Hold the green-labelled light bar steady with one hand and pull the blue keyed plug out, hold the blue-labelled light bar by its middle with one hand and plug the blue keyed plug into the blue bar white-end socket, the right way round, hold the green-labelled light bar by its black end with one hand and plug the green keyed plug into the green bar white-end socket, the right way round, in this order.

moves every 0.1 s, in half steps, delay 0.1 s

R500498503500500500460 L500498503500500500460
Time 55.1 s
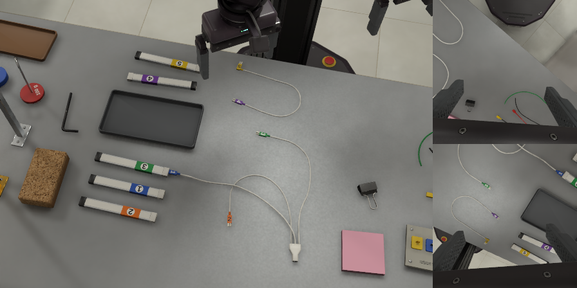C560 R511692401500600500408500461110e458597448 L583682418500600500592500539110e627572473

R494500500499496499460 L492500500500496503460
R483502494497490494460 L480502494500488508460
R464504482496480490500 L460502486499476517500
R445506469494468484460 L436504477500464524460
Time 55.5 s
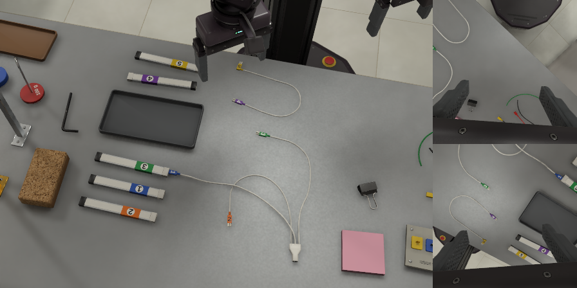C560 R508692400503600499410503456093e457597450 L580682417496600500589504545088e627573472

R431508463490460480460e492490548 L422506471503456530460
R424510461488456478461e497488538 L414506468506452533460
R422510460485456478500e499494523 L411504468508452536469
R423510457483456478500 L412504467510452537500
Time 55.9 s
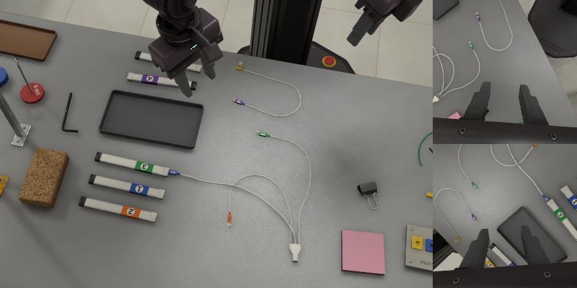C560 R492695391520598496429511431035e455596460 L562683410474596499567519572031e632581462

R421510458481456479500 L410504464513450537500
R422510460480456481500 L404504463518450538500
R425510460477458481500 L402504465522454539500
R428508463478462482500 L408502465524458541500
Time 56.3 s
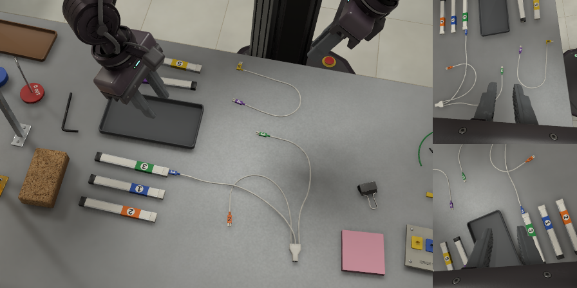C560 R475697381538592491457509410032e455597459 L541685402449586496529522593021e635596452

R443506471482470487500 L415502470524460538500
R464502482486480491500 L422500471525464534500
R482500492490490495500 L436500477521472529500
R493498501496496498500 L455498487515482522500
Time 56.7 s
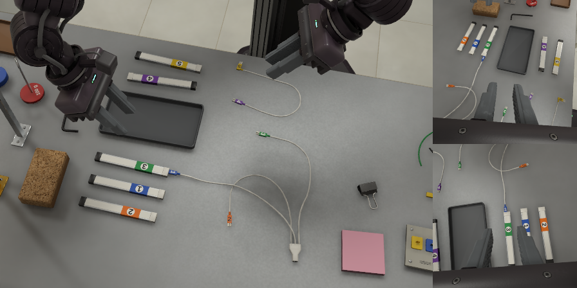C560 R463699375548587489477501403032e454602453 L523685394430571494497506600021e633614444

L476498495508490512500
hold
R503498503 L500498503
hold
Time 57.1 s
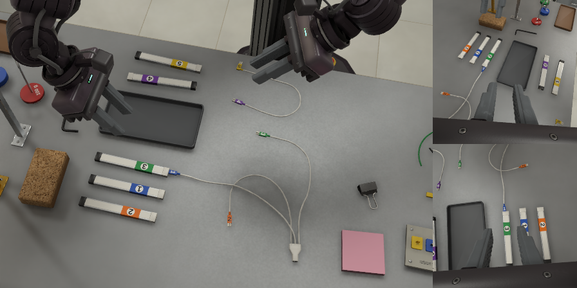C560 R463699375549587489478500403032e454602453 L518686392425566493490500599021e631621442

hold
hold
L501498504
R503496506 L501496507
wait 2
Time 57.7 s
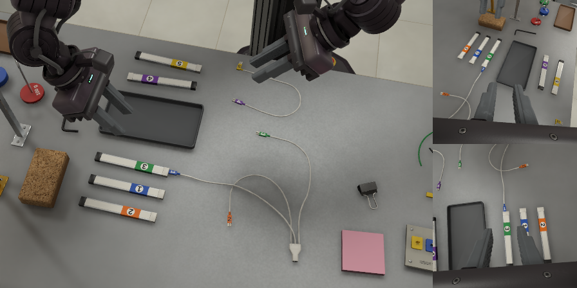C560 R463699375549587489478500403032e454602453 L518685393425566493490500600021e631620442

L503498503
R503498503
L503500503
R501506504e502510493 L501508504e494510500
R501520504e502524493 L501520504e493524498
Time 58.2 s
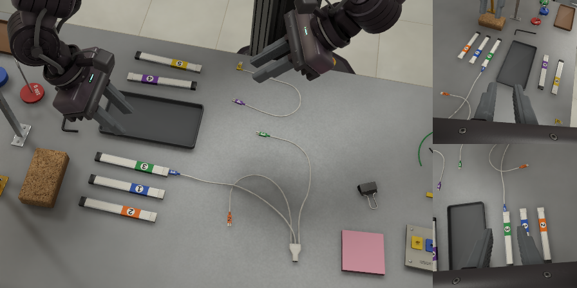C560 R463699375549587489478500403032e454602453 L518686393425566493490500600021e632620442

R501534504e500540494 L500534503e493536498
R501544501e499548493 L501546501e493546498
R501550501e499552490 L501552501e493550498
R501548504e499550493 L501548501e494550497
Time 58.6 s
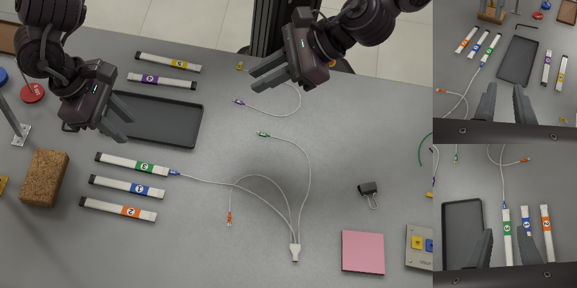C560 R463709375549587489478500403032e454612453 L518696393425566493490500600021e631630442

R501540504e500546494 L501540504e496544498
R503536503e500544494 L501536504e496542498
R501534504e500542494 L503536503e494540500
R500536503e500544494 L501536501e494540500
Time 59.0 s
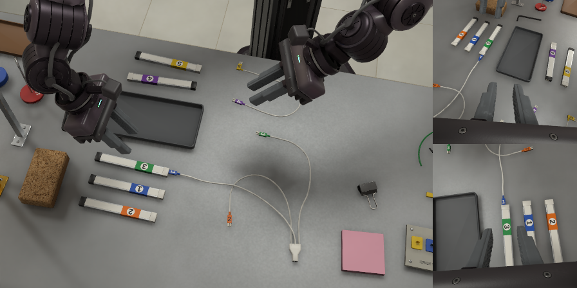C560 R463717375549587489478500403032e454619453 L518704393425566493490500600021e631637442

R500538503e500546494 L500538503e494544500
R503540503e500546494 L501540504e496546498
R503534503e500542494 L503536503e496542498
R500522503e503536497 L501522501e496532501
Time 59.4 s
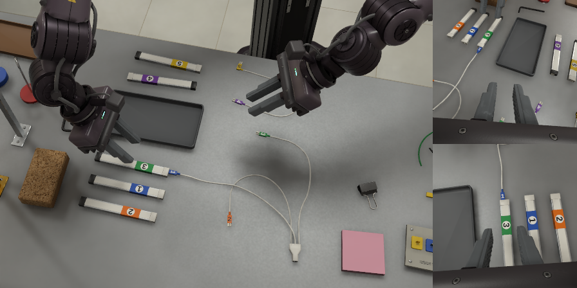C560 R463726375549587489478500403032e454628453 L518713393425566493490500600021e631646442

R500508503 L500508503
L501500504
hold
hold
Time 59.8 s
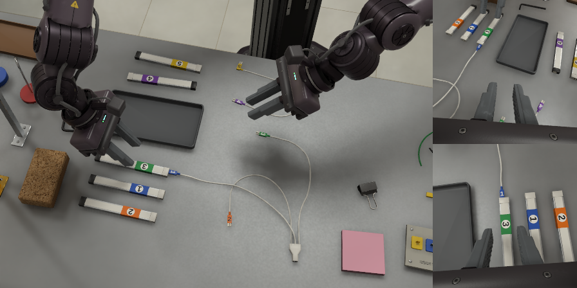C560 R463728375549587489478500403032e454632453 L518715393425566493490500600021e631650443

hold
R501506501
R501514501
R501526501
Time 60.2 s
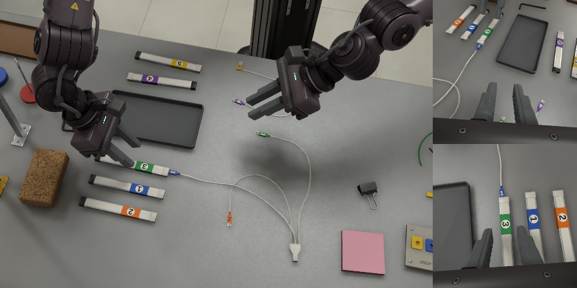C560 R463730375549587489478500403032e454633453 L518715393425566493490500600021e631650443

R501534501500502500500
R501534501
R501528501
R500520503
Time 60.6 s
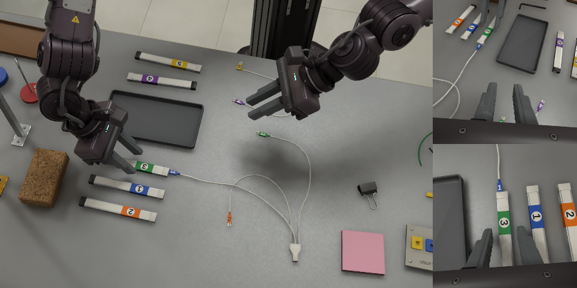C560 R463738375549586489477500403032e452637451 L518715393425566493490500600021e631650443

R501510504
hold
R503498503
hold
R501498501500500500468
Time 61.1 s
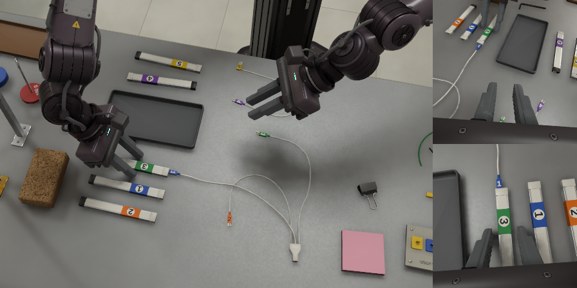C560 R463739375549587489477500403032e452638450 L518715393425566493490500600021e631650443

hold
hold
hold
hold
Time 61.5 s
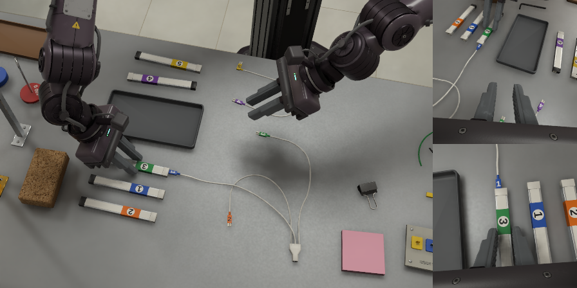C560 R463739375549587489477500403017e452638450 L518715393425566493490500600021e631650443

hold
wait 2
R501488504 L496508498500500503500
R503476506 L490516495498500504500
R508466509499496501500 L487520495498500504500
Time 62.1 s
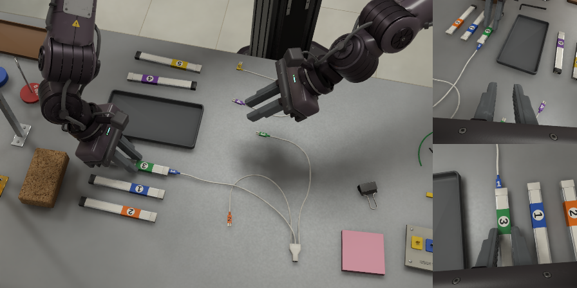C560 R463738375549587489477500403017e452637450 L517717392424565493490500600021e631651442

R519458515498494504500 L489516494500500506500
R541460530500488508500 L494508497
R561466542501480510500
R577472543501476513500
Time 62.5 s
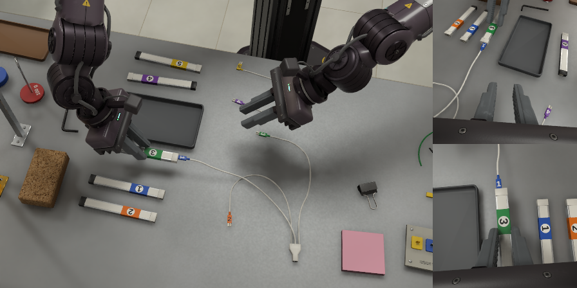C560 R470730379546589492484499401017e454631455 L515720391422563493490500600021e629655442

R589478541501474513500
R592486535501476513500
R587492526502478511500e515484481
R566496518501484507500
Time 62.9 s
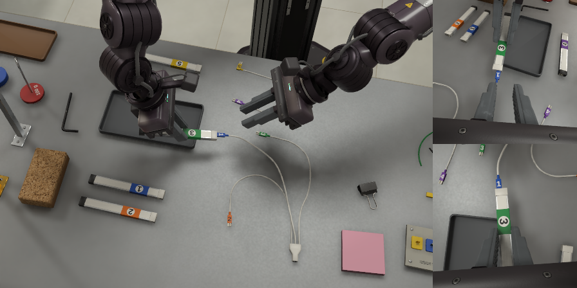C560 R489726387537593500502499400017e458623457 L515720391422563493490500600021e629655442

R541496512501490504500
R520496506
hold
hold
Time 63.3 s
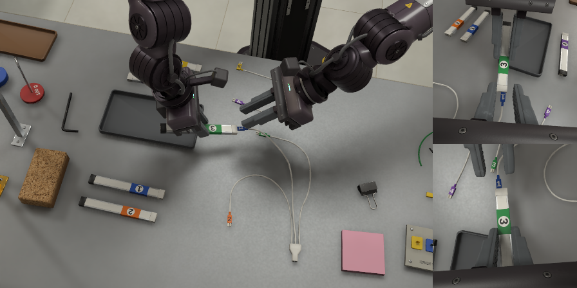C560 R497726388534594503509500400017e459622454 L515720391423563493490500600021e629655442

hold
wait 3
L503498500
hold
hold
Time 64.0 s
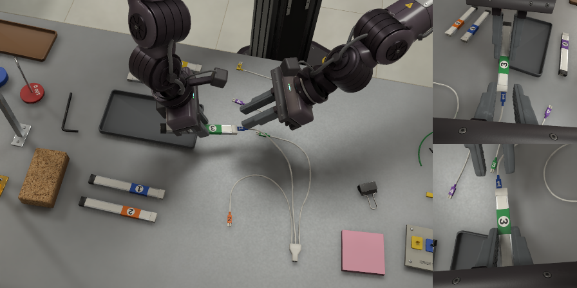C560 R496726388534594503509500400017e459622454 L515720391422563493490500600021e629655442

hold
L500504503
L498512504
L497522503
L497528503
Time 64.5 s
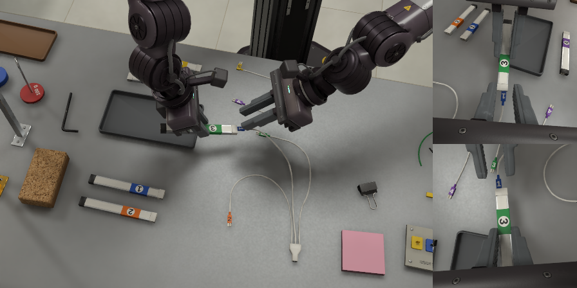C560 R496726388534594503509500400017e459622454 L515723391423563493490500600021e628657441

L497526503
L497520503
L500516503
L500510503
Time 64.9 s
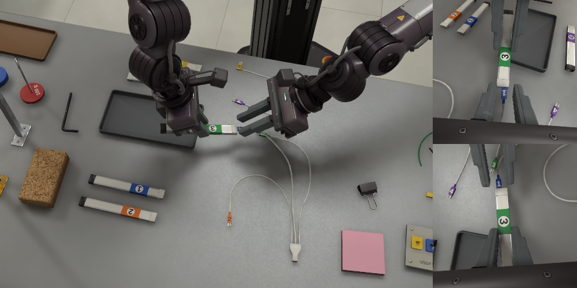C560 R496726388534594503509500400017e459622454 L514728391422563493490500600021e627660441

hold
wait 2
L501498501500500500478
hold
hold
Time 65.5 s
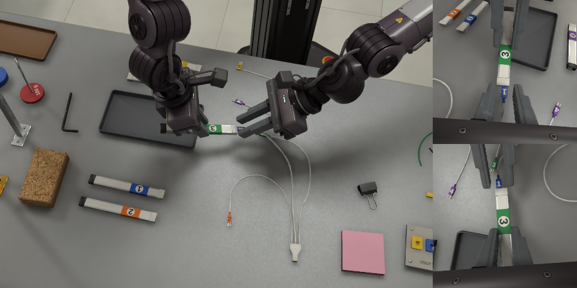C560 R496726388534594503509500400017e459622454 L514728391423563493490500600021e626660441

L501498504
hold
hold
hold
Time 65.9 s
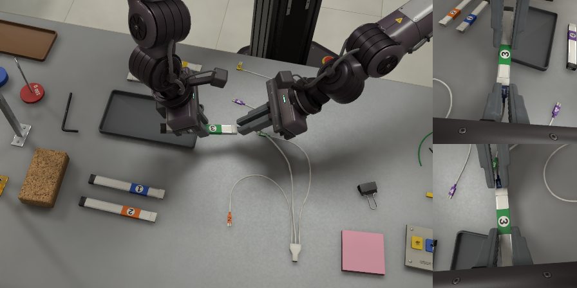C560 R496726388534594503509500400017e459622454 L514728391423563493490500600007e626660441

hold
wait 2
L503498503
L508500503
L515500505
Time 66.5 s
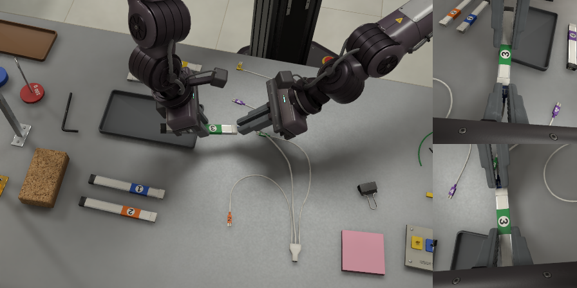C560 R497726388535594503509500400017e459622454 L514728391422563493490500600007e627660441

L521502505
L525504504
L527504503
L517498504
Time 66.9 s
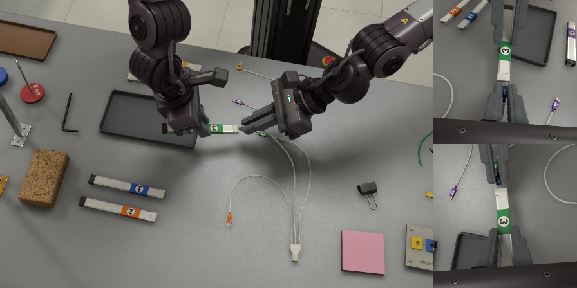C560 R497726388535594503509500400017e459622454 L518729391422563492490500600007e631660441

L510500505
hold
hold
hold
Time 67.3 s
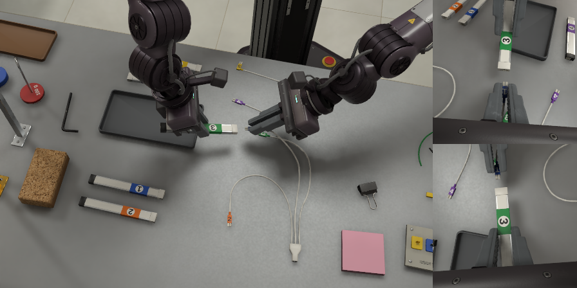C560 R496726388534594503509500400017e459622454 L519730391423563493490500600007e632660441

hold
R489502494500504497500
R472506485497510494500
R452510468498520489500
R432514456498528486500
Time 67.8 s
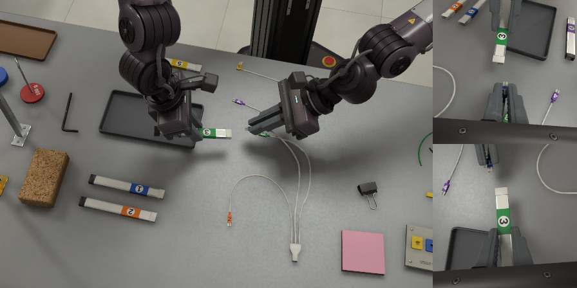C560 R490727384539592499501499400017e457625454 L520729391423563493490500600007e631660441

R424518450498530486500
R428520452498528486500
R448522464499522487500
R467524479500514492500
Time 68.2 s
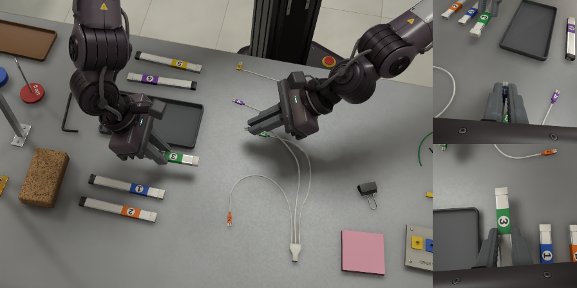C560 R475732374548587490480500402017e453634452 L519730391423563493490500600007e632660441

R483526491500508497500
R494528500
R501522504
R503514503499500501515
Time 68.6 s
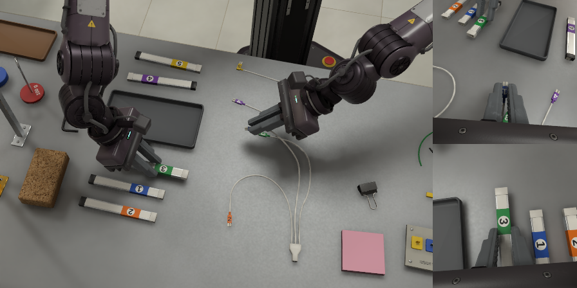C560 R473738372549586489477500403017e452637450 L519729391423563493490500600007e632660441

R501506501
hold
hold
hold
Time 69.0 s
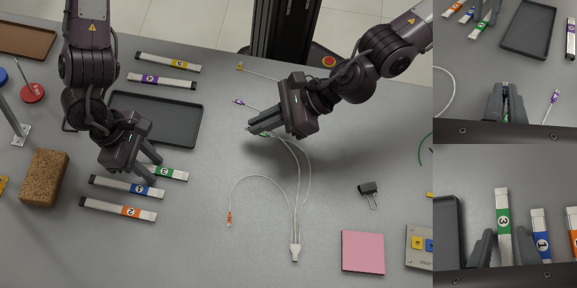C560 R473739372549587488477500403032e452638449 L519729391423563493490500600007e632660441

hold
R501488504
R500480503
R492470494
R479464484500498500500
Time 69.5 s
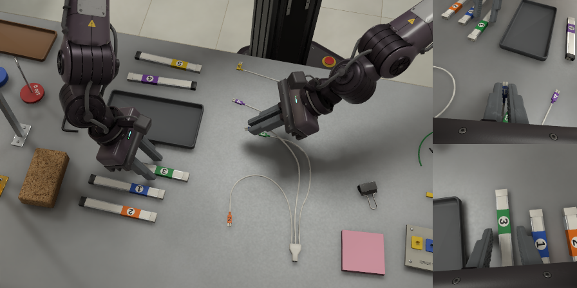C560 R472736371549587488477500403032e453637450 L519729391423563493490500600007e632660441

R463468472
R453476461500498500500 L501498501
R460484466
R474490481500498500500
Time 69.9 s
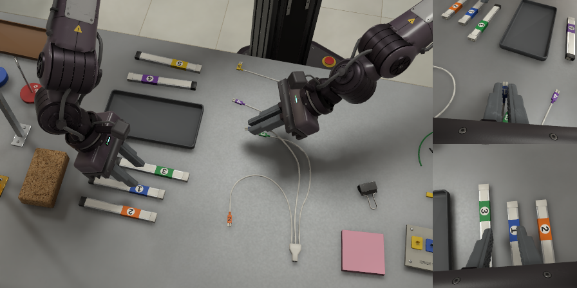C560 R464731365549587489478500402032e454637445 L519729391423563493490500600007e632660441

R488492492
hold
hold
hold
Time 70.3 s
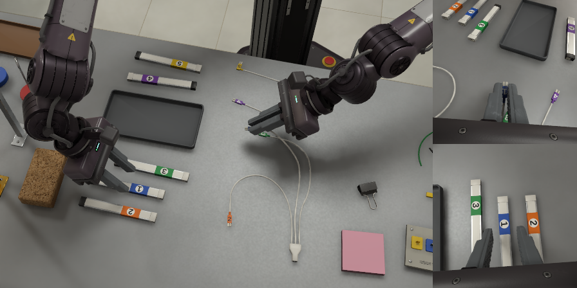C560 R462730362549587490479500402032e456638441 L520729391423563493490500600007e632660441

R501504504
R501512504
R501522504
R501528504
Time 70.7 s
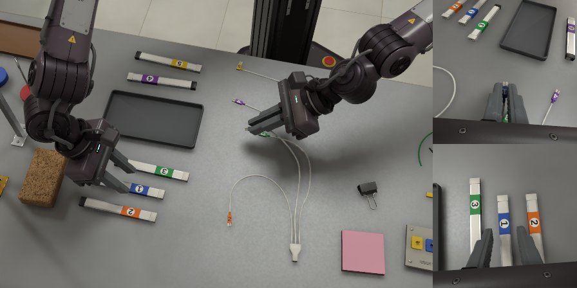C560 R462732362549587490479500402032e456639441 L520729391423563493490500600007e632660441

R501526504500502500500
R501520504
R503514506
R501508504
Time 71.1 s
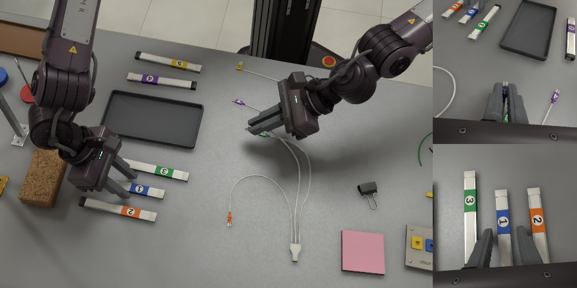C560 R462738362549586489478500402032e455643440 L519729391423563493490500600007e632660441

R501502504
hold
R501496504499500501468
hold
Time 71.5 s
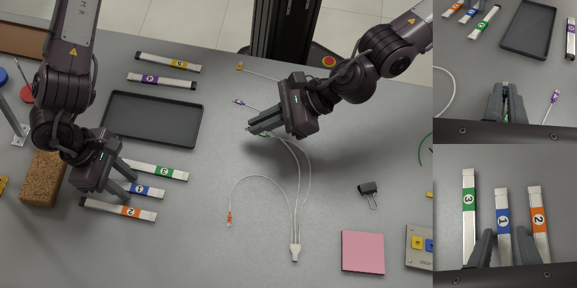C560 R462739362549587489478500402032e455643440 L519729391423563493490500600007e632660441

hold
R503498506
hold
hold
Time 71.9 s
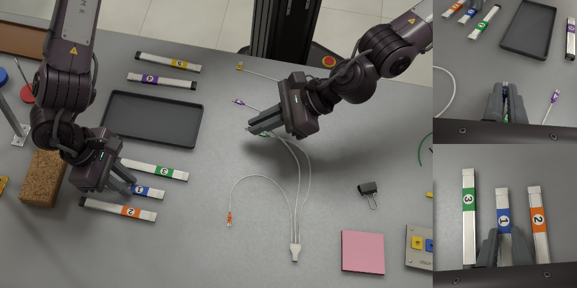C560 R462739362548587489478500402017e455643440 L520729391423563493490500600007e632660441

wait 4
R501498507
hold
hold
hold
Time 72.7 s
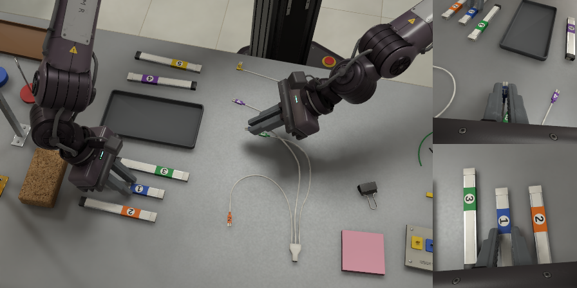C560 R462739363548587489478500402016e455643440 L520729391423563493490500600007e632660441

R503490503
R504482504
R508468509500498500500
R516458518500496503500
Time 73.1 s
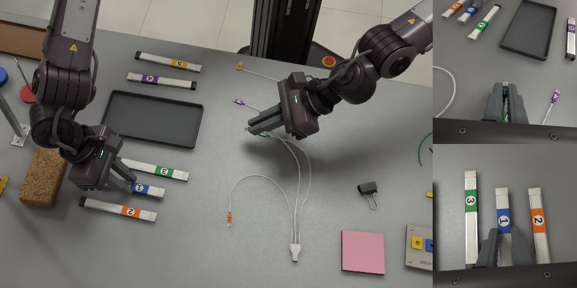C560 R462737363549587489478500402016e455642441 L519730391423563493490500600007e632660441

R536458530500492506500e506460519
R555466542500486508500e509454524
R567474552500482508500
R571478557501482510500
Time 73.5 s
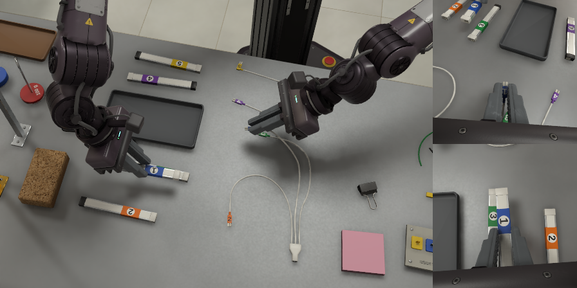C560 R471729369545589493486499401016e456633446 L520729391423563493490500600007e632660441

R573482558502480511500
R574488560501480510500
R573492555501480510500
R566494551502482509500
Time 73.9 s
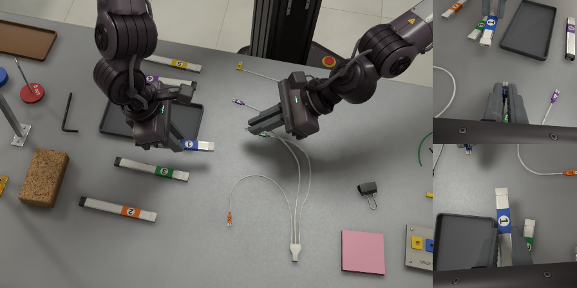C560 R489726383537593500503499400016e458624453 L519729391423563493490500600007e632660441

R548494537503488506500
R530494524500492503500
R515496513
hold
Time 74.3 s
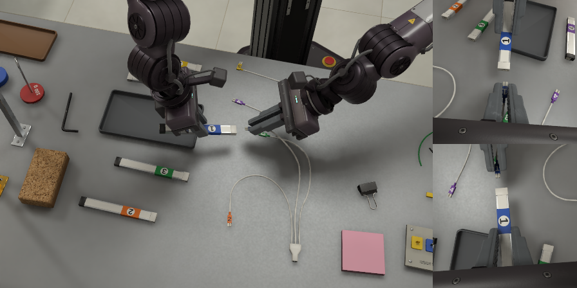C560 R496725388534594503510500400016e459622454 L520729391423563493490500600007e631660441

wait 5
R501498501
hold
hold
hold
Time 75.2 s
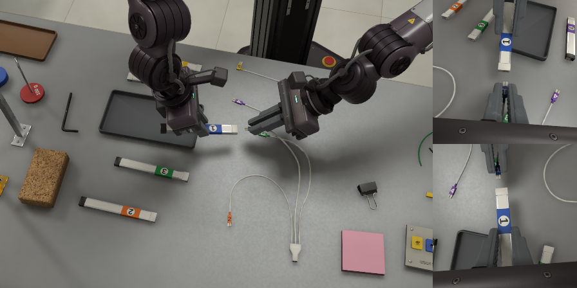C560 R496725388534594503510500400016e459622454 L520729391423563493490500600007e632660441

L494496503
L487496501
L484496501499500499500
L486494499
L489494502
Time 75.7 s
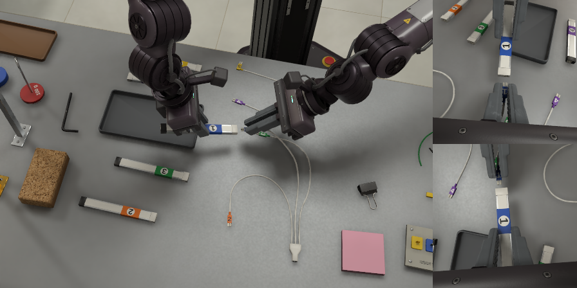C560 R496725388534594503510500400016e459622454 L517729391423563493490500600007e628660441

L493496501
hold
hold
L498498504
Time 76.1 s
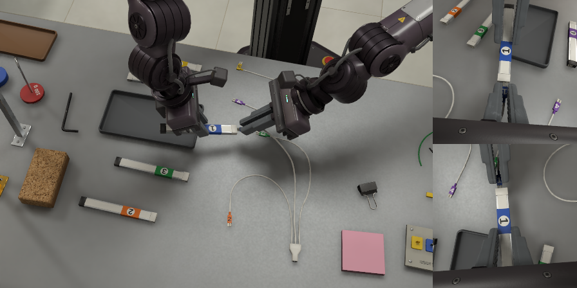C560 R496725388534594503510500400016e459622455 L515729391423563492490500600007e627660441

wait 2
L504498504500500506500
L510498505498500513500
L517500504498500515500
L520502504498500515500
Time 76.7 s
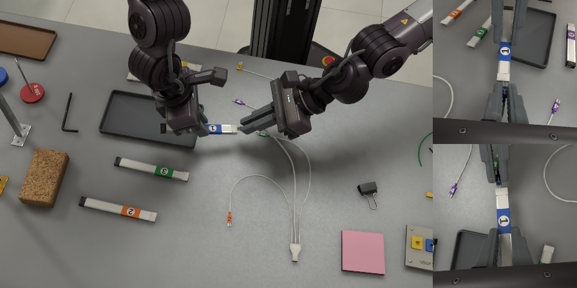C560 R496725388534594503510500400016e459622454 L516729391420560492490500600007e630661441

L517502504498500515500
L514500503499500514500
L508498503500500508500
hold
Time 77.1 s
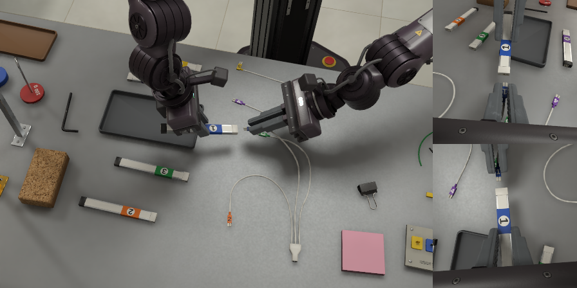C560 R496725388534594503510500400016e459622455 L520729391414550491490500599007e637667442

L501498504
hold
hold
L494496500
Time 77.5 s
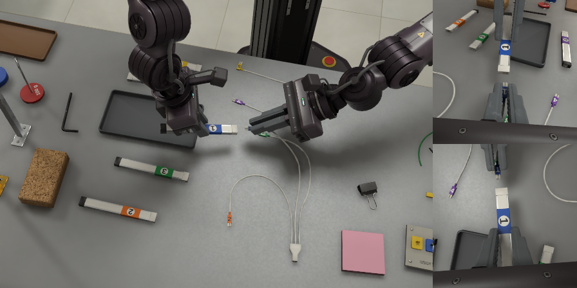C560 R496725388534594503510500400016e459622455 L520729391414550491490500600007e638667442

L486496499500500503500
L482496501
L484496501
L490494501499500501500
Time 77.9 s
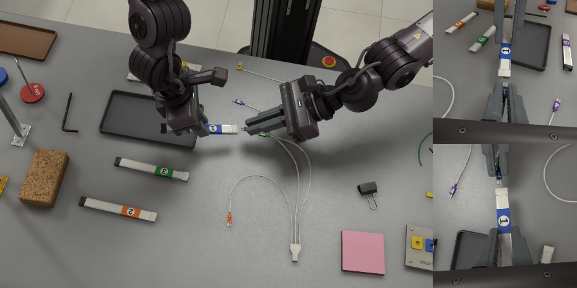C560 R496725388534594503510500400016e459622454 L517729391413548492490500600007e635668442

L493496501
hold
hold
hold
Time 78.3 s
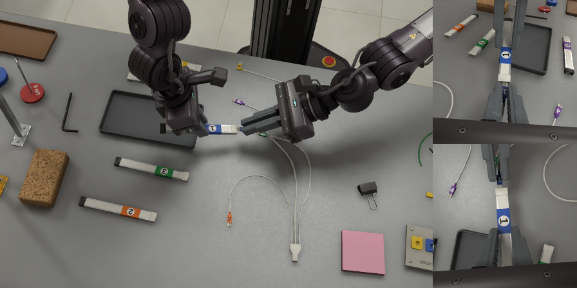C560 R496725388534594503510500400016e459622455 L515728390413548491490500600007e634668442

L493496504
L486496502500500503500
L480496502
L476496503500500506500
L473494503498500507500
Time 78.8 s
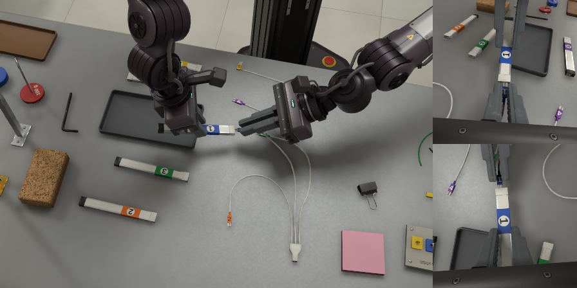C560 R495725388532595503509500400016e459622455 L514729390413548491490500599007e633669442

L473492503
L476490506
L477490508
hold
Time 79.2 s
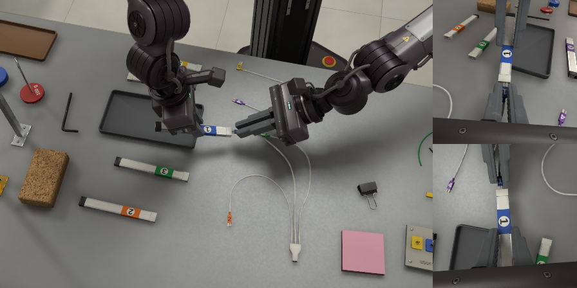C560 R494725388531595502508500400017e460621455 L513729390413548491489500599007e631670442

hold
L488488508
L500488508498502504500
L508490509
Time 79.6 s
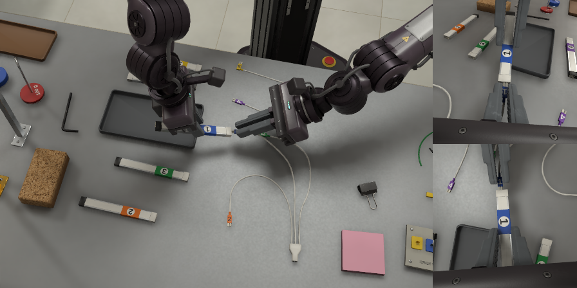C560 R494725388532595503509500400016e460621455 L513729390413548491489500599007e632670442

L514492509500500500500
L508494506500500500500
L500494503
L497496503
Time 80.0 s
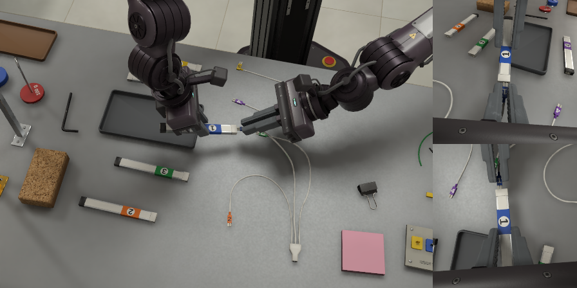C560 R496725388535594503510500400016e459622455 L516728391413548491490500599007e634668442

hold
hold
hold
L494496503
L487496501500500503500
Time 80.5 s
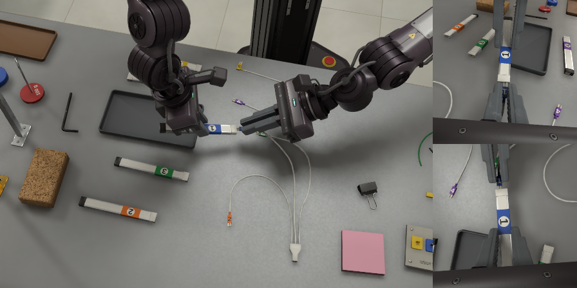C560 R496725388534594503510500400016e459622455 L515728391413548491490500599007e634668442

L482496501498500504500
L479496501500500506500
L477494502500500506500
L476494503498500507500
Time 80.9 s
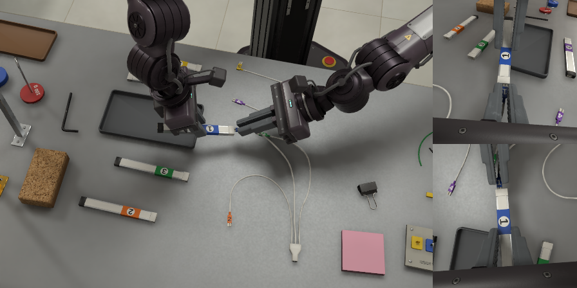C560 R495725388532595502509500400017e459622455 L513729390412548491490500599007e632670442

hold
hold
hold
L495494507499502501500
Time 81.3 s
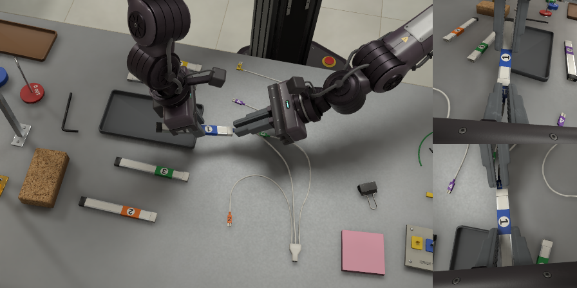C560 R495725388532595503509500400016e459622455 L512729390412546491489500599007e631670442

L505494506500502500500
L511494506499500499500
L514496506500500497500
L513498505
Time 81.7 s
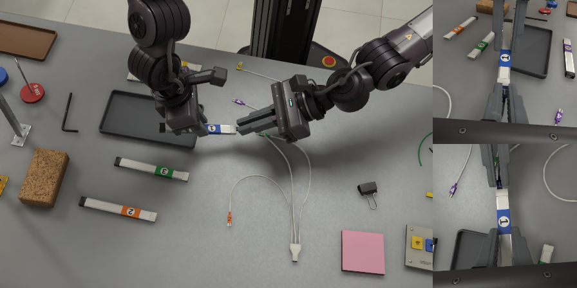C560 R497725388535594503510500400017e459622455 L514728391413548491490500599007e633669442

hold
hold
L504498502
L501498501
hold
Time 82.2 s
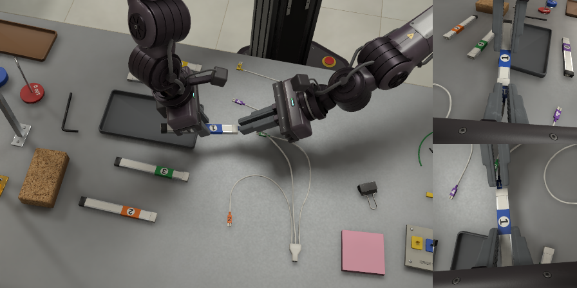C560 R497725388535594503510500400016e459622455 L514728391413548491490500600007e633668442

R499498501500500503500 L500498503500500500515
hold
R500500503
hold
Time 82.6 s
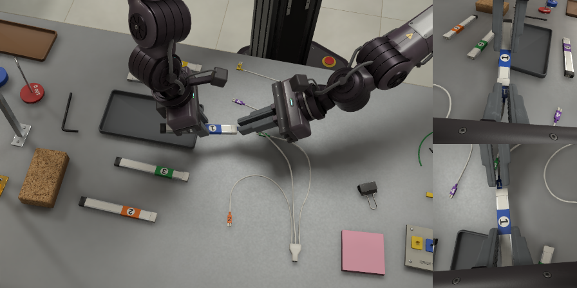C560 R496725388534594504510500400016e459622454 L514728391413548491490500600021e633668442

hold
hold
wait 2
L504488502
L506476503
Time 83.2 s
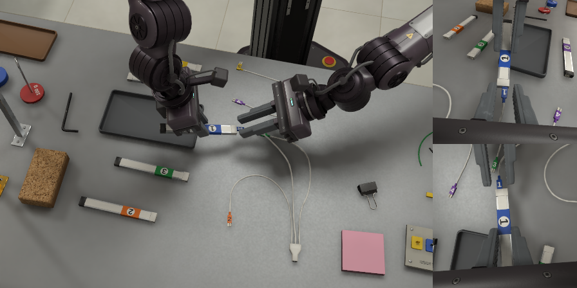C560 R496726388534594504510500400016e459622454 L514727391413548491490500600022e633668442

R499498501 L512458508
R492498500499502499500 L519446512
R472502490499506496500 L521450511
R450504481499512496500 L515466511
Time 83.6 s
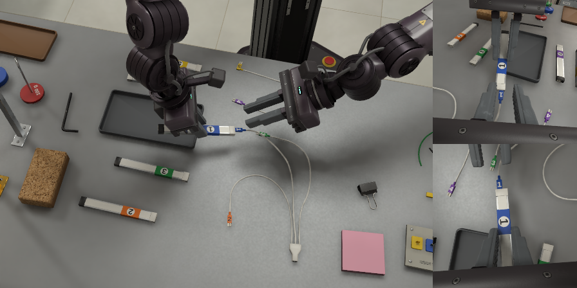C560 R494726387535594502508500400016e459623455 L518718392413548491490500599022e639662442

R428508471499516493500e495514488 L508482506
R415510464499518490500e492520486
R416512455498520489500e488532475
R427512447498520489500
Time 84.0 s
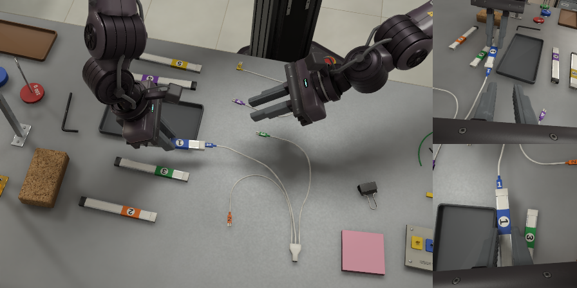C560 R478728380541591498496499400016e458625453 L519716393413548491490500600022e640661443

R436512436498520489500
R443514433499520490500 L503498503
R457518444500516492500
R473524465499510493500
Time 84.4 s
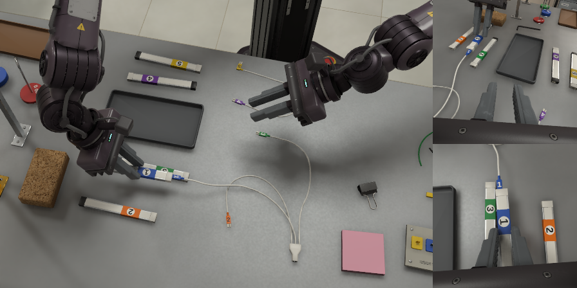C560 R464732365549587491481500402016e455638442 L519716392413548491490500600022e640661443

R488526487497506497500
R497524500
R501518504
R503512503500500500515
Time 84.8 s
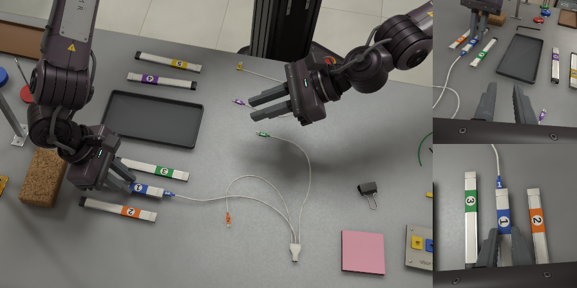C560 R462738363550586489478500402016e455643440 L519715393413548491490500600022e640661443

R503506503
hold
hold
hold
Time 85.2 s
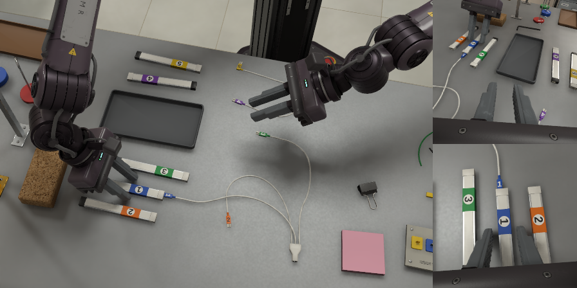C560 R462739362550586489478500402031e455643440 L519715393413548491490500600022e640661443

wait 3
R501496507
hold
hold
R503496503
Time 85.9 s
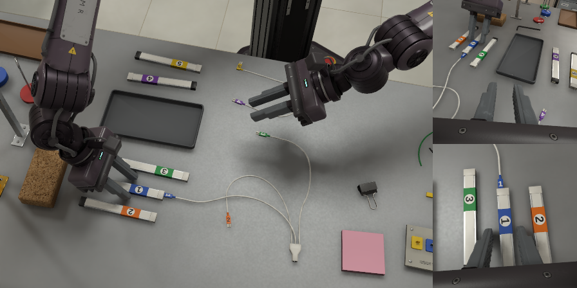C560 R462739363550586489478500402031e454643440 L519715393413548491490500600022e640661443

hold
R501496504
R500488506 L504504504499502496500
R501480507 L507512505498506491500
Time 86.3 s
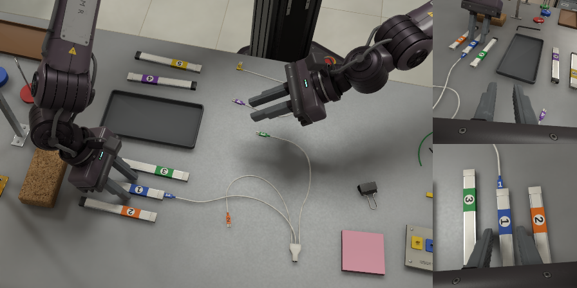C560 R462739363550586489478500402031e455643440 L519716393413549492490500600022e640661443

R498470515 L511522506498512486500
R492466529500500497500 L514530506499518482500
R484468547499500493500 L517532506499520479500
R480478561499500490500 L518534505500520476500
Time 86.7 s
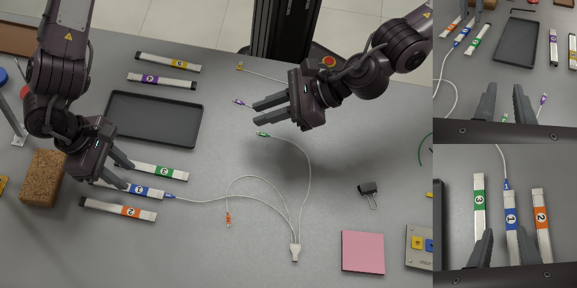C560 R460732368552585488478500402031e453639446 L522722393420560501503502600022e634656442

R484486553498500491500 L518532508500520476500
R489490538497500494500 L517530506499518479500
R496496520 L515524502499514484500
R501498507 L511514503499510490500
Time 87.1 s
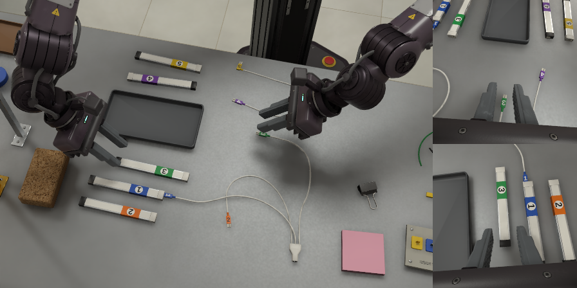C560 R457730376556582487478499403031e452637453 L525729394430571510515501599022e627653442

L507506502
L503500503
hold
hold
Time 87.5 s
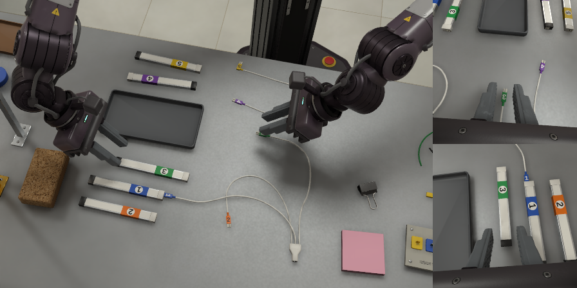C560 R457730376556582487478500402031e452637453 L526730394433573512519500598022e624653442

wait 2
R501498501
hold
R501498501
hold
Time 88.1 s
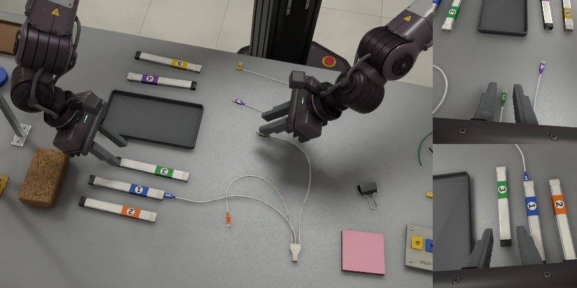C560 R457730376556582487478500402031e452637453 L526730394433573512518500598022e624653442

hold
R501508504 L500504503
R501518504500502500500 L500512503
R503528503 L503522503
R500532503 L503528503
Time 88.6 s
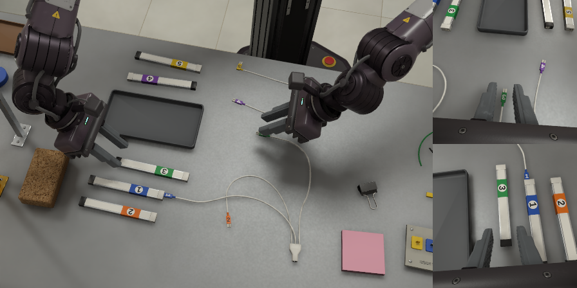C560 R457733376556582487477500403031e451639452 L526732394433573512518500598022e624654441

R500526503 L503528503
R500516503 L501522501
L503516503
L501510504
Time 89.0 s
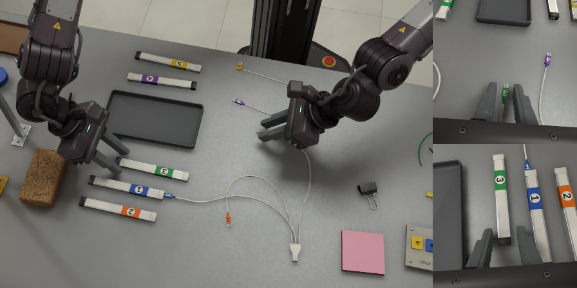C560 R457739376556582487477500403031e451641451 L526738394433573512518500598022e623657441

hold
R503498503
R503498503500500500468 L501498501500498500478
hold
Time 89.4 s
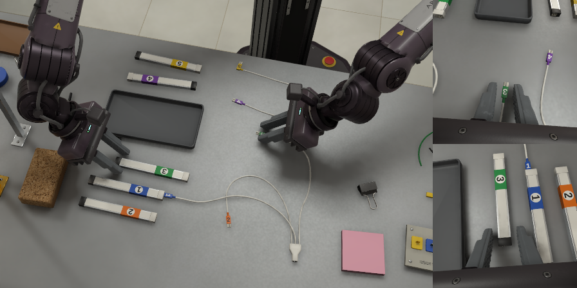C560 R457739376556582487477500403031e451641451 L526739394433573512518500598022e623658441

L501498504500500500500
L501498504
hold
hold
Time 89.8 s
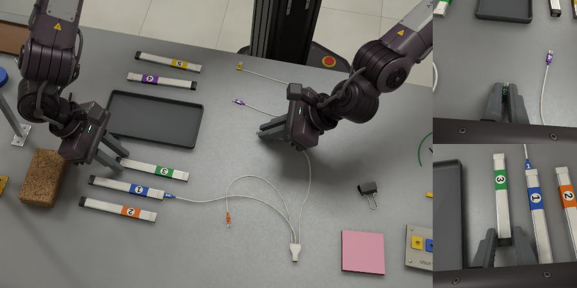C560 R457739376556582487477500403017e451641451 L526739394433573512518500598007e623658441

hold
hold
hold
hold
R501490504 L500490503
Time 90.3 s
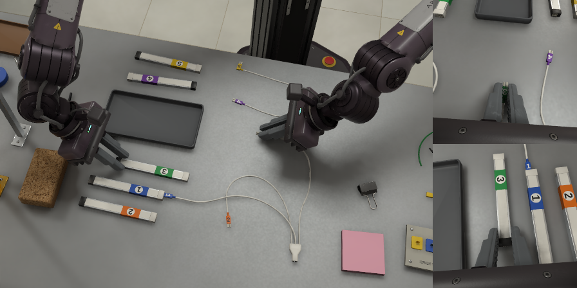C560 R457739376556582487477500403017e451641451 L526739394433573512518500598007e623658441

R501480504 L500480503500498500500
R505470506500498500500 L499470501500492503500
R515462511 L493466501501486507500
R532460523500492503500 L489470500501480510500
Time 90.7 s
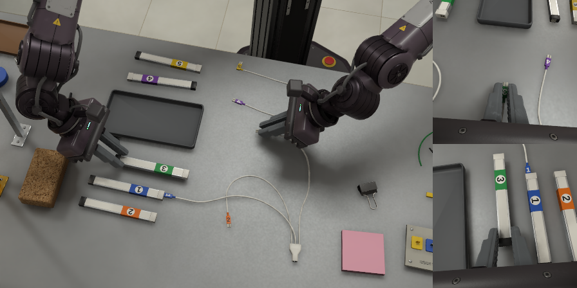C560 R457734377556582487478500402017e451638453 L525734394431572509514500599007e626656441

R548462535500488506500 L487476501501476513500
R563470545500484508500 L490482501500480511500
R572476548501482510500 L494486500500486508500
R569484548502482509500e515466516 L497492500501492504500
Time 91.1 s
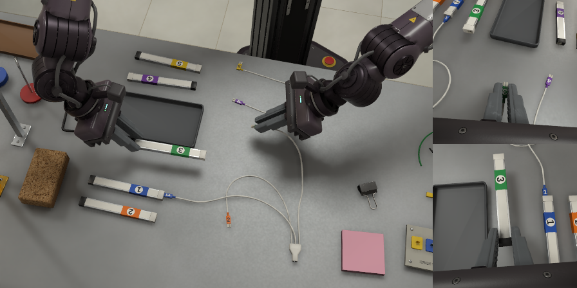C560 R467728383553584491486499401017e453631459 L523730393426567500500500600007e631657442

R561490542503484506500e512474510
R547496533501488504500e508484506
R532496523500492503500 L500498503
R515498513
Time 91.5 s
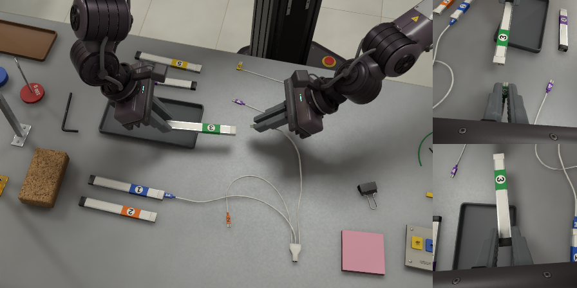C560 R481726392548588499498500400017e456624463 L522730393424565498496499600007e632658442

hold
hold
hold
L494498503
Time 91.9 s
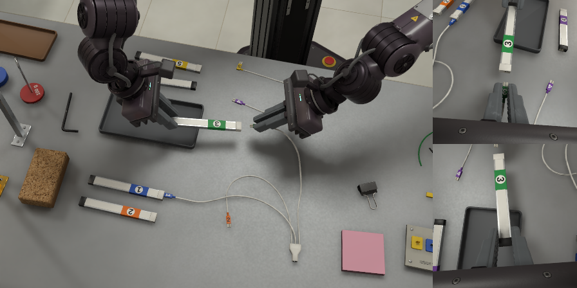C560 R482726392548588499499500400017e456624463 L522729393425566498496499600007e632658442

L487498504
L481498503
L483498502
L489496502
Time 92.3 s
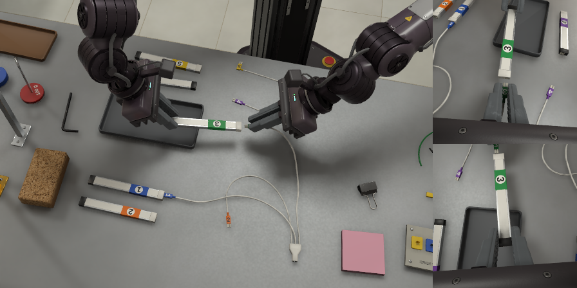C560 R482726392548588499499500400017e456624463 L519729393425566498496499600007e630658441

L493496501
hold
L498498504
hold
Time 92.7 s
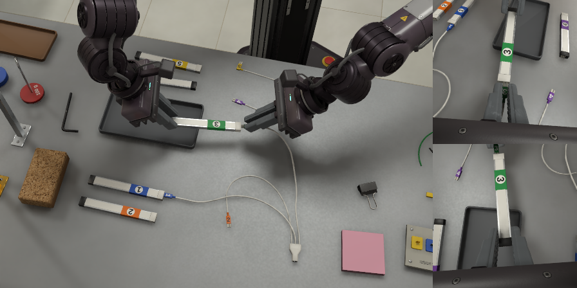C560 R482726392548588499499500400017e456624463 L518729393425566498496499600007e628658441

hold
L508498503498500507500
L518498502498500515500
L524500502501500518500
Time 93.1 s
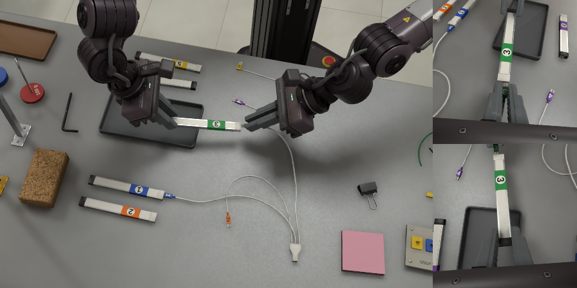C560 R482726393548587499499500400017e456624463 L519729393421562497496500600007e632660441

L522500504501500516500
L513500502501500510500
hold
L501498501
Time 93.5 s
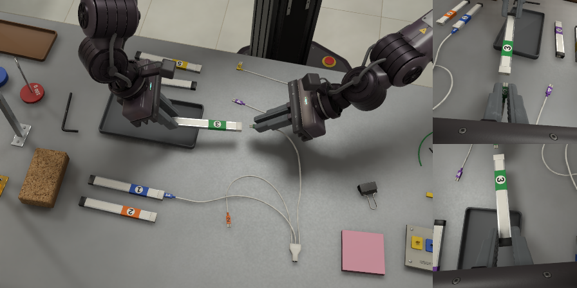C560 R482726392548588499499500400017e456624463 L522730393417555498496499600007e636664442

hold
L501498504
R503496503 L494498503
L487498504499500499500
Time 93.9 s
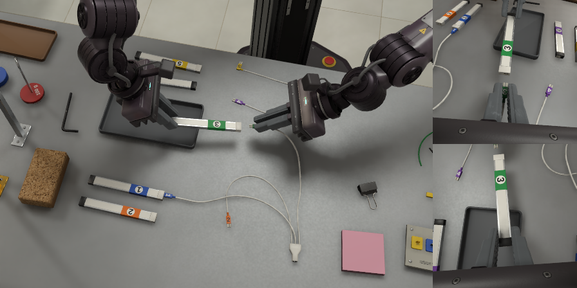C560 R482726393548588499499500400017e456624463 L522729393417555498496499600007e636664442

L484498504
L486498502
L489498502
L491496502
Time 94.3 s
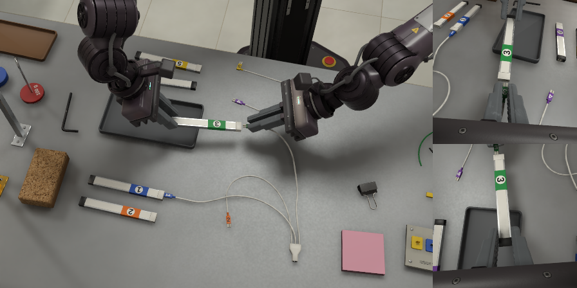C560 R482726392548588499499500400017e456624463 L518730393417556498496499600007e633664442

L496496501
hold
hold
L501496504
L504496504
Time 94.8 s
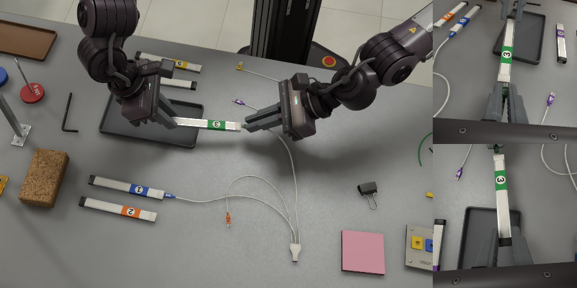C560 R482725392548588499499500400017e456624463 L518729393417556498496499600007e633664441

L501496501
L499496501
L497496503
hold
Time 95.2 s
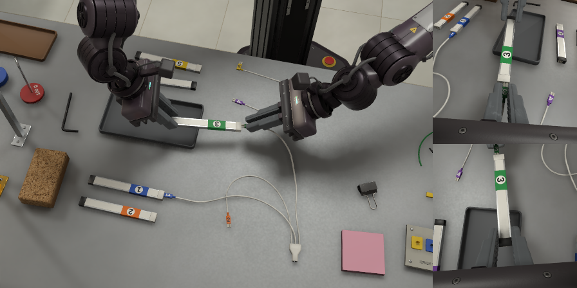C560 R482725392548587499499500400017e456624463 L518729393417556498496499600007e633664441

hold
hold
L493498504
L487498504500500503500
L481498503500500506500
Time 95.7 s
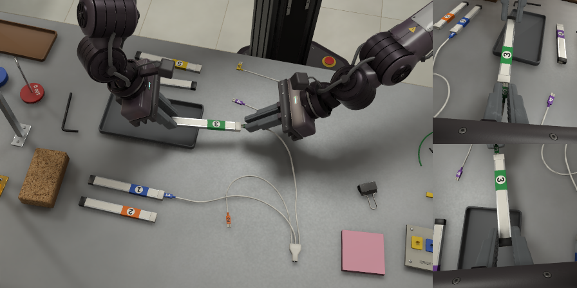C560 R481725392548588499498500400017e456624463 L517729393417556497496499600007e632664441

L477496505
L476496506500500506500
L474496507
hold
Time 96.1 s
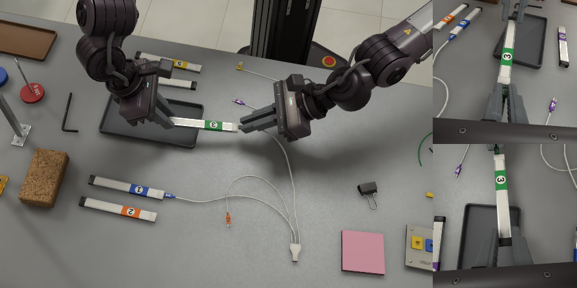C560 R480725392546589499498500400017e456623464 L515730393416555497496499600007e630665441

L484494506
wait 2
L494492508
L504492507499502501500
L511494506499502499500
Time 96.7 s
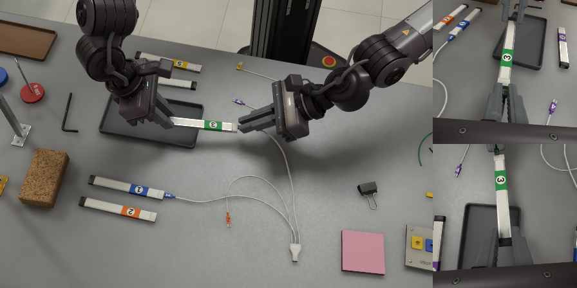C560 R480725392547588499498500400017e456623463 L515730393416555497496499600007e630665441

L513496505
L510498505500500500500
L506498503
L504498502
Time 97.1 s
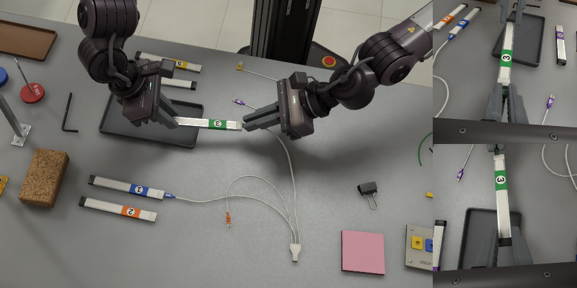C560 R482726393549587500499500400017e456624463 L517729393417555497496499600007e632664441

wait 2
L503498503
L501498501
L500498503
L500498503500500500515
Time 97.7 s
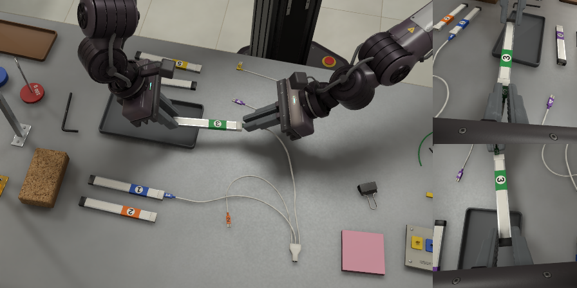C560 R482726393549587499499500400017e456624463 L517729393417556497496499600007e632664441

hold
hold
hold
hold
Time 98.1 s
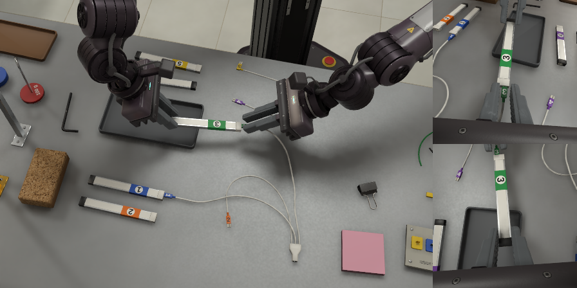C560 R482726392548588499499500400017e456624463 L517729393417556498496499600020e632664441

hold
L500498503
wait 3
L503488503
L504476504
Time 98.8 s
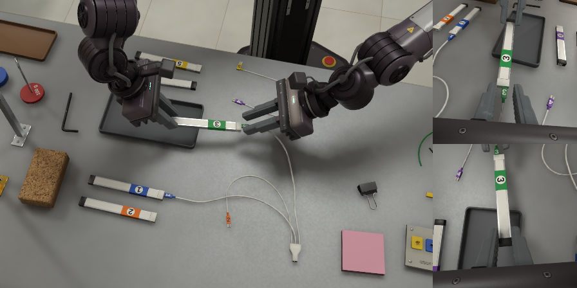C560 R482726392548588499499500400017e456624463 L516729393417556498496499600022e632664441

R499498501 L509458510
R492500500 L516444518
R471504495500506497500 L526432528
R448506485499512493500 L531424537
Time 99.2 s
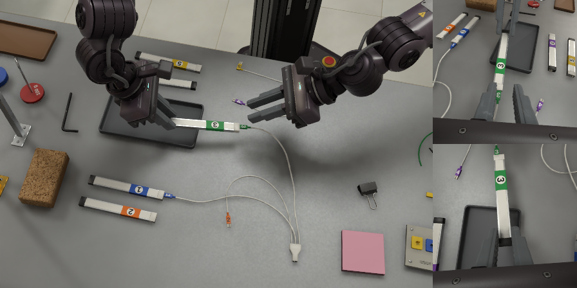C560 R479726392549587499497500400017e456625463 L520717396417556497496499600022e638657443

R430510474498514491500 L531424540
R422514466499516493500 L527430538
R423516457499518493500 L521448529
R431516449498518491500 L515464519
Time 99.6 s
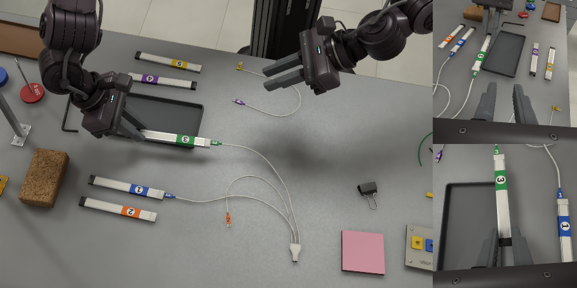C560 R462729384554584492485500401017e453631457 L526702404417556497496499600022e648648447

R448522458499514493500 L508480512
R467526473499510496500
R485526487
R497524497
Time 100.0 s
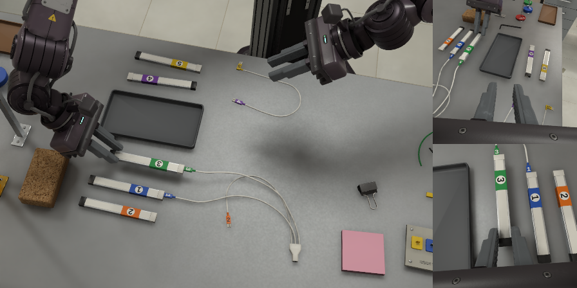C560 R454735377557581487478500403017e451640451 L527700405417556497496499600022e649647448

R503520503
R503514503500500500515
hold
hold
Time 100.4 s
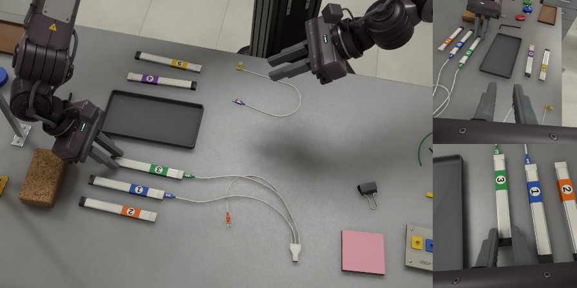C560 R454739377557581487478500403019e451642450 L527700405417556497496499600022e649647448

hold
hold
hold
R501488504
R501476504
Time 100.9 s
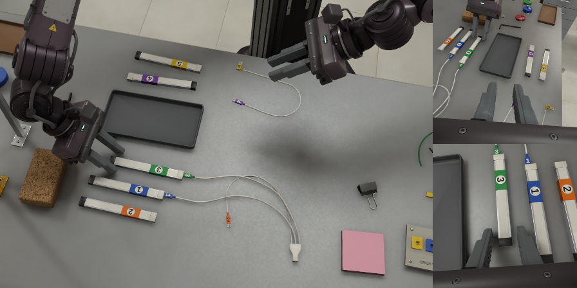C560 R454739377557581487478500403032e451641451 L527700405417556498496499600022e649647448

R507458510
R513444518
R521430529
R528422539
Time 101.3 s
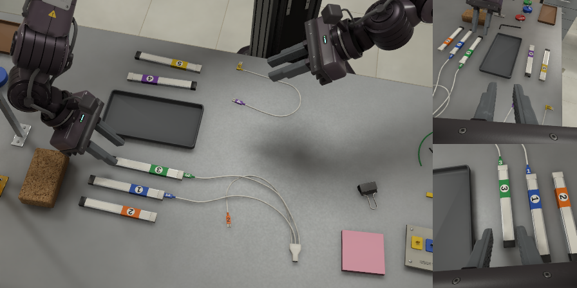C560 R455731378556581487477500403032e451636454 L527700405417556498497499600022e649647447

R529422544
R528430539
R521446529
R515464519
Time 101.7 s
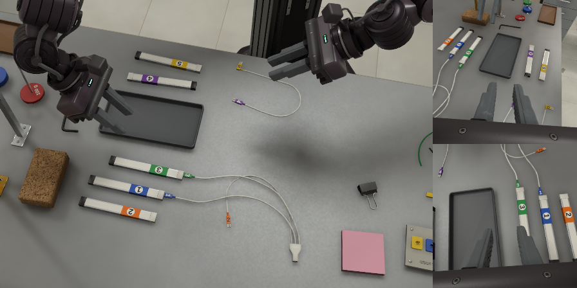C560 R462713387556582487477500403032e455625468 L527700405417555498497499600022e649647447

R507482510
R503494506
hold
hold
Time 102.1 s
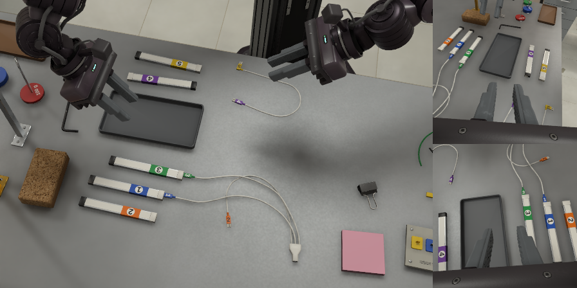C560 R463710389557581487477500403032e455624470 L527700405417556498496499600022e649647447

hold
hold
hold
hold
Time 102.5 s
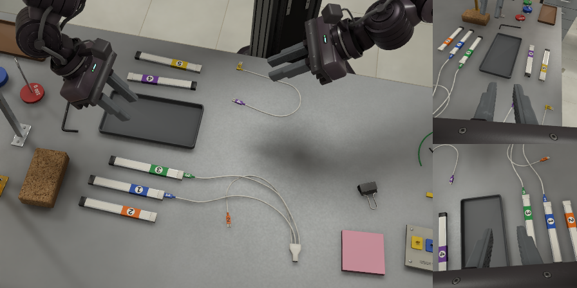C560 R463710389557581487478500403032e455624470 L527700405417556498496499600022e649647447

hold
hold
hold
hold
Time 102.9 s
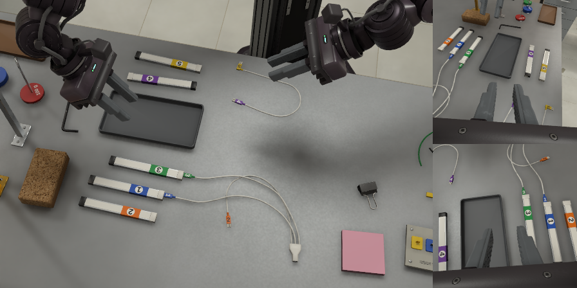C560 R463710389557581487478500403032e455624470 L527700405417556498496499600022e649647447

done
